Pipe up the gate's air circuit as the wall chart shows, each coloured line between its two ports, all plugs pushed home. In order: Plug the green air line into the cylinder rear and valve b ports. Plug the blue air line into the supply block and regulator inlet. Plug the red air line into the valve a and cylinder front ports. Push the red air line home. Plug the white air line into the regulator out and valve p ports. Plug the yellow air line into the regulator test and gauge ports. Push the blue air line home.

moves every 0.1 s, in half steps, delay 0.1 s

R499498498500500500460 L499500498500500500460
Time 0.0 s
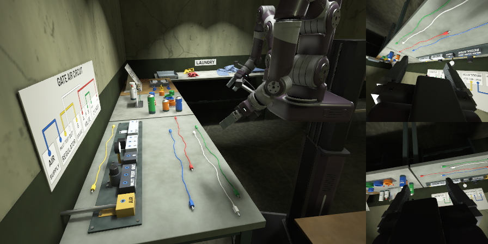C522 R580580597435575489519502402094e620472581 L545577440449570550432503426094e582468416

R493504490502488499460 L499500496500508500460
R482512476508466498460 L500500494500518500460
R473518464512450498473 L500500492498526499466
R471522459512444498500 L499500490496532501500
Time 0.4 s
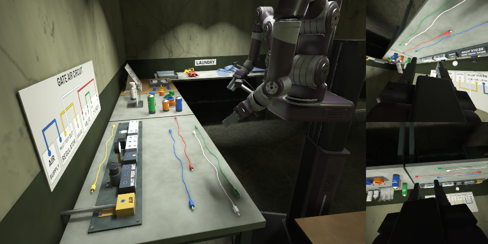C522 R577582594438576481536505407027e617473582 L545577439454570554426503433037e581468414

R475524457512442498500 L501502489495536504500
R479524458512442498500 L501502489491538505500
R482524461510444499500 L502502491490538507500
R485524465510442499500 L503504491490540507500
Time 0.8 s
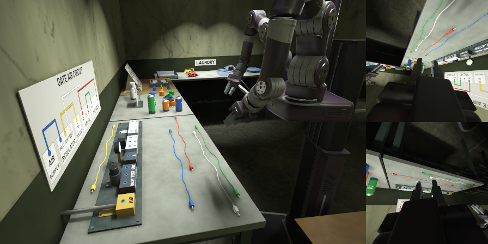C522 R572588585452579463572512432027e608477583 L545578437468573561410498456027e577468411

R489522464511440501500 L503504489488544508500
R490516466511442501500 L501504489486546508500
R492510467511442501500 L503506489485546507500
R495504470509442502500 L502506487485546507500
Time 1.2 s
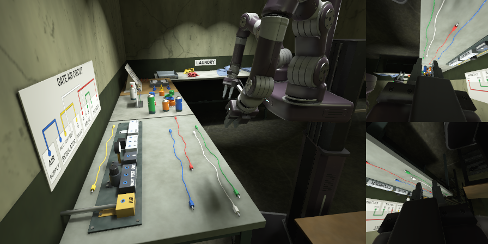C522 R569592577471583452594516471027e598480583 L546579435484577562401489489027e574468411

R496502474509442502500 L502506487485546507500
R497500476509442502500 L503508489485548507500
R498500478509442502500 L502508487485550507500
R498500480509442502500 L504508486485550505500
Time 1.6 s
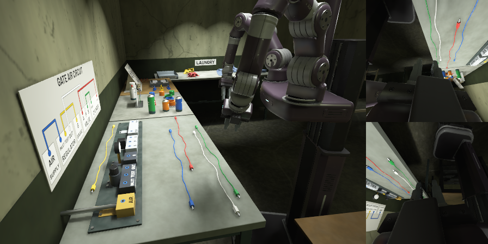C522 R568593572493586450597518517027e589480579 L546581433502583555405485527027e570469413

R497498482507442502500 L504510486485550505500
R496498487507442502500 L503512489484550503500
R497500489506442500500 L503512489484550503500
R495498491506442500500 L502512487486550502500
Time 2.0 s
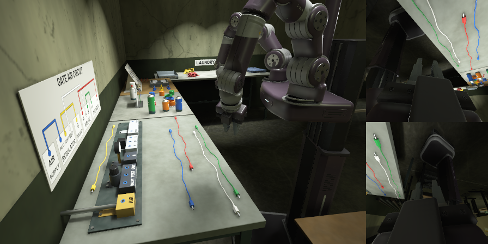C522 R566593568513589457579517558027e581480572 L546583430519589541423488562027e565470416

R494498493507442502500 L504512484485550500500
R492500494507442502500 L502514485485550498500
R490500495506440500500 L502516487487552498500
R486498496506440500500 L502516485489552497500
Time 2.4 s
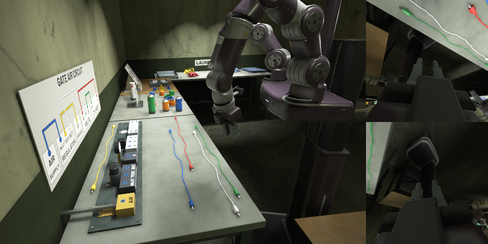C522 R564593567530591471545513588027e574480565 L547587426532593521453496588027e561471421

R482498497506442500500 L502516485488552495500
R480500498506442498500 L502518485488552493500
R479502498506442498500 L502520487488552493500
R476504497506442500500 L502522487489552493500
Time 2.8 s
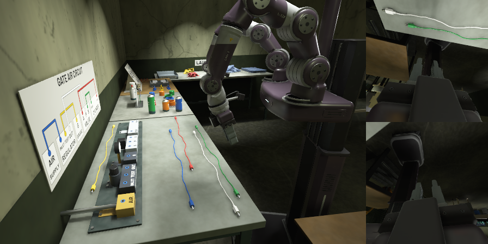C522 R560594566539592492501509600027e568480557 L547591423540592499492505600027e556475427

R472510496508442500500 L502522487489550491500
R469514495508442498500 L502522485491550490500
R467520493508442498500 L500524485493550490500
R462528491508440498500 L500526487492552488500
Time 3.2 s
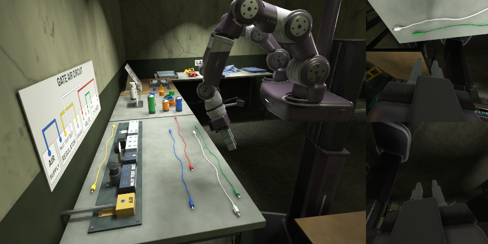C522 R553596565539591515458504591027e563483548 L546596420541588476531511594027e551481433

R461534487508442498500 L500528487493550490500
R458536485508442498500 L500530487495550489500
R455536482510442499500 L500532487494550487500
R454536478510442499500 L500532487495550489500
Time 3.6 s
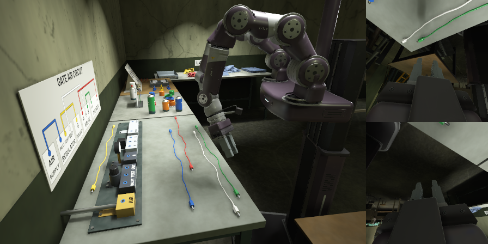C522 R543604562530588536423501563027e556490538 L546603417537583457566510575027e547488439

R452538473510440499500 L501534489497548490500
R448536467510442499500 L501536489499546490500
R449536463512442498500 L501538489500546492500
R448536459514442498500 L499540490500544494500
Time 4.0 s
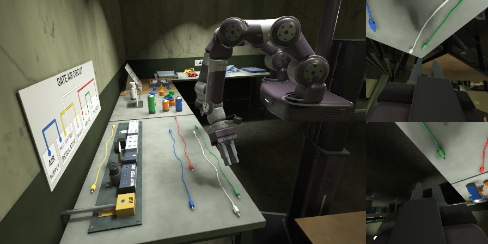C522 R532613556511584553403499523027e552499527 L546611414525579444589504546027e544496444

R454532457512448498500 L500536492501540496500
R461528461510454499500 L500532494501534496500
R475518474506468500500 L501522498501522498500
L502508499500510500500
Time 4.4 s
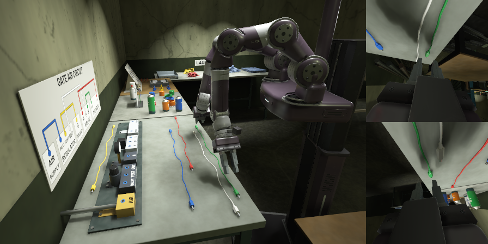C522 R522620547492579561401501486027e550508516 L545619412512579440598500520027e544504447

R500500500
hold
hold
hold
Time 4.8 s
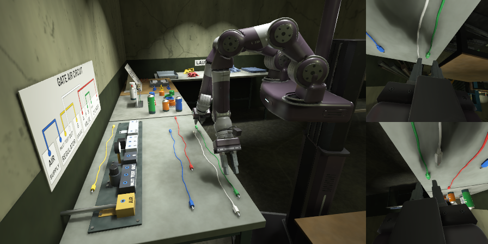C522 R521620546490579561401500483027e550509514 L545620412511579439599500517027e544505447

R502496501
R505496503 L504496499
hold
hold
hold
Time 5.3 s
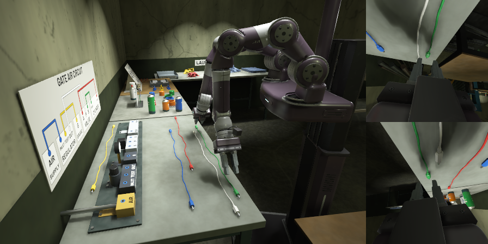C522 R522620546490579561401500483027e550509515 L545620412511579439599500517027e544504447

R498510509 L506512486
R495522518 L508526472
R492530523 L509532466
R492530523 L511532466
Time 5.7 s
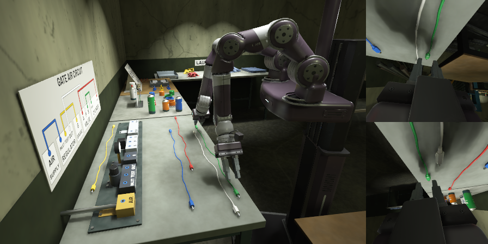C522 R520623549490579561401500483027e549512516 L546623408511579439598500517027e543507444

R496528520501498502500 L510530470
R497524518 L508524477
R500518513 L506518486
R500510506 L503512495
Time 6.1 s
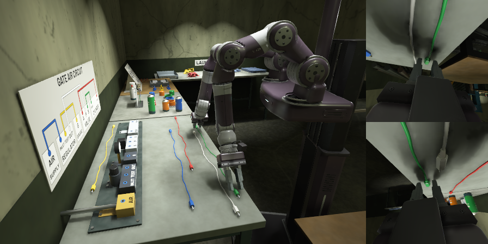C522 R519629553489579561402500483027e548518520 L548630402511579439598500517027e542514438

hold
R502500501 L502500499
L502498499
hold
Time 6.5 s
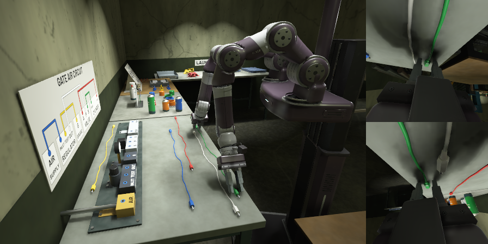C522 R519631554489579561402500482027e548520520 L548631401511579439599500517027e542516437

hold
hold
L502498501
hold
L502498501
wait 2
L501498502
R502498499500500500473 L501500504500502500473
hold
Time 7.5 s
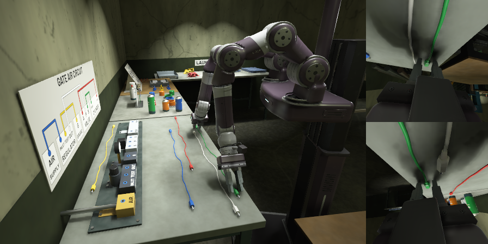C522 R519631554489579561402500482026e548520520 L548631402511579439599500517027e542516437

hold
hold
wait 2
R502470499 L502468501
R502444499 L502438501
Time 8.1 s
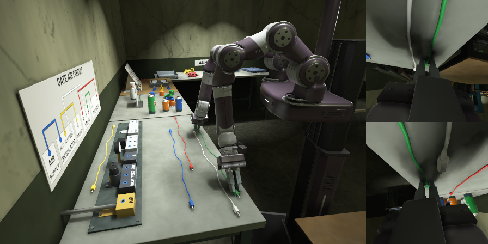C522 R519630554489579561402500482014e548520520 L548631402510579439599500516015e542516438

R504438501 L504432501
R502448501 L504442501
R500468500 L502464499
hold
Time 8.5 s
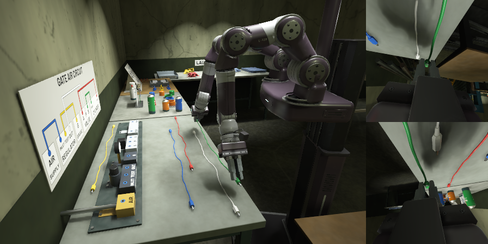C522 R519618554489579561402499482014e550509520 L548618402510579440599500516015e545503438

hold
R502500501
L502498501
B503500503
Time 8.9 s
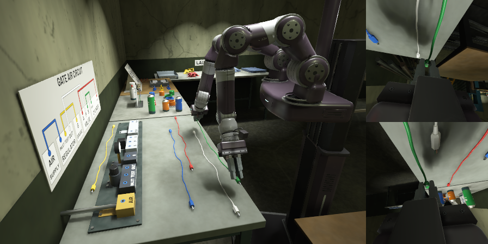C522 R519618554489579561402500482014e550508520 L548617402510579439599500516015e546502438

B512499511
B524498522
B536498534
B545498542
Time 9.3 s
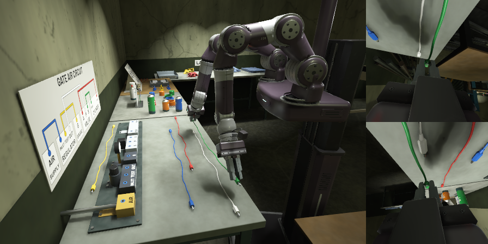C522 R510617550486579560403499478014e543508519 L546617400513579440598500521015e542502436

B552498548
B554497551
B553498551
B550498547
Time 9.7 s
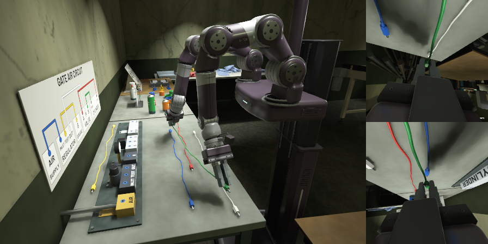C522 R476618535478579557407500464014e517508509 L534617392522579442594500535015e527502428

B543498541
B533498531
B522499521
B510499509
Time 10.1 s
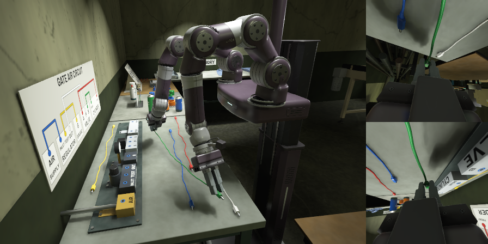C522 R454618520471579555412500453014e496507498 L527617384528579445589499546015e516502418

hold
hold
hold
hold
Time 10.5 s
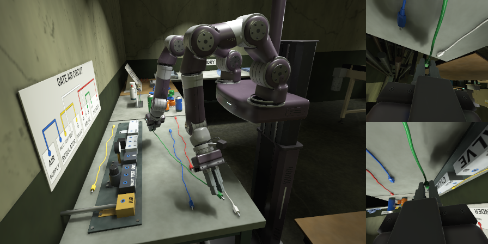C522 R454617519470579554412500453014e493507497 L528617384528579445589500546015e515502417

hold
hold
hold
hold
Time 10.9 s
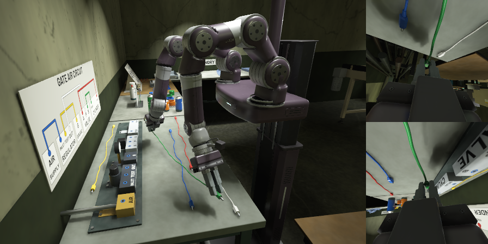C522 R453618519471579554412500453014e493508497 L527617384529579446589500546015e514502417

R541492513496506499500 L499492511504500505500
R578488525489510499500 L492488521509498510500
R591488533483516499500 L488488537515496514500
R589490540479522498500 L483488553520496519500
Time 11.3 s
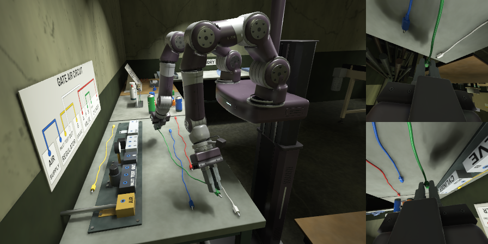C522 R463616522473582551410497457014e495503498 L526616387525583449588502547015e516499418

R576490544475526499500 L475490568523498520500
R557492543473526500500 L468494581525498520500
R540496544471526500500 L459494592525496522500
R527496542471526502500 L454494597525496522500
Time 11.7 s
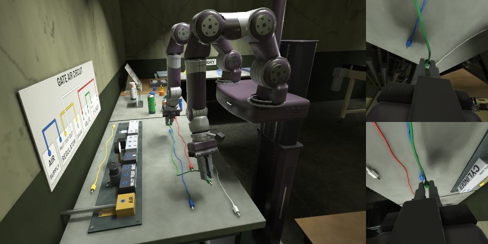C522 R478615531481590539404491475014e499495509 L520614402513592464586508550015e519492424

R516496539470526503500 L449496603527498519500
R505494536471526502500 L449496603527498519500
R493494533472526504500 L446494604527496519500
R485494527473524506500 L443492603526498517500
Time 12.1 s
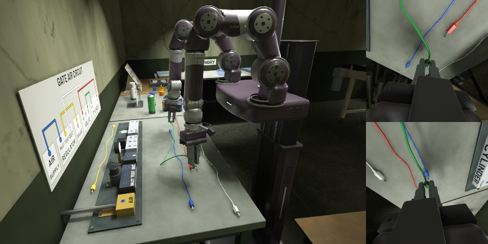C522 R480614540486597521401486497014e503491525 L509614424499598481583511554015e521488434

R480492523473524506500 L439492602526498517500
R475492520475526506500 L438492600524498516500
R468492518475524506500 L438490598524498516500
R464490513475524507500 L435488597524498516500
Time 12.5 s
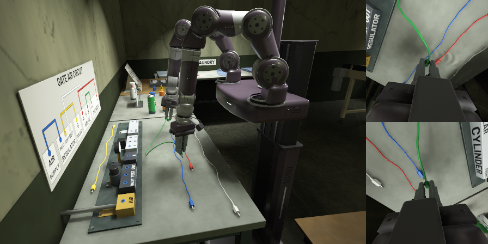C522 R474613545484599503403483520014e504490537 L495612446487599498581512557015e521487443

R461486508476526509500 L433486595524498516500
R455484503476526511500 L430486594526498517500
R451484498474526512500 L428484588526498517500
R450484492474526512500 L427480584524496518500
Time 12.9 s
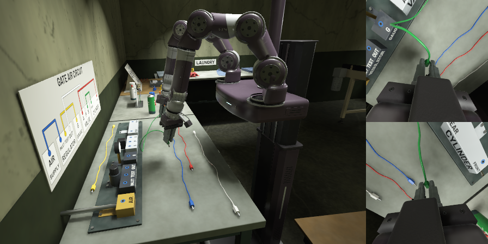C522 R465610547476596488410483541014e502490545 L480610467476596514578511561015e518489450

R446482487476526511500 L426480581524496516500
R447482483477526513500 L426480574525498515500
R445482477475526516500 L426480568525498515500
R446480472475526516500 L429478563524496516500
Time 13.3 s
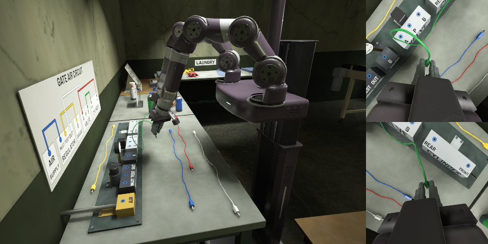C522 R452607544464590477422485561014e501491547 L463607484465589530576508565015e515493455

R451482469475526516500 L431478556524496516500
R452484466478526517500 L435480549524496516500
R455484461478524517500 L438484544524496516500
R459486460476524518500 L441486539524496516500
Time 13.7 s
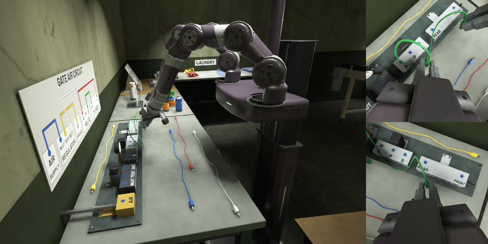C522 R441604537449580470438490578014e500495546 L448603496454578543573505568015e512499457

R463492459474524518500 L447488533522496516500
R465496460476522518500 L452492529521496515500
R467506466482518516500 L456506520518496511500
R469518472485514513500 L457518511514498511500
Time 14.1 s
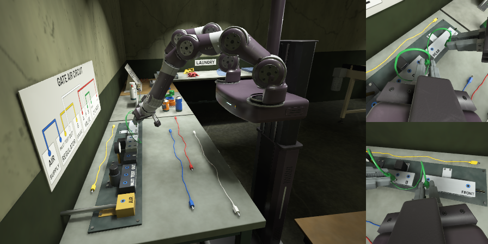C522 R432602529434567466453498588014e500500542 L436602503446566553571501571015e509508458

R471528480 L463526503
R476530489 L474528495
R488518495500500500500 L486518494
R501506498
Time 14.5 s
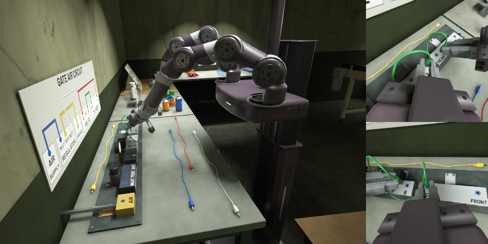C522 R425608526430563466457501590014e496509539 L429608504444561555570501571015e505518457

hold
L504498499
hold
R501498498
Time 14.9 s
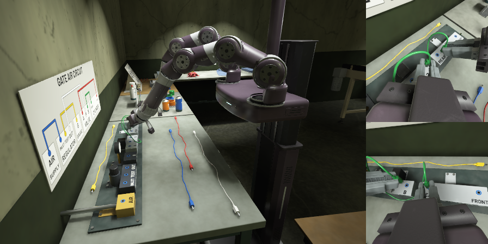C522 R425609526430562466457501590014e496510539 L429608504443561555570501571015e505519457

R501498496 L501498498
R503496495 L503498495
hold
R503498497
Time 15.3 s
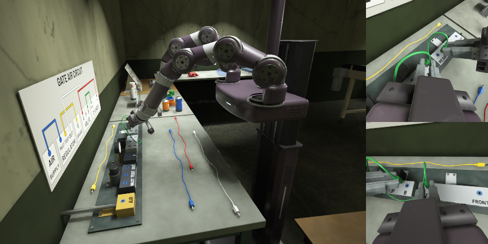C522 R425609525430563466457501590014e496510539 L428608504443561555570501571015e505520457

hold
hold
R499506498499500502500 L501512498502498501500
R498516499 L502528493
R498518499499500502500 L502532491
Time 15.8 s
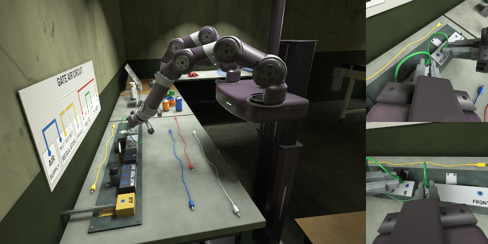C522 R425609525430562465457501590014e495511539 L428610504443561555570501572015e505521457

R498514499 L500524494
R500508500501500502500 L503516495
R502504499e496506501 L505508496e509522495
R503504497 L503504497
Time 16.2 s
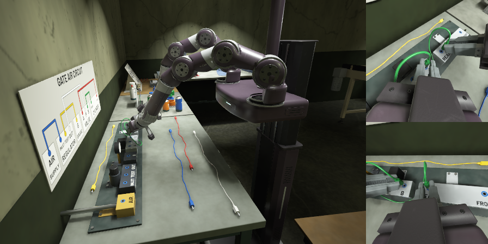C522 R424613525429561465457501590014e494515540 L428616502443561555570501572015e504527457

R503506497 L504506499
R502508499 L502508499
R502510499 L502510499
hold
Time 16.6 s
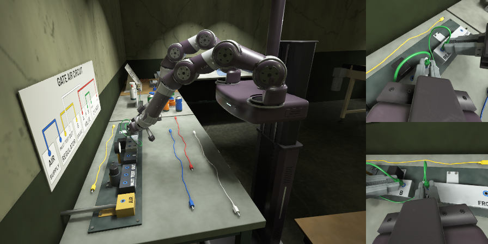C522 R424615525429561465457501590014e494517540 L428618502442561555569501572015e505530456

R503502497
hold
L502502499
R503504497 L502504499
R504510499 L501510498
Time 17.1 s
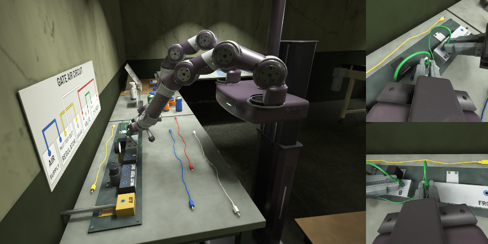C522 R424616525428560465457501590014e493518540 L428618502442560555569501572015e505530456

R506516498 L503514497
R506522498 L505518496
R508524498 L505524496
R508528500 L507528496499500498500
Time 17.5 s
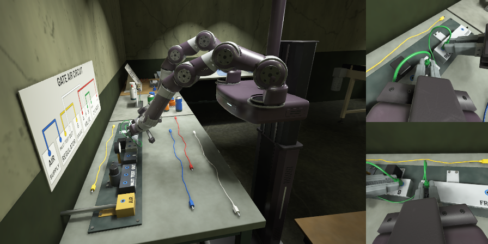C522 R424617525428559465457501590014e493520540 L429620502442559556570501572015e505532456

R510532499 L507528494
R510532499 L507526494
hold
hold
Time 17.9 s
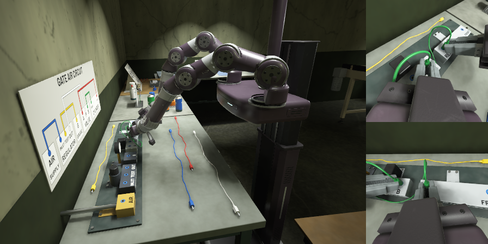C522 R424618525426557465457500590014e493522540 L429621502441557557570501572015e505535456

hold
R508518498 L507520496
R506510498 L505512496
R503504497 L503506497
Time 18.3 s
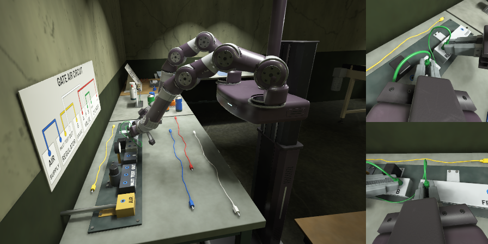C522 R424618525427558465457500590014e493522540 L429621502441558557570501572015e505535456

R503498497 L502500499
R503498497 L502498499
hold
hold
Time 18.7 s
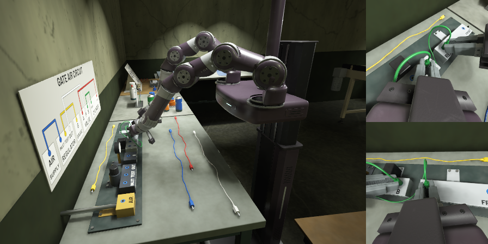C522 R424618525429561465457501590014e493520540 L428621502442560556570500572015e505533456

R503498497500500500510 L502498499500500500510
hold
hold
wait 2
L503498497
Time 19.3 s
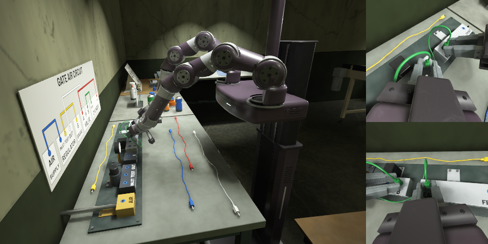C522 R424618525429561465457501590024e493520540 L428621502443560555570500572025e505533456

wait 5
L504496499
hold
hold
hold
R516484506e521492502 L514486485498500501500
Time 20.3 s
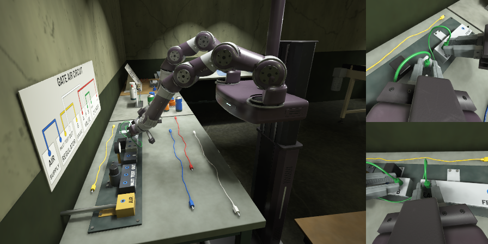C522 R424618525429561465457501590024e493520540 L428620502443560555570500572025e505532456

R531470512504498499500 L527472473496502499500
R538460514511492495500 L534462469491504498500
R539462511518486490500 L534462467484504496500
R534462509525484486500 L534462461479506494500
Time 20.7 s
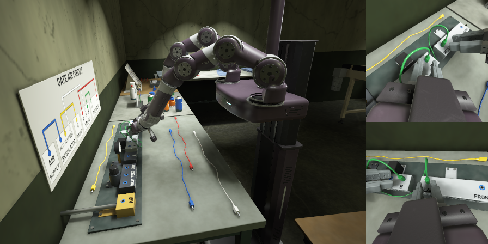C522 R429613527431563466455498589024e498514541 L433616498444562554571503571025e506524454

R533468507529482485503 L537466456475508493503
R535470504529480485500 L543470448472508492500
R540474502529480485500 L549474439472508492500
R544480501529480485500 L553478434472508492500
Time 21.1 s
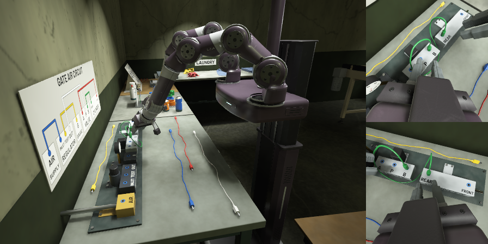C522 R436606529442576471443486581027e501501539 L441608488449574545574511566028e509508452

R546484501528480483500 L558482428472508492500
R546488499530480483500 L562488421472508490500
R546492499531480484500 L563492416470506490500
R549496498529480485500 L565494412469506488500
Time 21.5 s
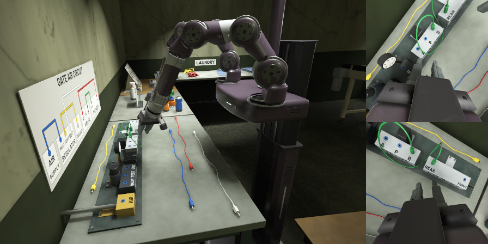C522 R446603530455587482430477567027e504491535 L453604473457584532579519558028e514496447

R551498497529480485500 L569498408469506486500
R549502498531480484500 L571502408469506486500
R549506498530480483500 L569504408469506486500
R549508498528480483500 L570508406468506484500
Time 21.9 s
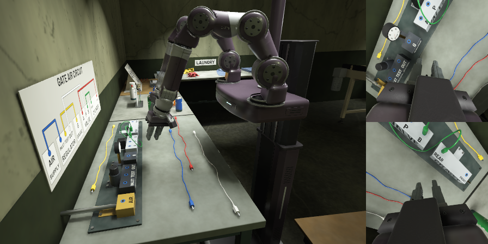C522 R456603530466594496418473550027e506486530 L467603454466593514584524550028e518487442

R548512498529480485500 L568512407468504484500
R546514499529480485500 L566514407468504484500
R544516499529482485500 L567514409468506483500
R542518500529482485500 L562518415467506481500
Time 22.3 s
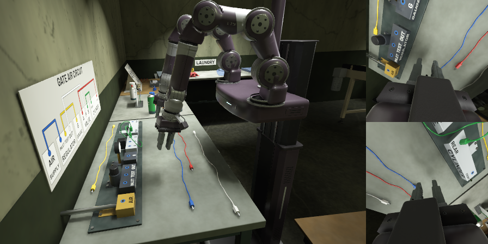C522 R466606530477596513408474531027e506486523 L481605434476597493588524540028e521484437

R538520501527480486500 L559520418469506480500
R532520503527480486500 L552522422469506480500e478520488
R530522503529482485500e491514478 L551524426468506478500e470528490
R526524505529482485500 L544526432468506478500e469536495
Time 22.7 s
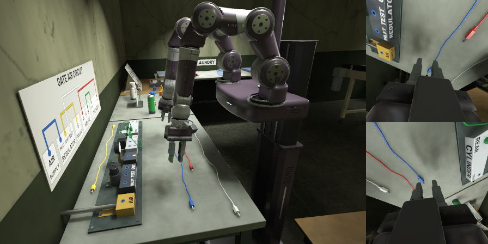C522 R474610530484594531403480511027e504490516 L494609417490596472593519531028e519487433

R525526505529482485500e475540457 L540526438468506478500e485524498
R519524509529480485500e482522474 L532528447468508478500e468550503
R514524511528480488500e483546465 L527530457471508480500
R507524510526484488500 L517526468473508481500
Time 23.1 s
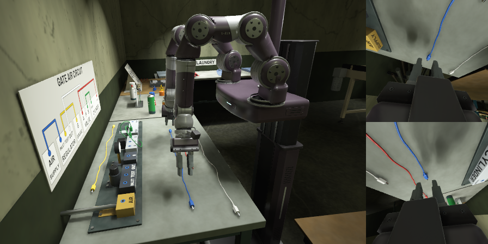C522 R479616531489587549401491494027e500498507 L502615403503588452597509522028e513496432

R504518507522486489500 L512522478478506484500
R504508505 L507512489487504491500
R503502503504498499500
hold
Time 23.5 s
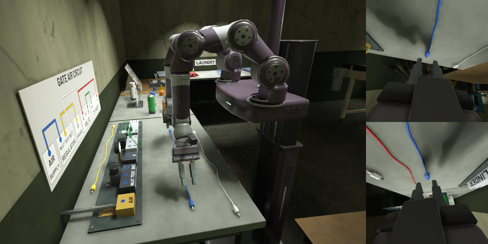C522 R480620533489579560401500483027e497506502 L505620398511579440598500517028e508505434

hold
hold
hold
L500500500
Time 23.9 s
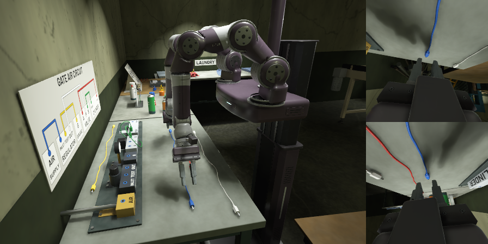C522 R480620533490579561401500483027e497507502 L505620398510579439599500517028e508505434

R502498501 L500500500
hold
R501500502
R501500502
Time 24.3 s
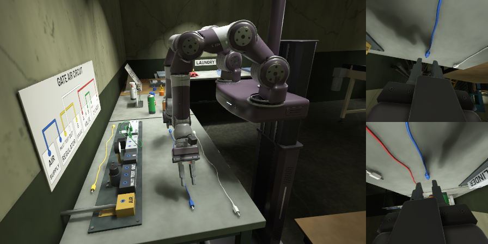C522 R480620533490579561401500483027e497507502 L505620398510579439599500517028e508505434

hold
R502504506 L503506495
R501518516 L506520484
R497528524 L507528475
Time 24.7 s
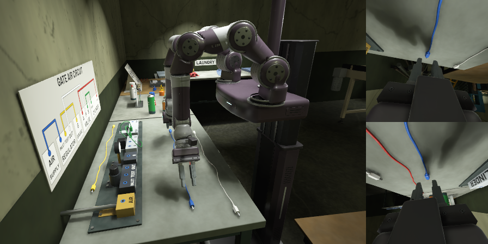C522 R479621534490579561401500483027e497507502 L505621397510579439599500517028e507506433

R495530525 L506532471
R497528524 L507532473
R498526520 L506528479
R500520515 L506520486
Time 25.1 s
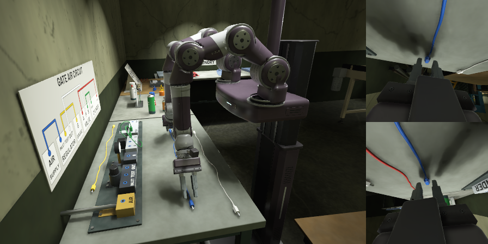C522 R478628540490579561401500483027e494514506 L506629391511579439599500517028e507513428

R500512508 L504512493
R501508504 L501506496
hold
hold
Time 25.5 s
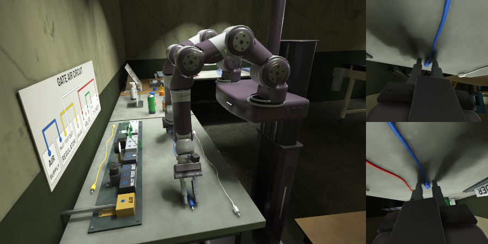C522 R478631541490579561401500483027e494517508 L506632389510579439599500517028e506516426

hold
hold
L502498501
hold
L504498501
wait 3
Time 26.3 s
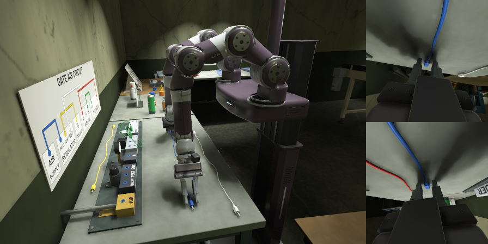C522 R478631541490579561401500483027e494517508 L506631389510579439599500517028e507516426

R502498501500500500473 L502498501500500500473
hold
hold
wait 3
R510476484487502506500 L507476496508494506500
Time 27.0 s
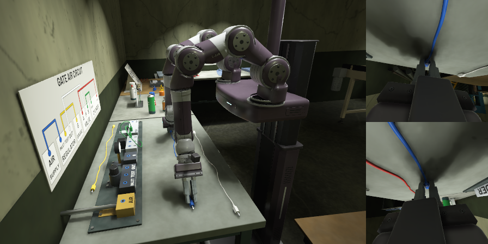C522 R478631541490579561401500483014e494517508 L507631390510579439599500517015e507516426

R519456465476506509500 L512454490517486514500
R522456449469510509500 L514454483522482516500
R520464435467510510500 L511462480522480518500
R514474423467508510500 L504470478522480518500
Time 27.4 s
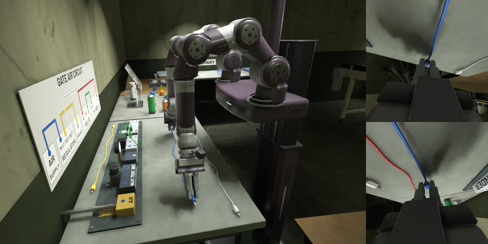C522 R481624535487586549401492487016e498506509 L508624388508585449596506526016e511506420

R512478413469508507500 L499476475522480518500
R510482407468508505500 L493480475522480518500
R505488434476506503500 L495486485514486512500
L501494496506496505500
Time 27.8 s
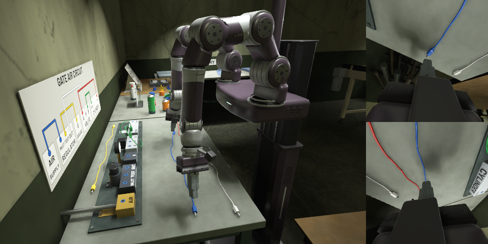C522 R483619516483594529401484496000e506497504 L508619383502594465590514542000e520497409

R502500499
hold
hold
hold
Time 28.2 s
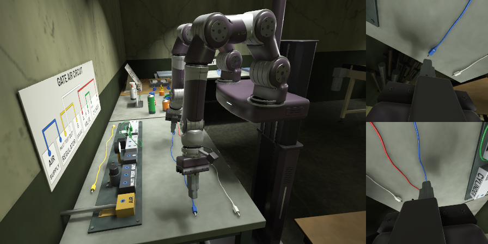C522 R483619513483595525401483498000e507496504 L507619382500595467588515544000e521496408

R500496508511504497527 L502498508492508494527
R501496516522508491500 L503498516483518486500
R500498527528510488500 L502500527478522484500
R498498536530512487500 L502502533476522484500
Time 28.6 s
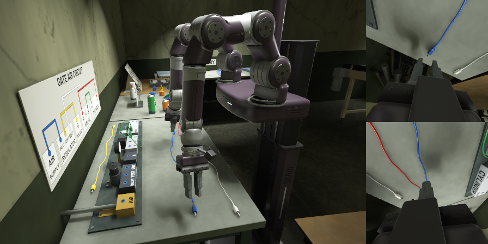C522 R483618515487594533401487500000e503497501 L508619383503592462592513537027e518497411

R501500539530512487500 L504504534476524484500
R503502537528510488500 L505508532478524482500
R503506530526510488500 L504510522480520483500
R502508522522508491500 L503508510484516488500
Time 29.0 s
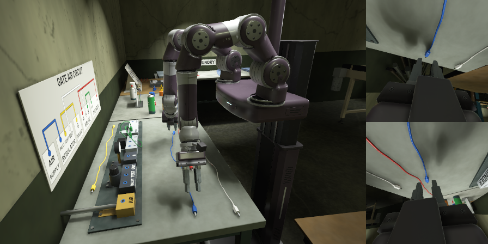C522 R483619522500585553400496507027e497502497 L508620390506584445598505518027e512502424

R503504511513504494500 L501504504492510494500
R503500503 L502502501498504499500
hold
L502498501
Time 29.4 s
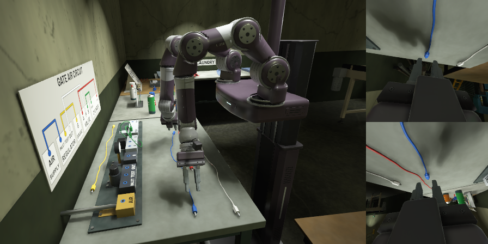C522 R483620525507579561401501510027e494507496 L508621391506579439599500510027e510506428

R501502504 L499500498
R501516516 L502514485
R502532529 L504530472
R506538534 L504538465
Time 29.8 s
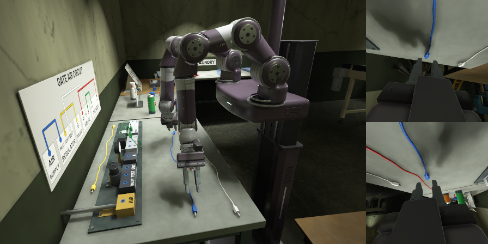C522 R483622527507579561401500510027e494509497 L508623390506579439599500510027e510508427

R505538532 L503536468
R504528522 L504526480
R503518511 L505516490
R502508506 L503508497
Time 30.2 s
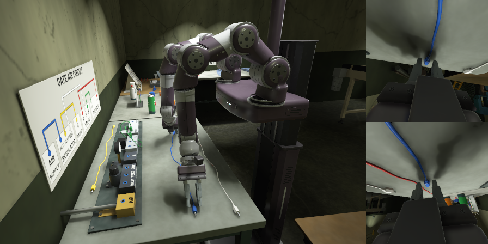C522 R484630533507579561401501510027e491516501 L508630383506579439599500510027e509515420

hold
hold
hold
R502498499501500502473 L500498500500500500473
hold
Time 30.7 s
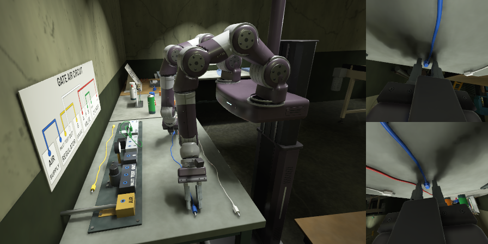C522 R484631534507579561401500510027e491517502 L509632383506579439599500510027e509516420

hold
hold
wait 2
R506476484487502506500 L507472496510492505500
R511454466474504512500 L510450493520484511500
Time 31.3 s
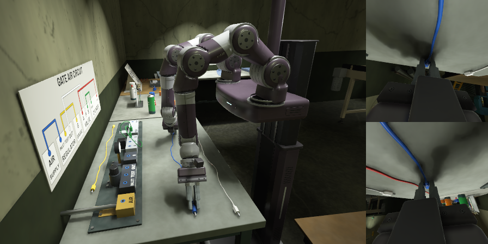C522 R484631534506579561401500510014e491517501 L508632383506579439599500510015e509516420

R514454448469504516500 L511450488524480516500
R512464436467504514500 L507462483524478518500
R506472423466504512500 L501472481526478517500
R501478414466506512500 L494476481526478517500
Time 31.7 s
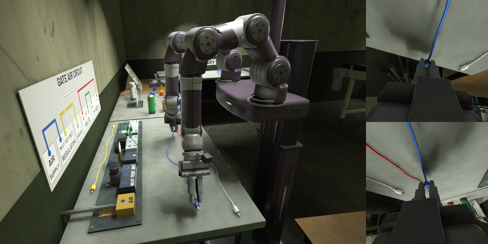C522 R486622523498590543401492513014e497502502 L510622380504588454596508525015e516502411

R498482404466506510500 L490478482526478517500
R499482398466504510500 L486480481525478520500
R495484393466502510500 L482484482525478520500
R493484392467504510500 L478484484523478520500
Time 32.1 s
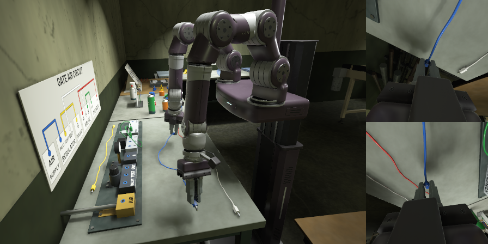C522 R485618502491598520403487520014e504494497 L508618376498596472589515543015e523495402

R487484387467504510500 L473484487523478520500
R483484386465502508500 L469484488523478520500
R477484388465502508500 L464484492523478522500
R473482389467504508500 L459484496523476522500
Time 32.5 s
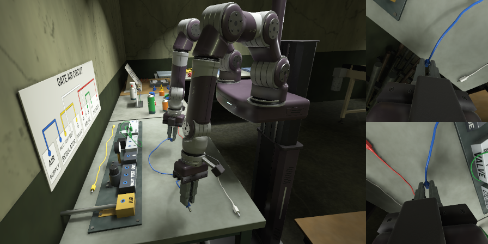C522 R483615478485599497404486525014e509492492 L502615373486598488577518561015e526491393

R472482392469504507500 L453482497521476523500
R466480393469504507500 L450482500520478523500
R461480399469502507500 L449482505520478523500
R459478404469502507500 L447482510520478525500
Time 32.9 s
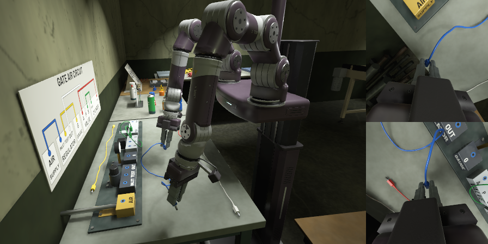C522 R476611454479595476406487531014e510493486 L491612372471596500561519577015e527491389

R456478409469504507500 L441480513520478525500
R455478413468504505500e495528489 L440480516520478525500e497508497
R453478420470504505500 L439482518518478526500
R453478426473504506500 L438484523518478526500
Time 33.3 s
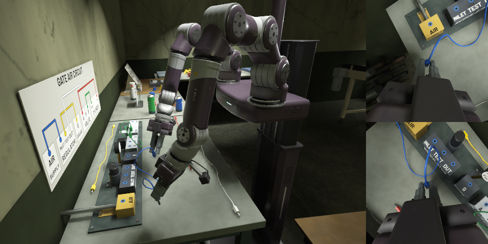C522 R467608434474586456407491536014e508498482 L478608374453588508544516589015e526493388

R453480433473506506500 L441484526519478528500
R455484440472506504500 L444488529519478528500
R457486446473504506500 L447490531519480528500
R458492452473504506500 L450494529518482526500
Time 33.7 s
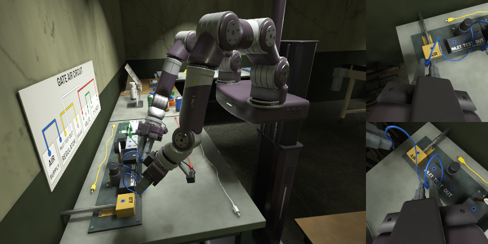C522 R457604418470575441409495541014e506505480 L465606378435576509525509596015e523497390

R461504461476504505500 L453506525515484523500
R462516470482504503500 L458518519511488517500
R466524483 L463526509505494511500
R471528494496502501500 L472530504
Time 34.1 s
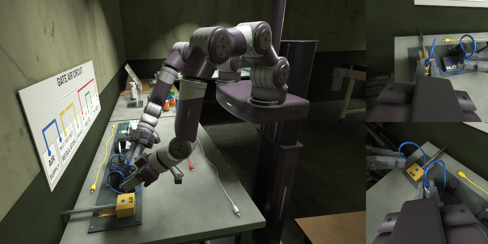C522 R448606409467564431410500543014e502516478 L454607383423563509512501599015e519506392

R483516499 L486520502
hold
R503498503
hold
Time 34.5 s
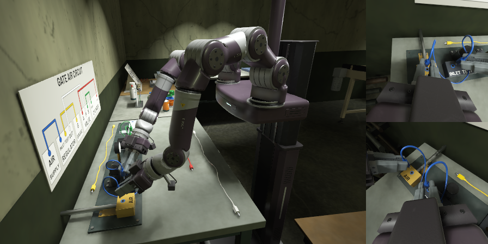C522 R444610408466563430410500544014e500522478 L449612383421561508511501599015e516511392

hold
hold
L501498504
R501496504 L501498504
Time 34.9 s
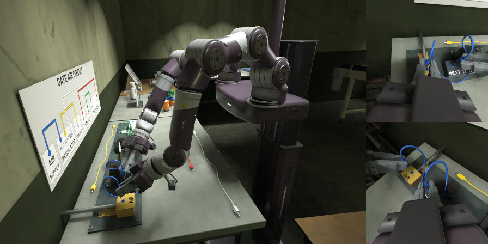C522 R444610408466563430410500544014e500522478 L450612383421561508511501599015e516511392

L501498504
hold
hold
R503508503498500501500 L504508507501498502500
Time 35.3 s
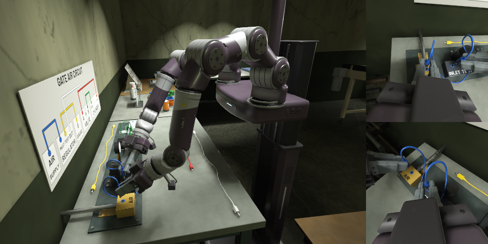C522 R444610408466563430410500544014e500522478 L449612383421561508511501599015e516511393

R503516503497500503500 L507518510
R503514503 L507516508
R502508501 L504508507501500502500
R502506501 L502504506
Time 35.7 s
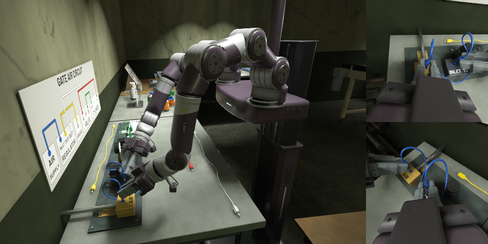C522 R444613408465562429410500544014e500525478 L450615384421561508510500599015e516514393

R503504503 L501504502
R503504503 L502506501
R503506503 L502506501
R502508501 L502506501
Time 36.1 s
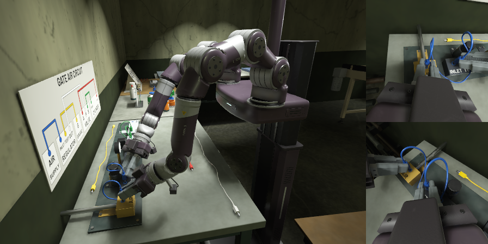C522 R444614408465562429410500544014e500527478 L450617385420560508510500599015e516516393

R501508502 L502508501
L501506502
hold
L501502502
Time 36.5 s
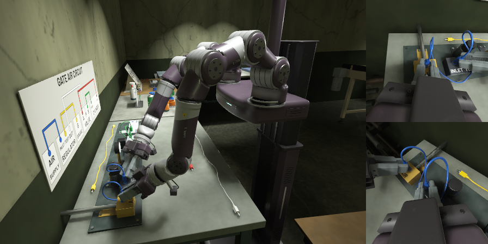C522 R444615408465561429410500544014e500528478 L450618385420560508510500599015e515518392

hold
R503504503 L501502502
R503510503 L501506502
R503518503 L502514501
R504522505 L504518501
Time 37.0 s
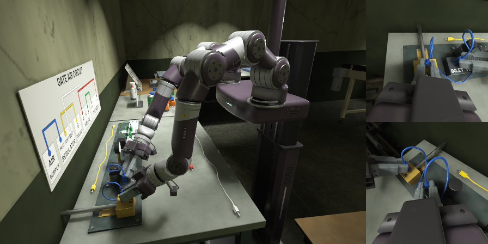C522 R444616408465561429410500544014e500529478 L450619385420560508510500599015e515518392

R504524507 L505522503
R507530508 L507528502
R507534508 L507528502
hold
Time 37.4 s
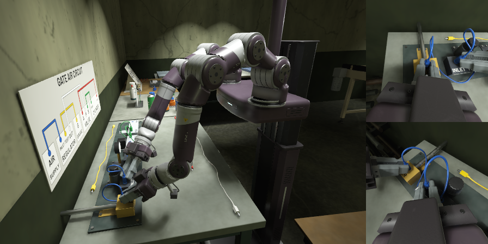C522 R444617408464559427410499544014e500532479 L450621385419558508510501599015e515521392

hold
R504536507
R504538507
hold
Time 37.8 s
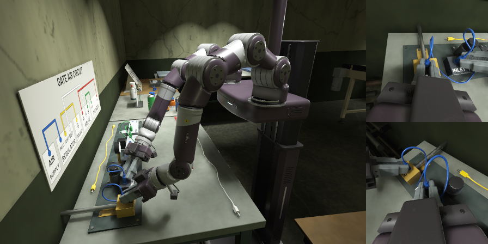C522 R444618408464558427410499544015e500533479 L450621385418557508510501599015e515522392

hold
R504522505 L507520502
R504514505 L504512501
R503506503507500496500 L502506501
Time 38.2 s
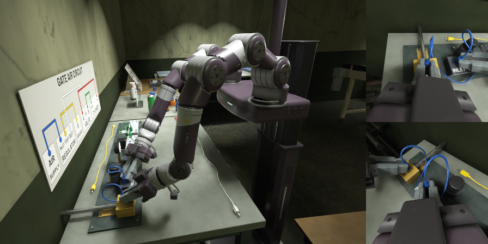C522 R444618408464558427410499544014e500533479 L450621385418557508510501599015e515522392

R502500501 L501500502
R502498501 L501498502
hold
hold
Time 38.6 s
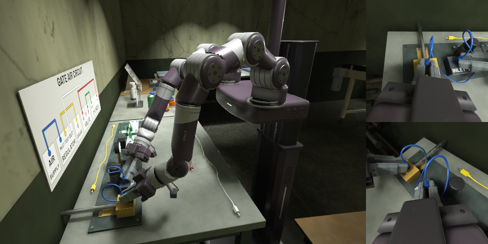C522 R444618408465561429410500544014e500531478 L450621385420560508510500599015e515520392

R503498503500500500510 L502498501500500500510
hold
hold
hold
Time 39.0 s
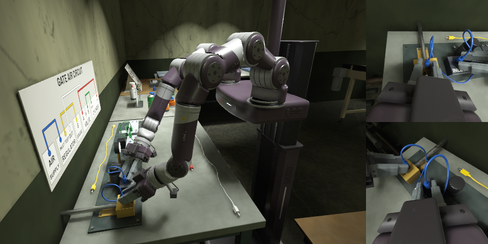C522 R444618408465561429410500544024e500531478 L450621384420560508510500599025e515520392

hold
hold
R509480516 L519480501e523486506
R516458533 L535458498
R522434537 L539434499
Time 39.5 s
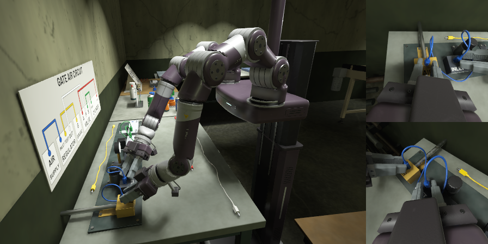C522 R445615410465561429410500544024e500528479 L453618384420560508510500599025e517518393

R520418534 L537418499
R514416527 L529416500
R510428520 L521428502
R505456511 L511454501
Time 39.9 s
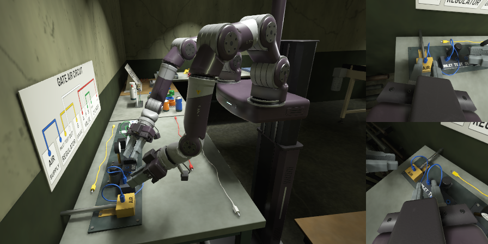C522 R448599417465561429410499544024e502510483 L460601384420560508510500599025e524503393

R504486505
hold
hold
B499499500
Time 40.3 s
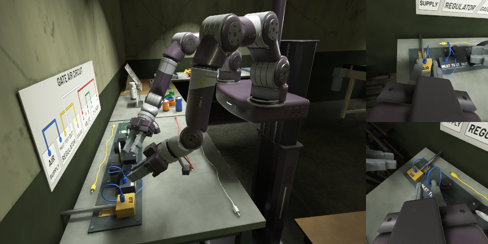C522 R448595417465561429410500544024e503505484 L460598383420560508510500599025e526498394

B495492500
B488479500
B481467501
B477460501
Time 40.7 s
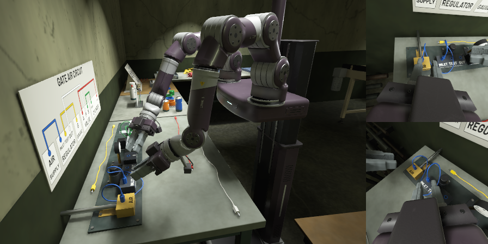C522 R451596423465562429410499544024e505505489 L463599389421560509510499599025e528497398

B476458501
B479463501
R500502492 B485474501
B493489500
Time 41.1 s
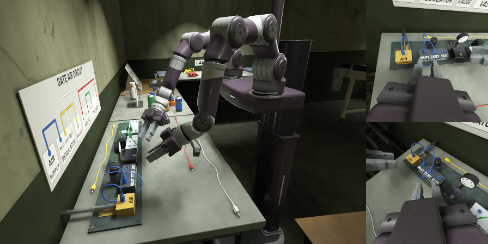C522 R459595444465561429410500544024e511505507 L471597410420560508510501600025e535497417

hold
hold
hold
hold
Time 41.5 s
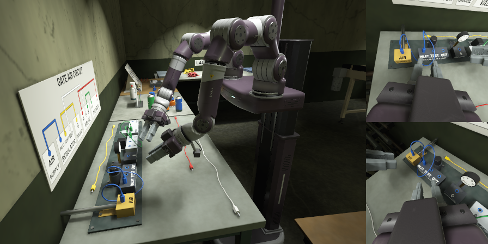C522 R458596442466562429410500544024e513505510 L470598408420560508510500600025e536498420

hold
hold
hold
hold
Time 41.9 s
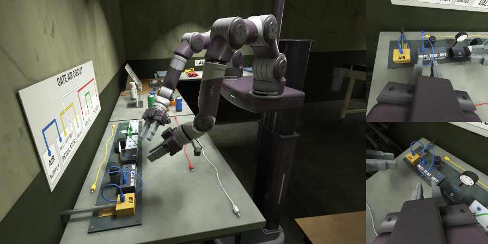C522 R459595444465561429410500544024e513505510 L471598410420560508510500599025e536497420

R503498511511496501503 L504498505493504490503
R506498527520494502500 L510498512485508479500
R509498545524492503500 L514498519482510474500
R513500557528492502500 L516500525481512470500
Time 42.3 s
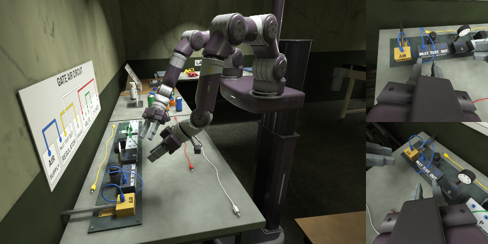C522 R459595447467568434409494540027e513503511 L472598411427568507514506599028e536495422

R516504568529492500500 L519500528481514470500
R518506580527492500500 L524504530481516472500
R522506594530492502500 L525506534481518472500
R525508603530494502500 L527504540482518474500
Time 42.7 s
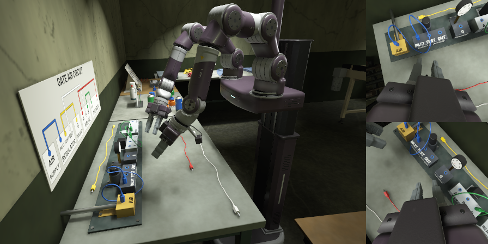C522 R462597463470580448407486533027e513495514 L476599416445583503528515595028e535488429

R524508608529494500500 L530504543482518476500
R525510611529494500500 L532508543482520476500
R526510613527496500500 L531508541483520478500
R528512613529496498500 L529508541483520478500
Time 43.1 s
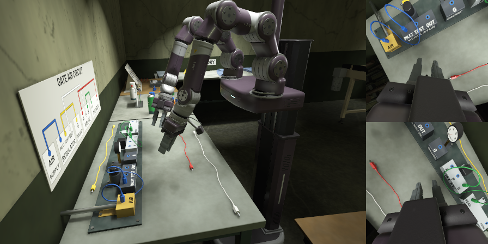C522 R467598486471589465405479524027e514488522 L482600425461592498545521587028e533484437

R528512613529496498500 L531510541484520480500
R526512613529496498500 L530512539484520480500
R526512613529496498500 L531510541485522479500
R526512613528496496500 L531512541484522480500
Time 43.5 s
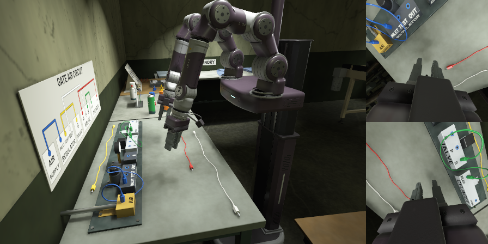C522 R472601510473595483404475517027e515484530 L488603433475596491561523576028e530483445

R526516615528496496500 L530514539484522482500
R526516615530496495500 L530512537484522482500
R527516611530496495500 L529514535482524482500
R525516610532496495500 L529516535482524482500
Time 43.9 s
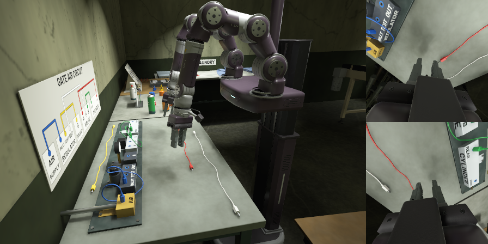C522 R477604535476597502403476508027e515484539 L494605442487598482577521560028e527483453

R525518610531496493500 L529516533482524482500
R524520608531496491500e478518532 L528518531480524481500
R521520604533496490500e476526530 L525520528478524482500
R518522601533496492500e477530528 L525522526478522482500
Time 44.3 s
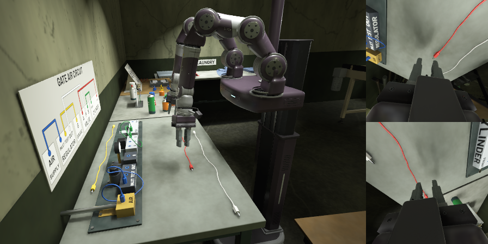C522 R481608559481596523402480500027e513487546 L500609449496595469589517542028e523487464

R519524592533496490500 L523524520478520482500
R518524587532494488500 L521524515478522482500
R515528577534492488500 L519528509477520480500
R513530563534492488500 L518530503475516480500
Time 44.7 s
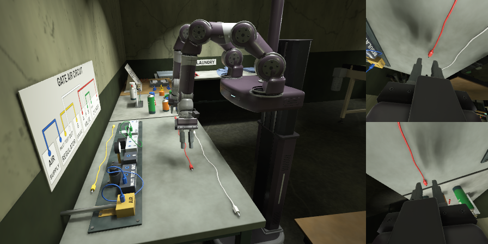C522 R484614579487589544401489492027e508494552 L504615453503588453597509523028e520495475

R508526548530494489500 L512528498478512484500
R506522534524494491500 L509522495481508487500
R505512515515496495500 L505512496489504493500
R503502503
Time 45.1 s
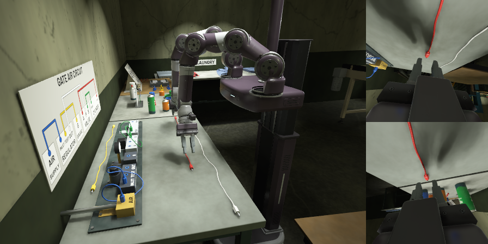C522 R485620588491580560401500486027e503505553 L506620453509579439599500515028e516506483

hold
hold
hold
hold
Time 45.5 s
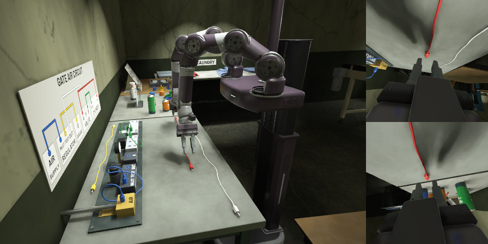C522 R485620588491579561401500486027e502507553 L507620452509579439599500515028e516507483

R501498498 L501500498
L503500495
L503498495
hold
hold
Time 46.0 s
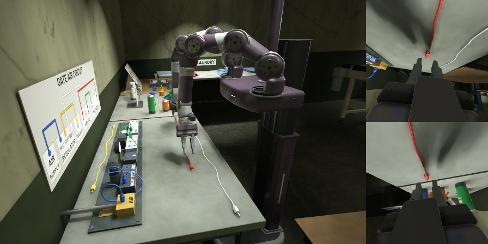C522 R485620588491579561401500486027e502507552 L506620452509579439599500515028e516507483

hold
R500516515 L504518484
R498534530 L507536469500502500500
R498538534 L506542465
R499536532 L507538469
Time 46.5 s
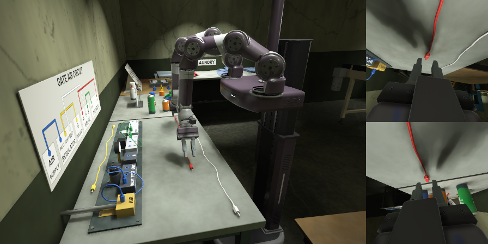C522 R485624592491579561401500486027e501510555 L507625449509579439599499514028e515511481

R500526521 L506528479
R501516510 L503516489501502502500
R501506504 L502508493
L503502497
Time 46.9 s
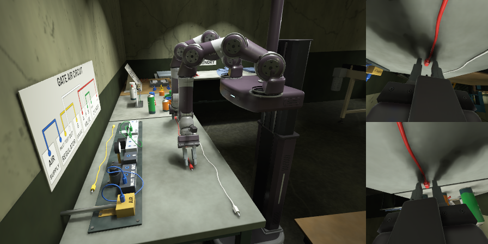C522 R484631597491579561401500486027e501517560 L508631444509579439599500514028e513517477

hold
hold
hold
hold
R504498499500500500473 L502498499500500500473
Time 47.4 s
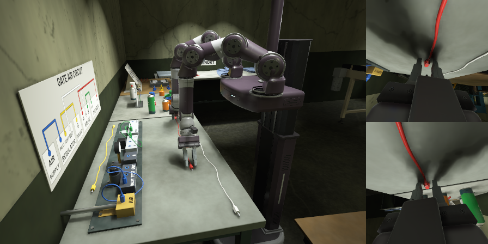C522 R484631597491579561401500486027e501517560 L508632444508579439599500513028e513517477

hold
hold
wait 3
R498468494492508507500 L497468505509496508500
R492440488481514514500 L492438515520490517500
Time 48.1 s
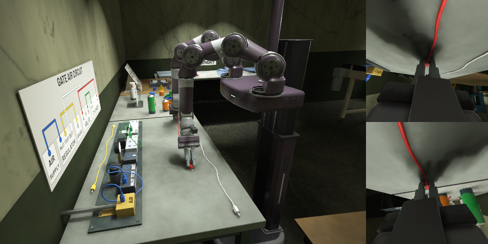C522 R484631597491579561401500486014e501517560 L508632444508579439599500513015e513517477

R491438484474516518500 L488436522527488519500
R486448481472518519500 L483446526527488519500
R479456477472518519500 L474454531529488519500
R474462475472518519500 L467462535529488519500
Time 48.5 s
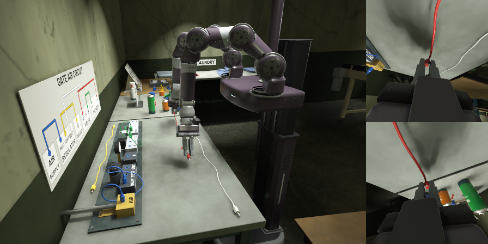C522 R482619594487587548401486499014e506502563 L505619449501589454597511522015e518499473

R470468469472518519500 L462468541529488519500
R467470468472516517500 L460470541529490519500
R463472467470516517500 L456472542529490519500
R459474466470518517500 L452474543529488519500
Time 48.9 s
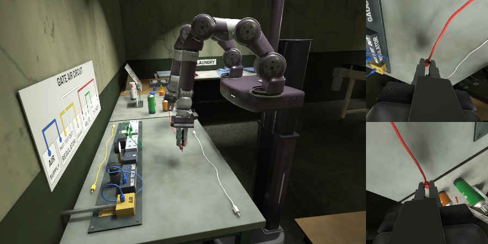C522 R475612588480593531405474516014e510493565 L496612457490596473592519534015e522490470

R452476466470516517500 L446476543529488519500
R450476465470516517500 L443478540529490519500
R448478466472516517500 L440480537529490519500
R446478466470518517500 L438480535529490519500
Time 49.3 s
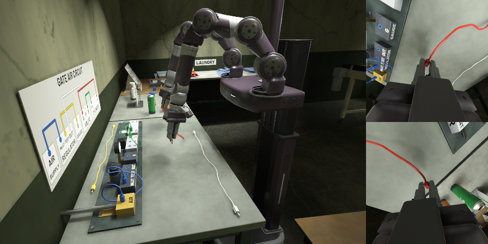C522 R465607580471595512412468535014e511489566 L484607467479597492586523546015e523486468

R444478467470518517500 L438482531528490517500
R441480470469516516500 L437482527528490517500
R439482470469516516500 L434484524530488516500
R439482470469516516500 L434484522530488516500
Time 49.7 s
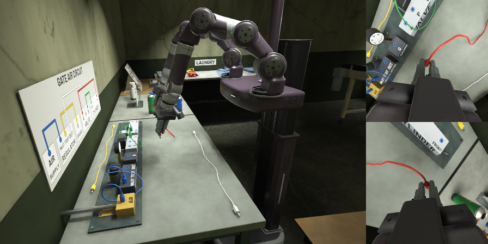C522 R452602573460592496421468553014e508489567 L470603474466594510579522558015e520486466

R438482473469516516500 L436486515528490517500
R436484475469518516500 L434486511528490517500
R439488477469518514500 L435490507529488514500
R440490480469518514500 L438494502529488514500
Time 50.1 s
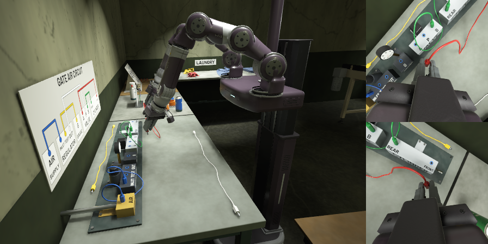C522 R438599567449584481433475570014e505493569 L454601478454585526571518569015e516490462

R440494482469518514500 L439498498527488515500
R443498484470518513500e487550504 L441500497527488515500e490528488
R445504485470520513500 L446506493527488515500e481554479
R452510487472518512500 L452514493527488513500
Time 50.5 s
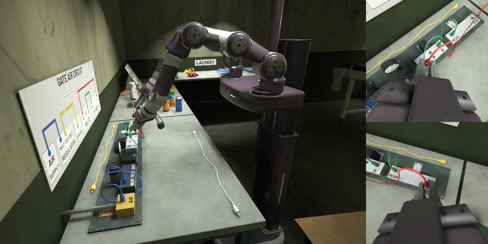C522 R424598563439573470445488582014e501501570 L440600479443573538562509578015e511499458

R468526491478514511500 L467528493522490510500
R482540495485510507500 L480540496513494509500
R498546499 L497546497506496505500
R511540501 L510540499
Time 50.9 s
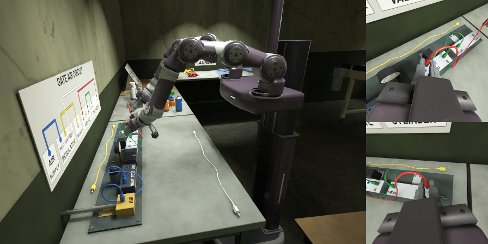C522 R416604561430563465455499589014e498513571 L432606478434561544556501583015e508512455

R513524500 L513524500
hold
R504498499500500500500 L504500499
R503498497
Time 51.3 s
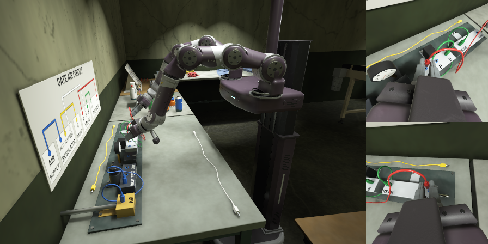C522 R416609561430562465455499589014e498518571 L433612478434561544556501583015e507516455

R504500499 L502502499
R504510501499500502500 L504510499502500501500
R505518503499500504500 L504518499
R505518503499500504500 L502518499
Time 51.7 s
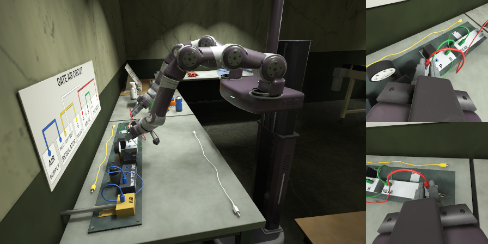C522 R417610561430562465455500589014e498519572 L433613478434561544556500583015e507518455

R504512501 L504516499
R504510499 L504512499
R502508499 L502508499
R501506498 L502508499
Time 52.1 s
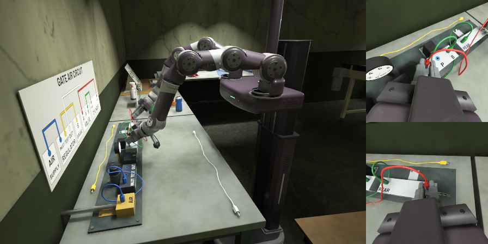C522 R417614562429560465455499589014e498523572 L433617478434560544556500583015e507521454

R503506497 L501510498
R503506497
hold
hold
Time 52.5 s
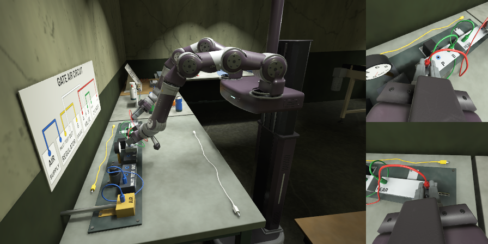C522 R417616562428560465455499589014e498525572 L433618478434560545556500583015e506523454

R504508499499500498500 L501508498
R506516498 L503516497
R506522498 L505520496
R508524498 L505524496
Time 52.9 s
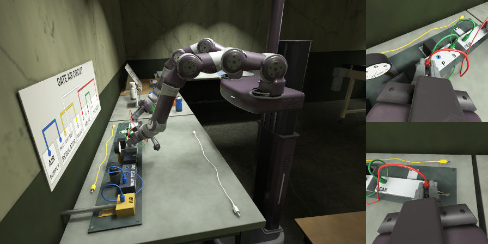C522 R417617562428559464455499589014e497526572 L433619478433559545556500583015e506525454

R510528499 L507530496
R510532499 L507530496
R510530499
hold
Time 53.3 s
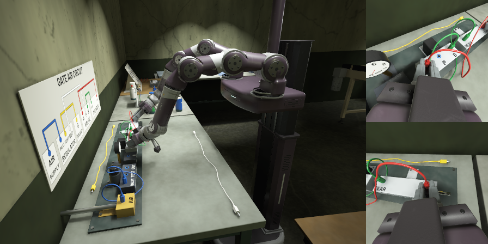C522 R417618562426557464455499589015e498529573 L433621478432557546556501583015e506527454

hold
R508520498 L505522496
R506512498 L503514497
R503504497 L501506498
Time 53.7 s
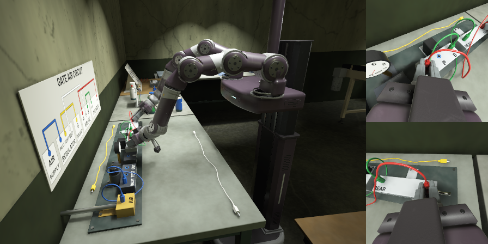C522 R417618562427558464455499589014e497529573 L433621478432557546556500583015e506527454

R503498497 L501500498
R503496497
L501498498
hold
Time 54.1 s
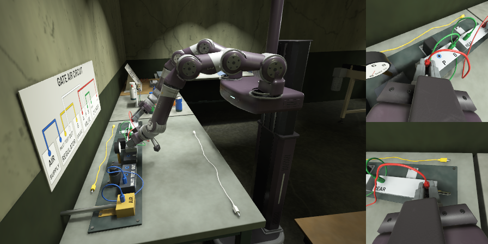C522 R417618562428560465455499589014e497527572 L433621478434560545556500583015e506525454

hold
R503496497500500500510 L501498498501500502510
hold
hold
hold
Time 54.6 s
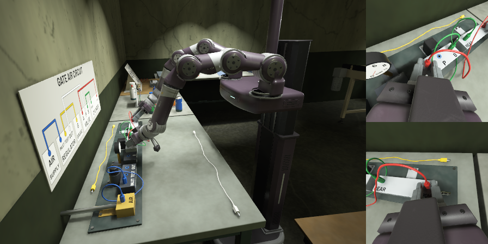C522 R417618562428560465455499589024e497526572 L433620478433560545556500583025e506525454

hold
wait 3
R504498499 L504500501
hold
hold
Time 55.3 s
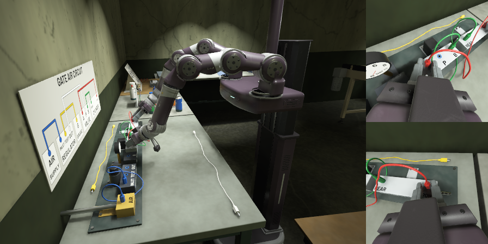C522 R417618562429560465455499589024e497526572 L433621478433560545556500583024e506525454

hold
R518484505502500499500 L519486488498500499500
R535468512503500497500 L533470478495502497500
R545458510508500491500 L542460473489506493500
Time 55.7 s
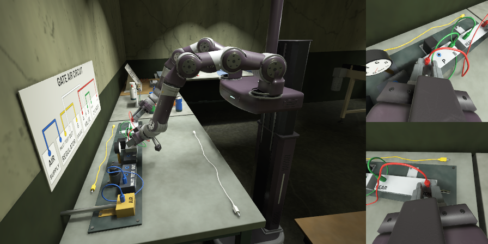C522 R419616563429561465455499589024e498525573 L435619477434561544556501583025e507523454

R547458505514502485500 L545458470481508487500
R553460495519500480500 L551460462474510483500
R559464487522498477503 L560464455471512481503
R568468477524496476500 L569468446471514480500
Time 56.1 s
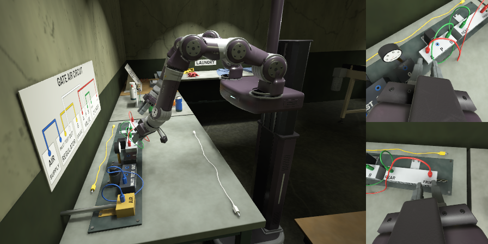C522 R430608564436572473455494589026e502509571 L446610469443573538562507578025e510508451

R579474470524492474500 L580472439469514480500
R583478465524490474500 L587478434469514480500
R587484462524488474500 L593484433471514480500
R590490458522484475500 L593490428471512481500
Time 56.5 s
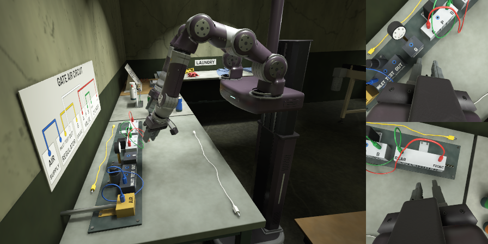C522 R446602557452586485449487585027e507493563 L463605456458587525571514569028e516492448

R589496457522482477500 L593496428473512481500
R591500456523480479500 L595498428473512481500
R589502457521478479500 L595500426472510483500
R589504457521476479500 L595504428472510483500
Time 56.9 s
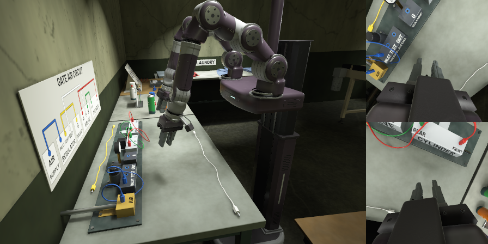C522 R465601548468595494435482574027e513485553 L483603440472595510579517559028e523483442

R585508458523476479500 L592508431474510483500
R582510459521474481500 L588510432476510482500
R578512462521472481500 L584510433476510484500
R573512466522470483500 L581510436477510486500
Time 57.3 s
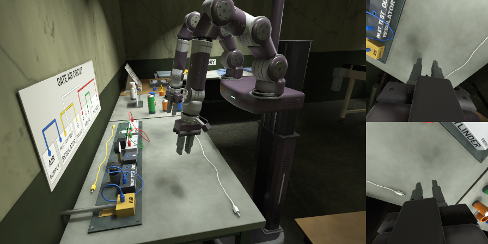C522 R483603539482598506420482558027e516481542 L502605425484599495585516549028e529481437

R568514469521470485500 L575510442477510486500
R565514472521470485500 L571512445476508484500
R559516474521470485500 L567514446477508486500
R553518476519472488500 L561514446479508485500
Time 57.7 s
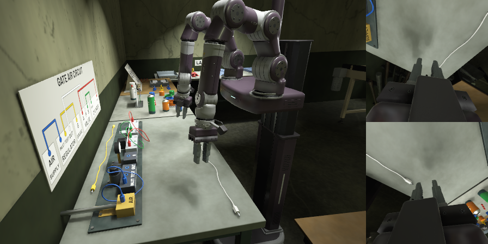C522 R497606532490598519408483535027e518482529 L518608413493598480590515541028e538483434

R549516477520472490500 L558514449479508485500
R546516480522472489500 L555516452477508486500e506524484
R543520485524470489500 L553518453477510486500
R538522487524472491500 L548520457477510486500
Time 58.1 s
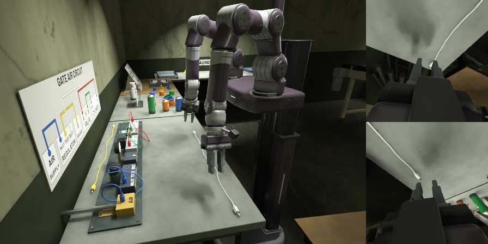C522 R507610527492594534401487511027e520487515 L530611402501594465594510532028e541488431

R534524490524474491500 L540522461477510486500
R530526495526476490500 L537524462475510485500
R523528499529480491500 L531526466475510485500
R516526504525484493500 L523524472475510487500
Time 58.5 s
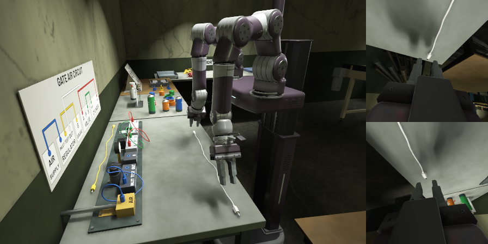C522 R514616524490586551401495490027e524496502 L539617393508586450597504523028e541496428

R511520507521490494500 L515520481478508488500
R506512507513494496500 L508510491
L504502499495502497500
hold
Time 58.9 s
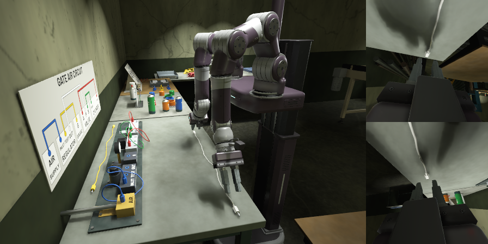C522 R516620525489578561402500482027e526506494 L541621389511579440598500519028e538505428

hold
hold
hold
R499500502
R499500504 L499498504
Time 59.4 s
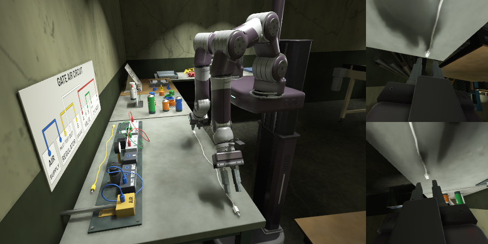C522 R516620525489579561402500483027e526506494 L541621389511579439598500518028e538506428

hold
hold
hold
R499516517 L505516488
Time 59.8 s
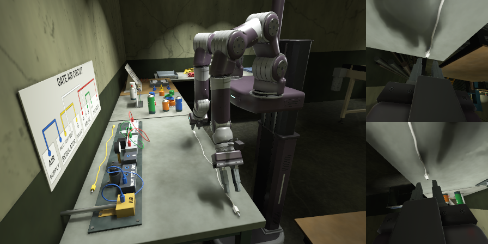C522 R516620525489579561402500483027e526506494 L541621390511579439598500518028e538506428

R497534530 L509534474500502500500
R495540533 L508540470
R497538532 L507538473500502500500
R499528523 L506526484
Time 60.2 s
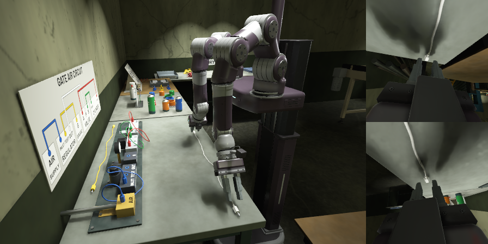C522 R515626530490578561402501483027e522512496 L542627385511579440598500517028e539512423

R502516512499500502500 L505514494
R502506506 L502506499
hold
R501500502 L502498501
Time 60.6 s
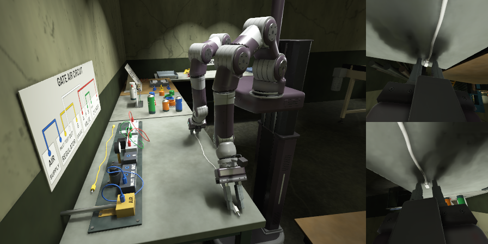C522 R514631533489579561401500483027e521516497 L543632382511579440599499517028e540516421

hold
hold
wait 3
L501496504
hold
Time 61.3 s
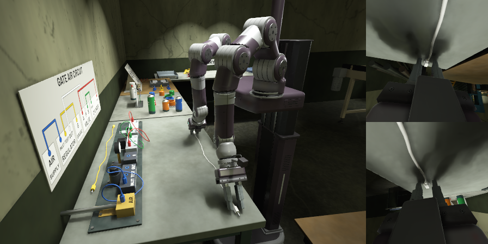C522 R514631533489579561402500483027e521516497 L543632382511579440599500517028e540516421

hold
hold
R501498502500500500473 L502498501498500501473
hold
hold
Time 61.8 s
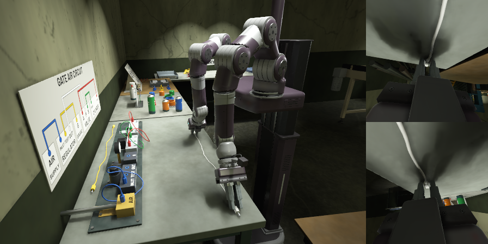C522 R514631533489579561401500483015e521516497 L543631382511579439599500517015e540516421

hold
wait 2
R497472497489508503500 L493470512509496508500
R489446491478516509500 L484442522515490516500
R482444489474520510500 L476438530518486520500
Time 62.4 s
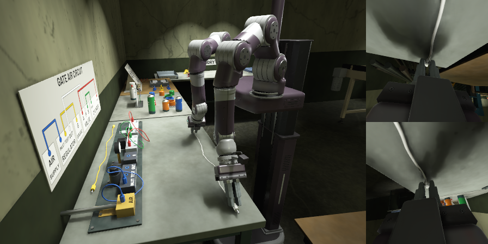C522 R513627532490582556401497487014e520513499 L541627384508581442598503519014e540513422

R477452486474522510500 L469446536520484519500
R469460480472524512500 L459456544520484519500
R463466474472522512500 L451464546521486521500
R458468471472522512500 L445466552523486522500
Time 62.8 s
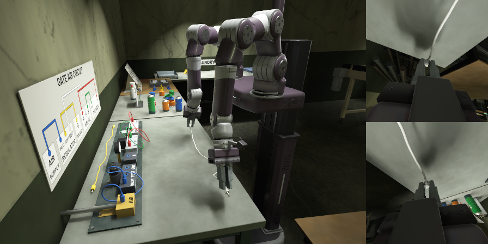C522 R507617528490591540401487505014e519497509 L534617392502589455594514531014e543498426

R453470470472522512500 L438468558525484522500
R448472467470520513500 L430470561525484522500
R441474463470518513500 L427474562524486524500
R437474463470518513500 L423476563524486524500
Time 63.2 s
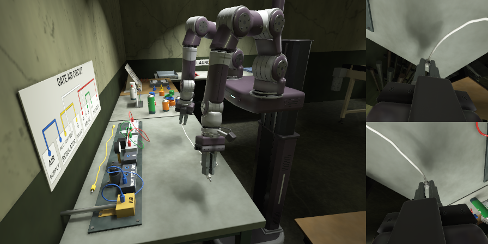C522 R496610520487597521405481524014e518488517 L519611404491595470586522545014e542489431

R434474461470518513500 L416476563526484524500
R428476461471518515500 L410478562528484523500
R426476462471516515500 L409478559528484523500
R423476460469514514500 L408478555528484525500
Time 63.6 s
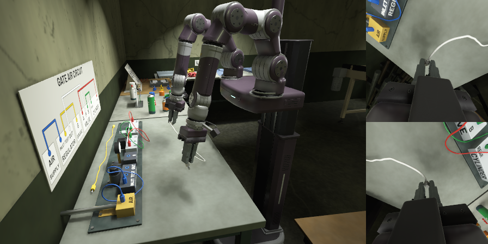C522 R481605511478598502411479541014e516485522 L501607416478597486576526560014e538486436

R425476464469514514500 L409478550526484525500
R425476466471514515500 L411480545526484524500
R423476467471512515500 L412482541528484523500
R424480469470510513500 L414484534528484523500
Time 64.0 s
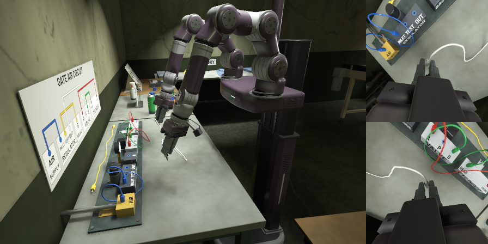C522 R464600503468593483418482555014e512485526 L481603426463593501563525574014e534487438

R424480470470510513500 L414484528528482523500
R425482474470510513500e486512508 L416486521528482523500e487536498
R429484479470508513500 L423488515526484524500
R432488481470506513500 L428490511526484524500
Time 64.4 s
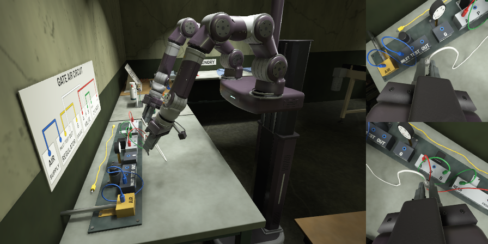C522 R447597497458584466424488564014e507488529 L462601431447584512549518585014e530493438

R437492484472506512500 L431494508528482523500
R441498484472504512500 L434498501528482523500
R444504488472502512500 L441504497525482522500
R455516489476502509500 L451512496523484520500
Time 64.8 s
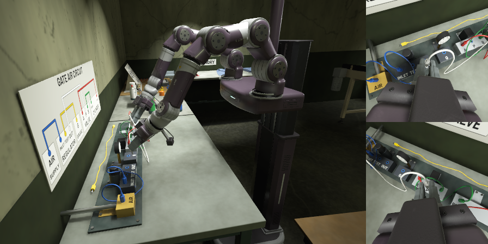C522 R432595493450571451427496569014e501496532 L447601432433571520535507593014e526502436

R467530493481502508500 L463520496517488516500
R486544496489500505500 L483530499511492509500
R504552501 L498536501
R518546505 L506534500501498502500
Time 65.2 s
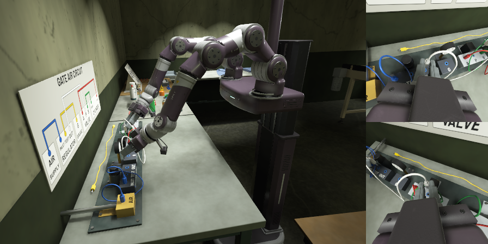C522 R426603491446563444428501569014e496508534 L441607432425563522527499596014e523513434

R527534507 L511526501
R520518502 L509514502
R509506502
hold
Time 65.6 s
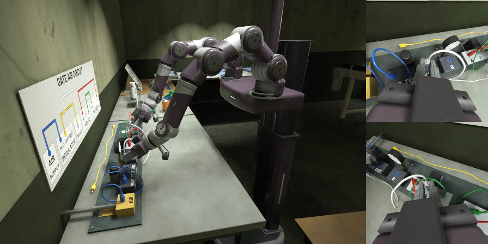C522 R429609492446563444428500569014e495514534 L442612432425562521527499596014e523518434

hold
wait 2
R504498501
hold
hold
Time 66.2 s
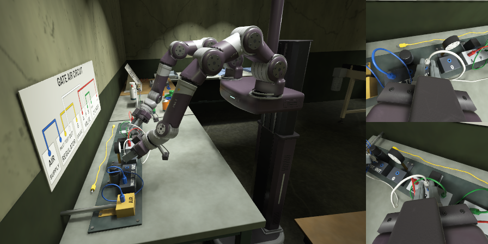C522 R429609492446563444428500569014e495514534 L442612432425562521527499596014e523518434

hold
R504508501499500502500 L503508503501500502500
R504518501497500503500 L503518503501500504500
R502518501 L501520504
R501514502 L503516503
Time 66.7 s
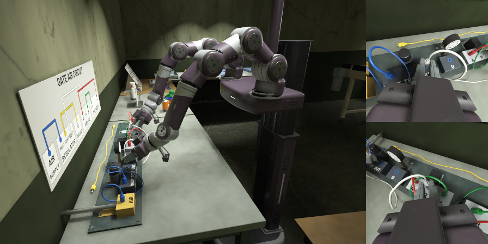C522 R430612492446562443428500569014e495516534 L442614432424561522527499596014e523521434

R502510501 L502510501
R502506501 L502508501
R504508501 L502508501
R502508501 L502506501
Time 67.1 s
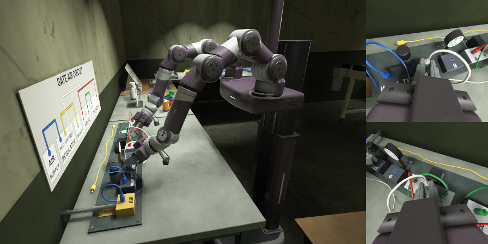C522 R430615492446562443428500569014e495519534 L442617432424561522527499596014e522524434

R502506501 L502504501
R504504501500500500500
hold
L502504501
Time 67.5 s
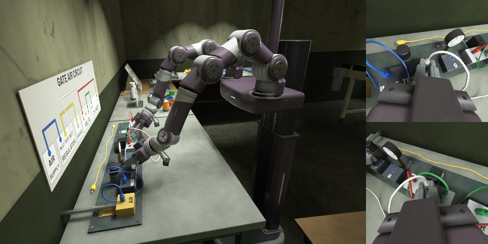C522 R430615492445561443428500569014e495520534 L442618432423560522527499596014e522525434

hold
hold
R504510501 L502510501
R504516501 L502518501
R507522502 L504524501
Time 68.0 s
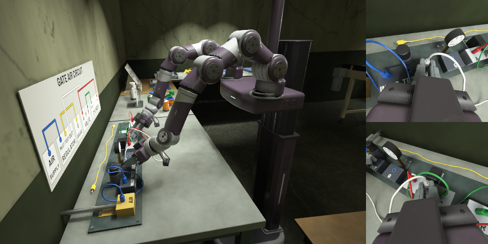C522 R430616492444560443428500569014e495521534 L442618432423560522527499596014e522525434

R507526502 L507526502
R509528503 L509530502
R509534503 L511534501
L509534502
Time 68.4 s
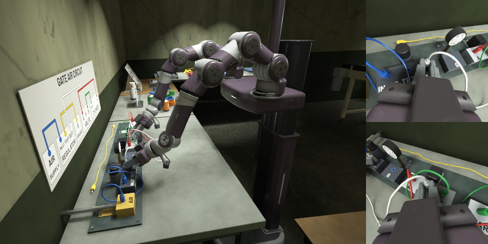C522 R430617492443558442428499569014e494524534 L442620432421558522527500596014e522528433

hold
R509532503
hold
hold
R509534503 L509526502
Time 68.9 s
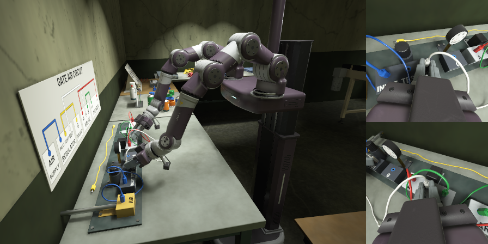C522 R430617492443557441428499569014e494524534 L442621432421558522527500596015e522529433

R509536503
hold
hold
hold
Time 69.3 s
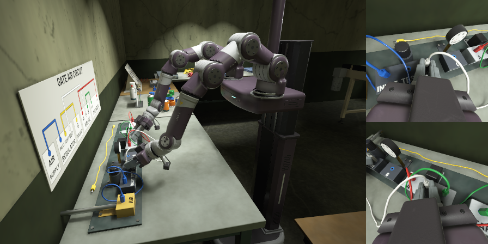C522 R430619492443558441428499569014e494525534 L442621432421558522527500596014e522529433

R507520502 L507518502
R506512500 L505512503
R504504501 L502504501
R504498499503500495500 L501498502
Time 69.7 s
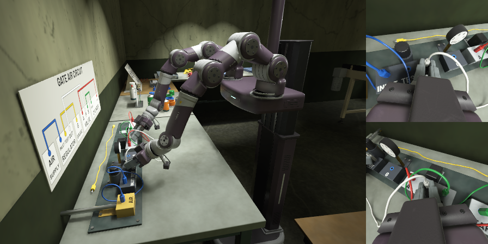C522 R430619492444559442428500569014e494524534 L442621432423559522527499596014e522528433

hold
hold
R504498499500500500510 L501498504501500502510
hold
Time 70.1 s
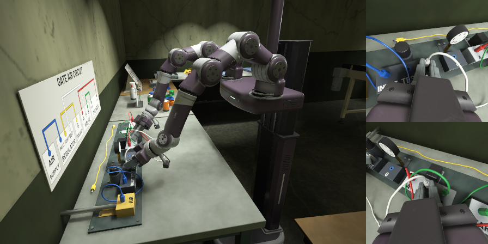C522 R430619492445561443428500570014e494523534 L442621432424561522527499596014e522527434

L502498501500500500500
R502498501
L502498501
hold
hold
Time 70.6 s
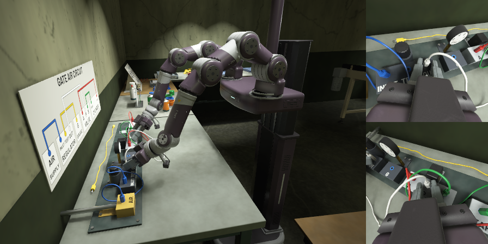C522 R430618492445561443428500570024e495523533 L442621432424561522527499596024e522527434

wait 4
L502500499
hold
hold
hold
R509490508 L514498498
R515484514 L525498493
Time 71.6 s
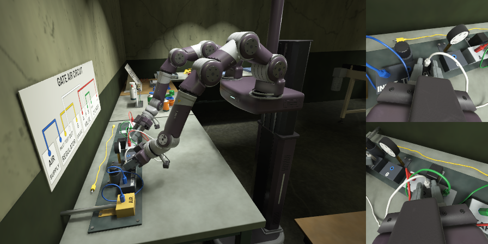C522 R430619492445561443428500570024e495523534 L442621432424561522527499596024e522527434

R517482516 L524498482
R515482514 L515498473
R514482512 L507500469
R512482513 L505500467
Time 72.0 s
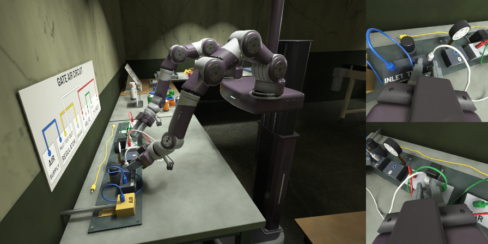C522 R433615495445561443428500570024e495518535 L446621428424561522527499596024e524526431

R512480513 L502498466
R512478511 L500498471
R509482508 L500496479
R506486505 L502494487
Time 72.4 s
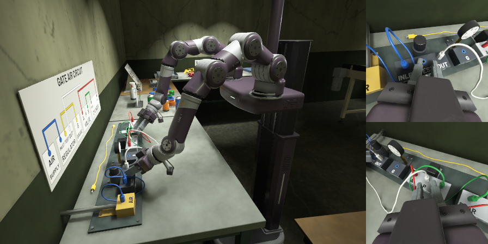C522 R435611498445561443428500570024e496513537 L446621421424561522527499596024e524527426

R506480507 L510480493
R510468512 L522462498
R514464512 L529454500
R514466512 L525454501
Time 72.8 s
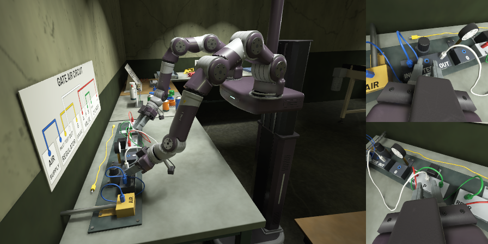C522 R436606499445561443428500570024e497508538 L448617418424561522526499596024e526523425

R509478508 L515470502
hold
hold
hold
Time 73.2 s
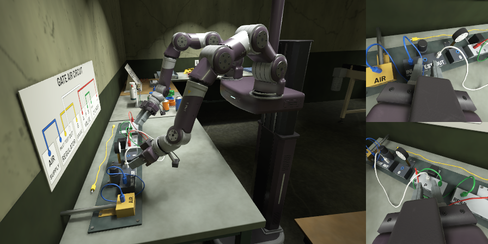C522 R438602501445561443428500570024e498504539 L452611418424561522527499596024e528516425

R506496505512494498503 L506496500490502495503
R510494512525490499500 L511492501478506488500
R513490517531488499500 L516488504472508483500
R516488518533486498500 L519486507471508481500
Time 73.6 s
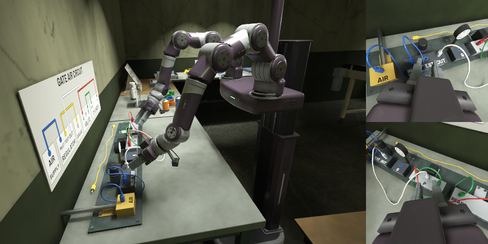C522 R439602502447566447426494566027e499501539 L452610418427566518529505596027e528513426

R520486523535486498500 L523482508471510481500
R524484530534488496500 L530480510473510481500
R530480537534488496500 L536478510473512479500
R533478540534486496500 L539474511470512478500
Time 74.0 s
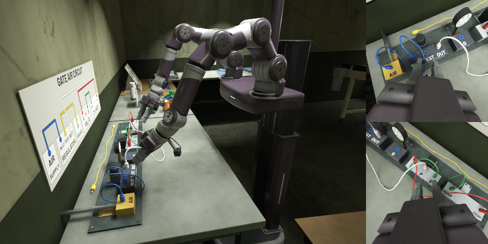C522 R442599507453579461419480555027e503493537 L457607419438578508537520590027e529504432

R536478543534486496500 L541472513473514479500
R539478547534486494500 L546472513473514479500
R542478548534488494500 L548470513475514478500
R542478550534488494500 L548470513474516476500
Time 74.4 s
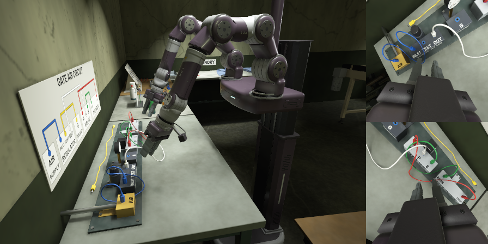C522 R450594516459588478413470540027e508483538 L466601421452587496551532580027e530492438

R543480552533488492500 L550472512474516476500
R543482554533488490500 L550474514476516476500
R544484556533488490500 L552474512476516476500
R543484554531488491500 L552478512477518478500
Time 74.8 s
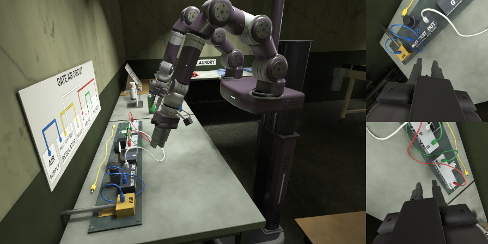C522 R458589527464593497409466523027e512475538 L476594424466593484566536567027e529480443

R543484552530490489500 L552480512478518475500
R543486552530490489500 L551480510478516475500
R538490551530488489500 L548484508478518475500
R534492550531488486500 L543486506478518475500
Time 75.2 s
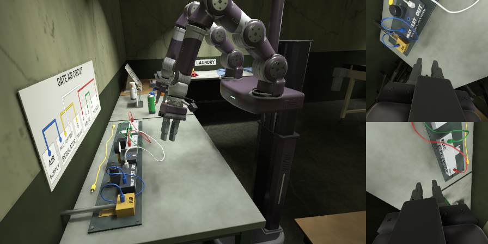C522 R467586539471594516405469507027e516470538 L486589426480594471580533551027e530473449

R533496547531490486500 L541490504478516475500
R530498543530490487500 L536492502480516475500
R525502543530490487500 L534496500479516473500
R522508539529490485500 L529500498479516473500
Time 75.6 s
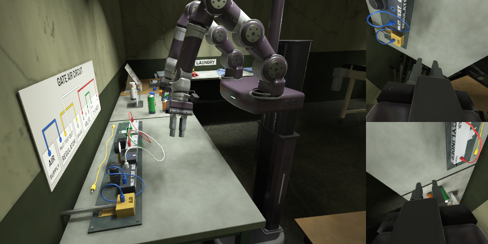C522 R473584550477591535403478493027e517470537 L495586427492591458591523534027e530471454

R517512535529490485500 L524506495479514473500
R514516531529490485500 L519512494479514473500
R510518526525490486500 L516514491482512476500
R503516518519492488500 L510512493486508481500
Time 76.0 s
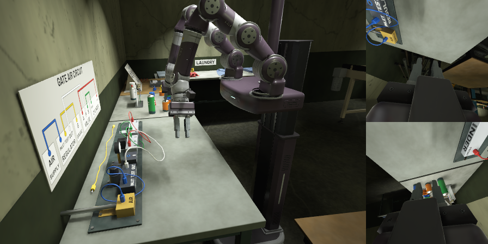C522 R477587558484583553402493482027e512476535 L500588426505583445598507521027e526476459

R503510510513496494500 L507506496493504490500
L504500499497500497500
R504498501500500500500
hold
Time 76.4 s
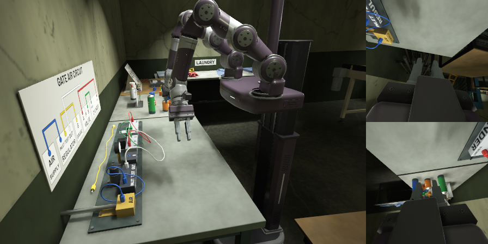C522 R477590560486579560403500478027e509480532 L501589424511579439599499517027e523479460

hold
R502498499
B505499500
B515497500
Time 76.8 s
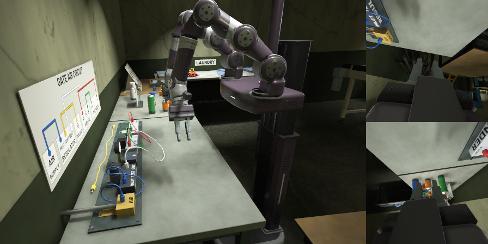C522 R477590560486579560403500478027e509480533 L501589425511579439599500517027e522480460

B526495500
B535494501
B543492501
B550490501
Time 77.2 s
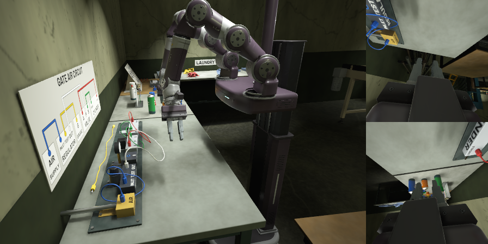C522 R467589560486579560403500478027e499480533 L491589424511579439599500517027e512480460

B554490500
B556490500
B557489501
B556489501
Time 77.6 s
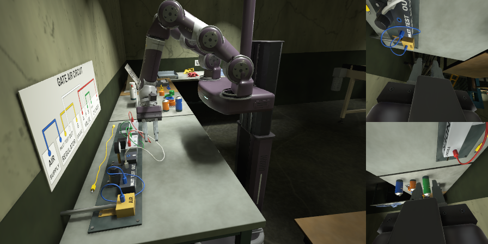C522 R443590560486579560403500477027e475480533 L467589425511579439598499517027e488480460

B552490501
L504498501 B547492501
B540493500
B531494500
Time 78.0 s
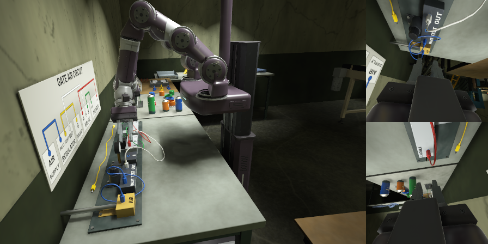C522 R418590560486579560403500477027e451480533 L443589425511579439598499518027e465479460

B521496500
B511498500
hold
hold
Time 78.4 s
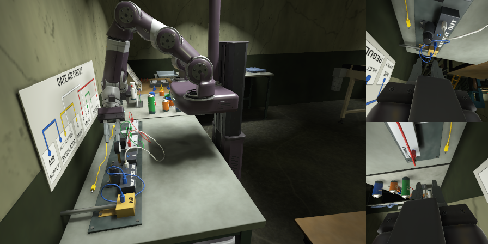C522 R408590560486579560403500477027e441479533 L433590425511579439598499518027e455479460

hold
hold
hold
hold
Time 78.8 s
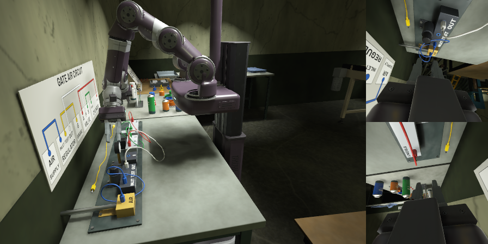C522 R409590560486579560403500477027e441480533 L434589425511579439598500518027e455480460

hold
hold
R472488492499500504500 L472488498500500506500
R439484483498498509500 L438484496499502511500
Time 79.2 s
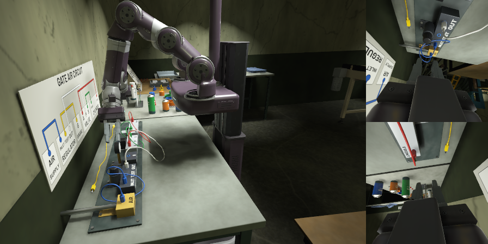C522 R409590560486579560403500477027e441480533 L434589425511579439598500518027e455480460

R423504481497498509500 L423504494499502511500
R421532482498500507500 L421530493500500508500
R435558486 L435558492501500502500
R454578493501500498500 L456580492499502498500
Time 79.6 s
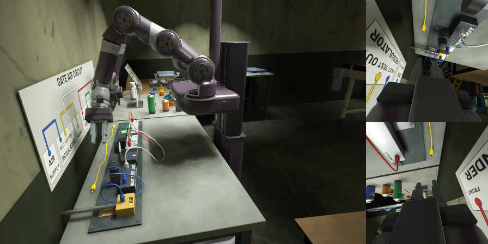C522 R393591556482579559403494477027e437486532 L418591423506579439598506517027e451485460

R475590499501500496500 L474592491499502496500
R489594503501500496500 L489596493500500494500
R497584505501498496500 L498586494501500496500
R500568506501498498500 L503570495501500498500
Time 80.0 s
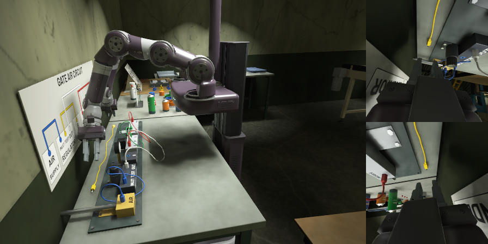C522 R386610555485579560402498478027e428505530 L411611421509579439598502517027e441505458

R501540504 L503542497
R504512501500500500500
hold
hold
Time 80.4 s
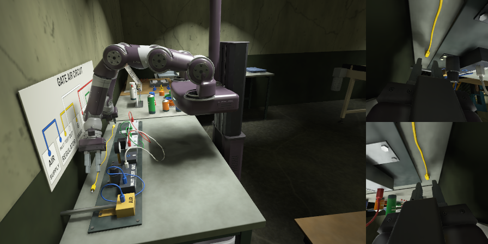C522 R385620556486579560403500477027e426514530 L411621420511579439598500518027e439514458

R496516516498496501500 L504518486
R491532532498494501500 L507536473500502500500
R493538538500494500500 L507542469
R493534531500494500500 L506538471
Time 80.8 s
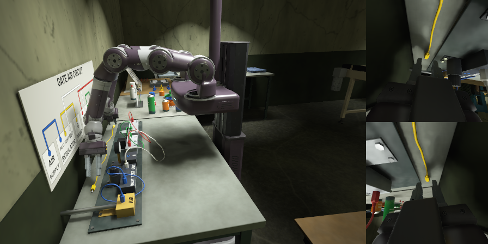C522 R385624560485579559403500475027e425517533 L412625417510579439599500517027e439518455

R496526522 L504528480
R500518513 L505518490
L505508496
R502500501
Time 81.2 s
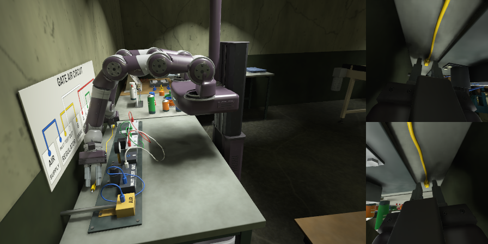C522 R383630565484579559404500473027e423522536 L412632413510579439599500517027e439524452

hold
hold
R502498499500498500473 L500498500500500500473
hold
hold
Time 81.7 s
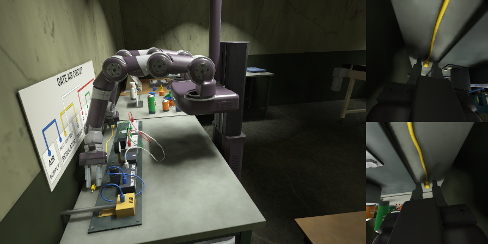C522 R383630565483579559404500472021e423523536 L412632413510579439599500517016e439524452

hold
hold
hold
R509462502 L509456502
R515426502 L516416504
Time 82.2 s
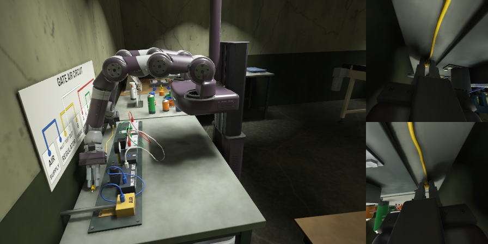C522 R383630565483579559404500472014e423523536 L412631413510579439599500517015e439524452

R519404501 L521394506
R520396502500502500500 L522390504
R520390502 L520388504
R520388502 L520388504
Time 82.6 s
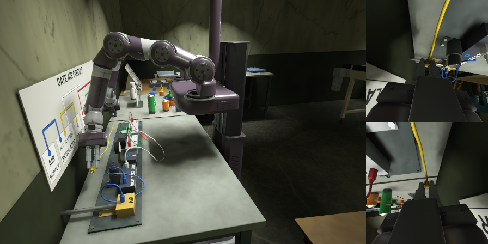C522 R387609565482579558404499472014e427504537 L416608414509579440599501516015e442504453

R520390502 L520390504
R520390502 L520390504
R518400503 L520400502
R516420504 L516420504
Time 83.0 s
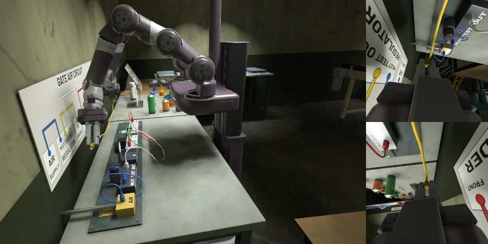C522 R390585565482579558404499472014e437483539 L419585415509579440599501516015e452483454

R509454503 L509454502
R502484501
L500498500
hold
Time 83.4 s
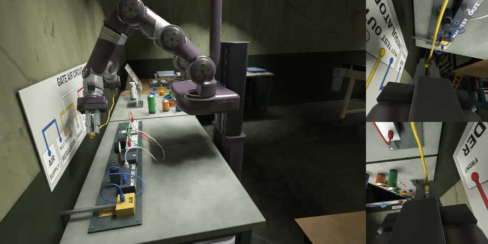C522 R392577566483579559404500472014e442476540 L421577415510579440599500517015e458476455

hold
B496500500
B486500500
B472500500
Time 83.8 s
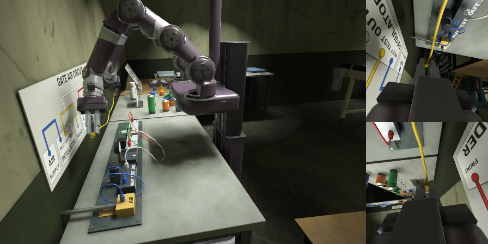C522 R392577566483579559404500472014e443476540 L421577415511579440599500517015e459476455

B459499500
B449499500
B442499500
B441499500
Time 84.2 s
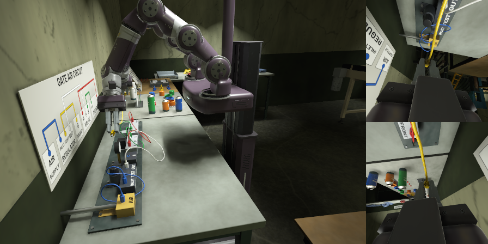C522 R412577569483579559404500472014e460475543 L441576419510579439599500517015e475475458

B447499501
B454499501
B465500500
B479500500
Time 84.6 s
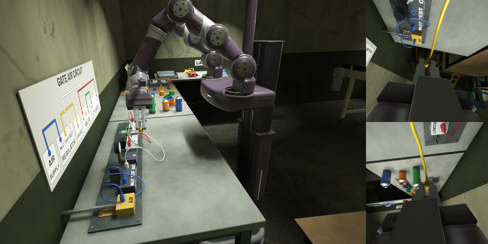C522 R434577574483579559404500472014e482476548 L464576424510579439599500517015e498476463

hold
hold
L494502500499500498500
hold
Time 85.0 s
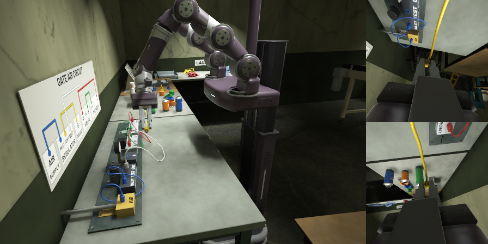C522 R437577574483579559404500472014e488476549 L466577424510579439599500517015e503476464

hold
hold
hold
hold
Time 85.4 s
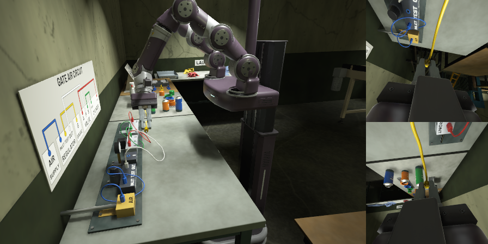C522 R437577574483579559404500472014e488476549 L467576424510579439599500517015e503476464

L499500498
hold
L502498501
hold
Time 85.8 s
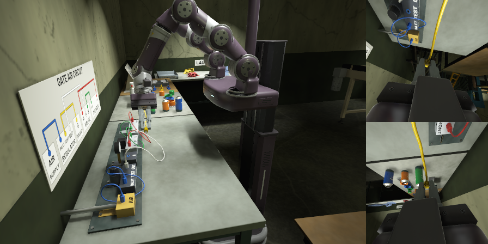C522 R437577574483579559404500472014e488476549 L466577424511579439599500517015e503476464

hold
hold
R540512501496502499500 L539512503504496501500
R582526501492504500500 L576528509507494504500
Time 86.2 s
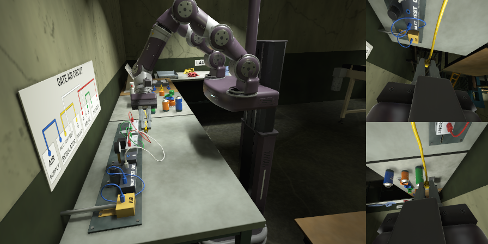C522 R438577574483579558404500472014e488476549 L467577424511579440599500517015e503476464

R600532493485504500500 L593534510511492507500
R604536484481506499500 L594538507515488508500
R599544468477510501500 L588544501519482509500
R590546452475512499500 L575546494522480512500
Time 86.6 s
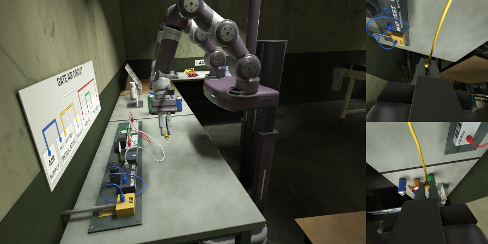C522 R459585572484585550403496476014e492472549 L487585426510585448597504525015e508472462

R578544433473512500500 L562544490524480516500
R568542419471512500500 L550540487524478516500
R553538411471512502500 L537536485526478517500
R538534403471512502500 L524532482525478520500
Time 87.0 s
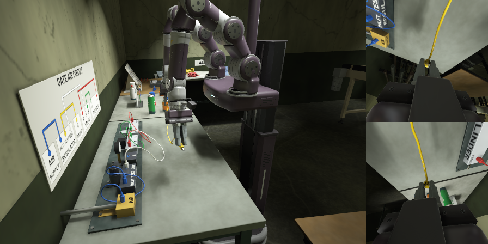C522 R475595557487593533401492487014e495473543 L499595424507594466590509542015e511473452

R523528397471512502500 L509528481522478518500
R512524392470510505500 L494522481522478518500
R500520387470510505500 L484518480523478520500
R489512388470512505500 L475512480523478522500
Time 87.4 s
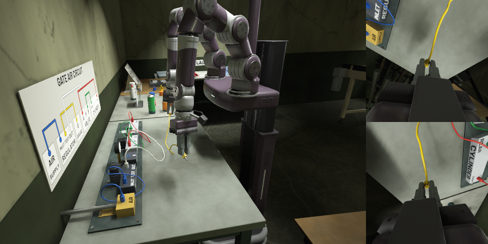C522 R479602534487598515401487497014e499477533 L500602420497599484580512559015e516477440

R479506387470512505500 L466508483521478523500
R472502387471512507500 L457502484520478523500
R463498392469512507500 L450496488520478523500
R455492392467512508500 L443494490520478523500
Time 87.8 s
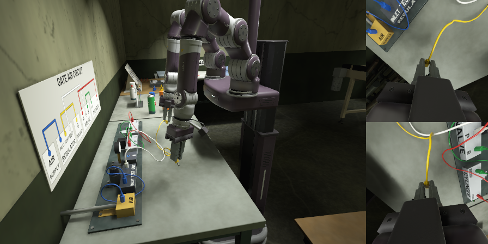C522 R475603509483599496402484510014e501480526 L492604416482598498566514574015e517479431

R449486394467510508500 L437490492520476525500
R445484400467510508500 L432486495518476526500
R440480405467512508500 L429482500518478526500
R436478413467512510500 L426482503516478526500
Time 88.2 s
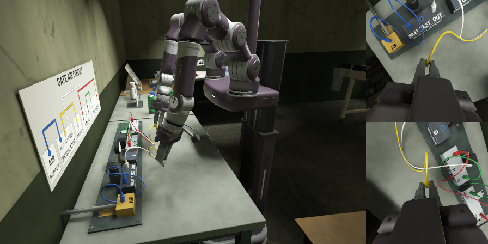C522 R464601487478594475404483522014e500484522 L477602414464593507549513586015e516482426

R437478421466512510500 L426482505516478526500
R434478428466512510500e498544509 L426482510517478528500e491512497
R435480436466512510500 L424482512515478529500
R437482444467510510500 L425486516515480529500
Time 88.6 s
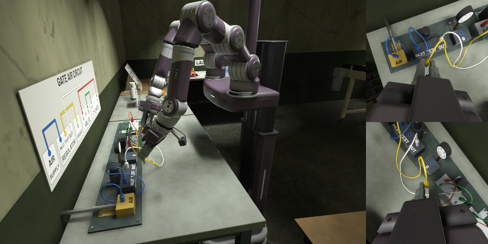C522 R451598470469584456407484535014e499491522 L461599415445583510531509595015e513486425

R436488448467510510500 L428492517516480531500
R441496455467512510500 L434498518515480529500
R447506462469510509500 L442510515514482525500
R460520472475508507500 L457522515511486522500
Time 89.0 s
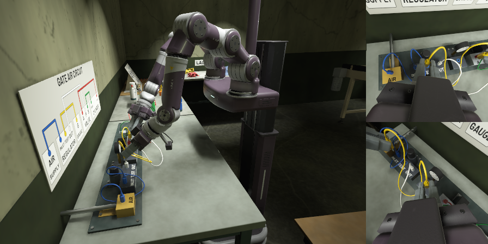C522 R438597459461570440411489545014e497502522 L445599417427568509515503599015e508493427

R477538486485506507500 L478540511507492515500
R495548497493502504500 L498552507502496506500
R509542502 L517546507
R516532506 L523534508500500500500
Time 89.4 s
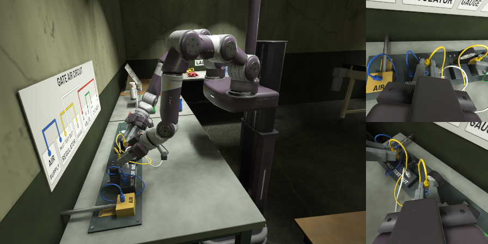C522 R434606456457563435413491548014e494515521 L441609419421561508509499600015e503505426

R512516505 L517516507
hold
R502498501
L501498502
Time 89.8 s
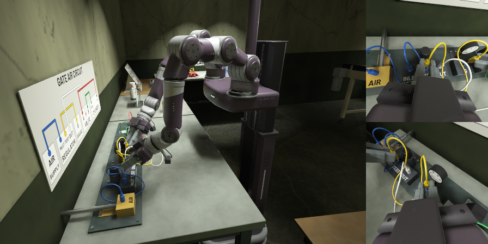C522 R436609456457563435413490549014e495519521 L444612419421561508509499600015e503508424

R501498502 L502500501
R501506504496500501500 L503508503501500502500
R503516503495500504500 L502516506
R503518503 L502518506499500502500
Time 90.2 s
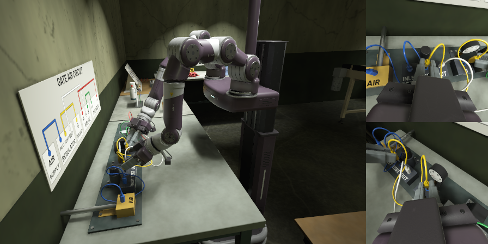C522 R436611456457562434413491549014e495520521 L444613420421561508510499600015e503510424

R503516503 L502514506
R501510502498502501500 L503510503
R501508504 L503508503
R503508503 L503508503
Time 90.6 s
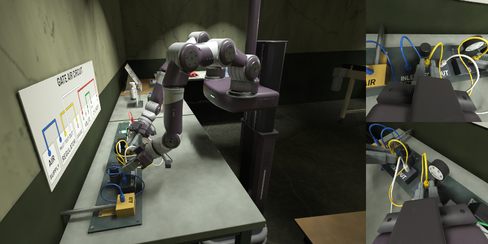C522 R436614456456560434414490549014e495524521 L444617420420560508510499600015e502513424

R502508501 L502510501
L500506500
R502502501
hold
hold
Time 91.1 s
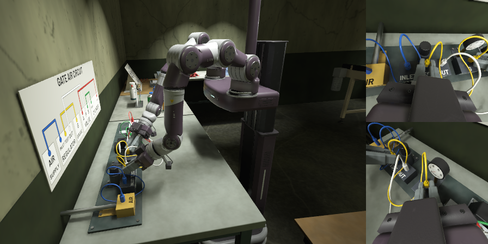C522 R436615457455560434414490550014e495526521 L444618420420559508510499600015e502515424

R502510501497498490500 L500510500
R505518503493498483500 L502518501
R507524504494500487500 L502522501
R507524504498500492500 L504524501
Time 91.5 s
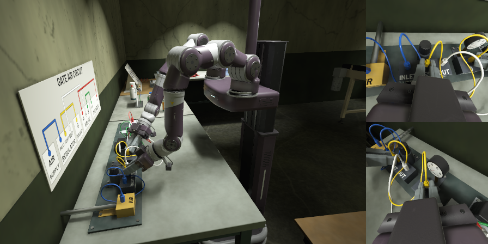C522 R436617457459560431413497549014e493527521 L444619420419559508510500600015e501517423

R510528505 L506528500
R510532505 L509532502
R508534506 L509530502
R508532506507500494500
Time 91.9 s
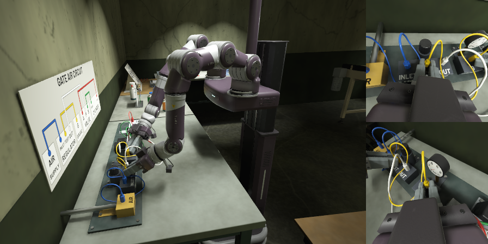C522 R436617457459557429413499549014e492529522 L444620420418556508510501599015e501520423

hold
hold
R508532506 L506530500
R506534507 L506532500
hold
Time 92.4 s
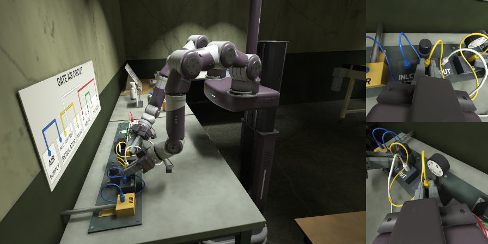C522 R436618457459556428413499549014e492530522 L444620420418556508510501599015e501520423

hold
R506536505 L504534501503498489500
R506538505 L504536501
L504538501
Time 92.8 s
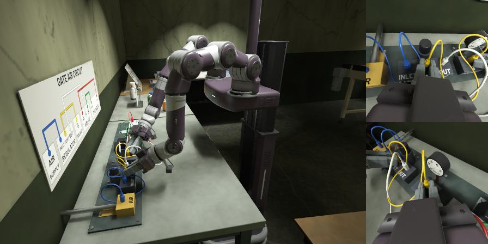C522 R436619456459557429413499549014e491530521 L444620420417556508510501600015e501520423

hold
hold
R506526505 L504530501
R505520503 L502524501
R505514503 L502518499
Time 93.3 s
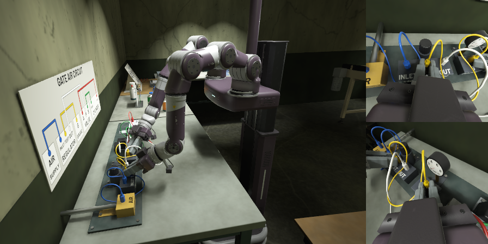C522 R436619456459557429413500549014e491531521 L444620420418556508510501600015e501520423

R505508503 L502510499
R502502501 L500504500
R502498501 L500498500
hold
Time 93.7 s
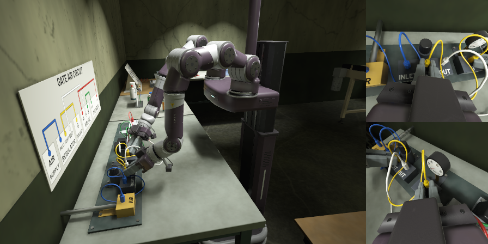C522 R436619456460560430413500549014e492528521 L444620420420559508509499600014e501518423

hold
R502498501500500500510 L500498500501500502510
hold
hold
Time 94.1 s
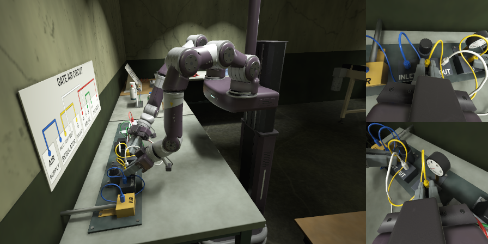C522 R436619456461561431413500550014e492528521 L444620420420560508509499600016e501517424

L502500501
hold
hold
hold
R511482517 L519484501
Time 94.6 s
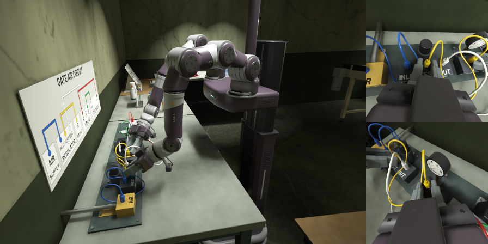C522 R436619456461561431413500549024e492528521 L444620420420559508509499600024e501517423

R520464532500500500536e513462521 L537466497499500498536e508484498
R525444541e511478516 L547444496e531446493
R526428544 L551428497
R528416546 L553418497
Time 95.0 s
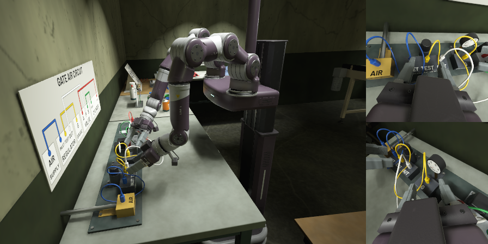C522 R440610463461560431413500549060e495520525 L451611419420560508509499600060e506510422

R526412544 L551414497
R522418539 L543420498
R518432532 L535434498
R510462520 L521462500
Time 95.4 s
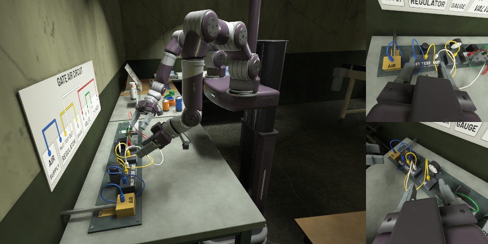C522 R445592472460560431413500550060e500502532 L462594418420560508509499600060e515492422

Re496486501 L507486502e507490502
hold
hold
hold
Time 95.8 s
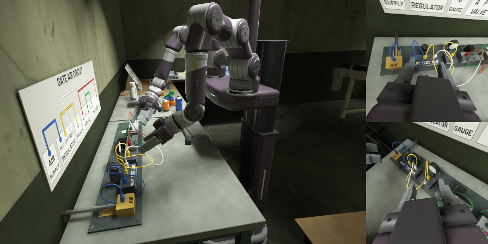C522 R445589473461561431413500550060e501497534 L463591418420560508509499600060e518488422

hold
R503496503 L503496503
R503496503 L503496503
hold
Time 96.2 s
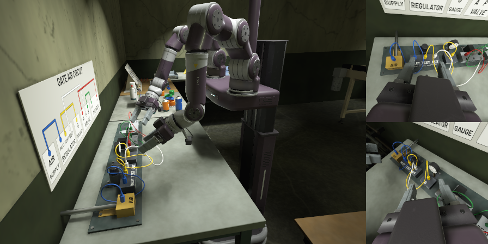C522 R446589473461561431413500549060e501496534 L463591418420560508509499600060e519488422

hold
hold
hold
hold
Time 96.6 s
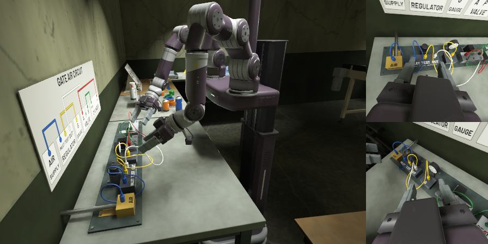C522 R446589473461561431413500549060e501496534 L463591418420560508509499600060e519487423

R501498504
hold
hold
hold
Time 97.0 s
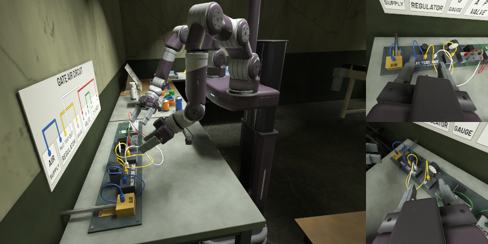C522 R446589473461561431413500550060e501496534 L463591418420560508509499600060e519487423

done
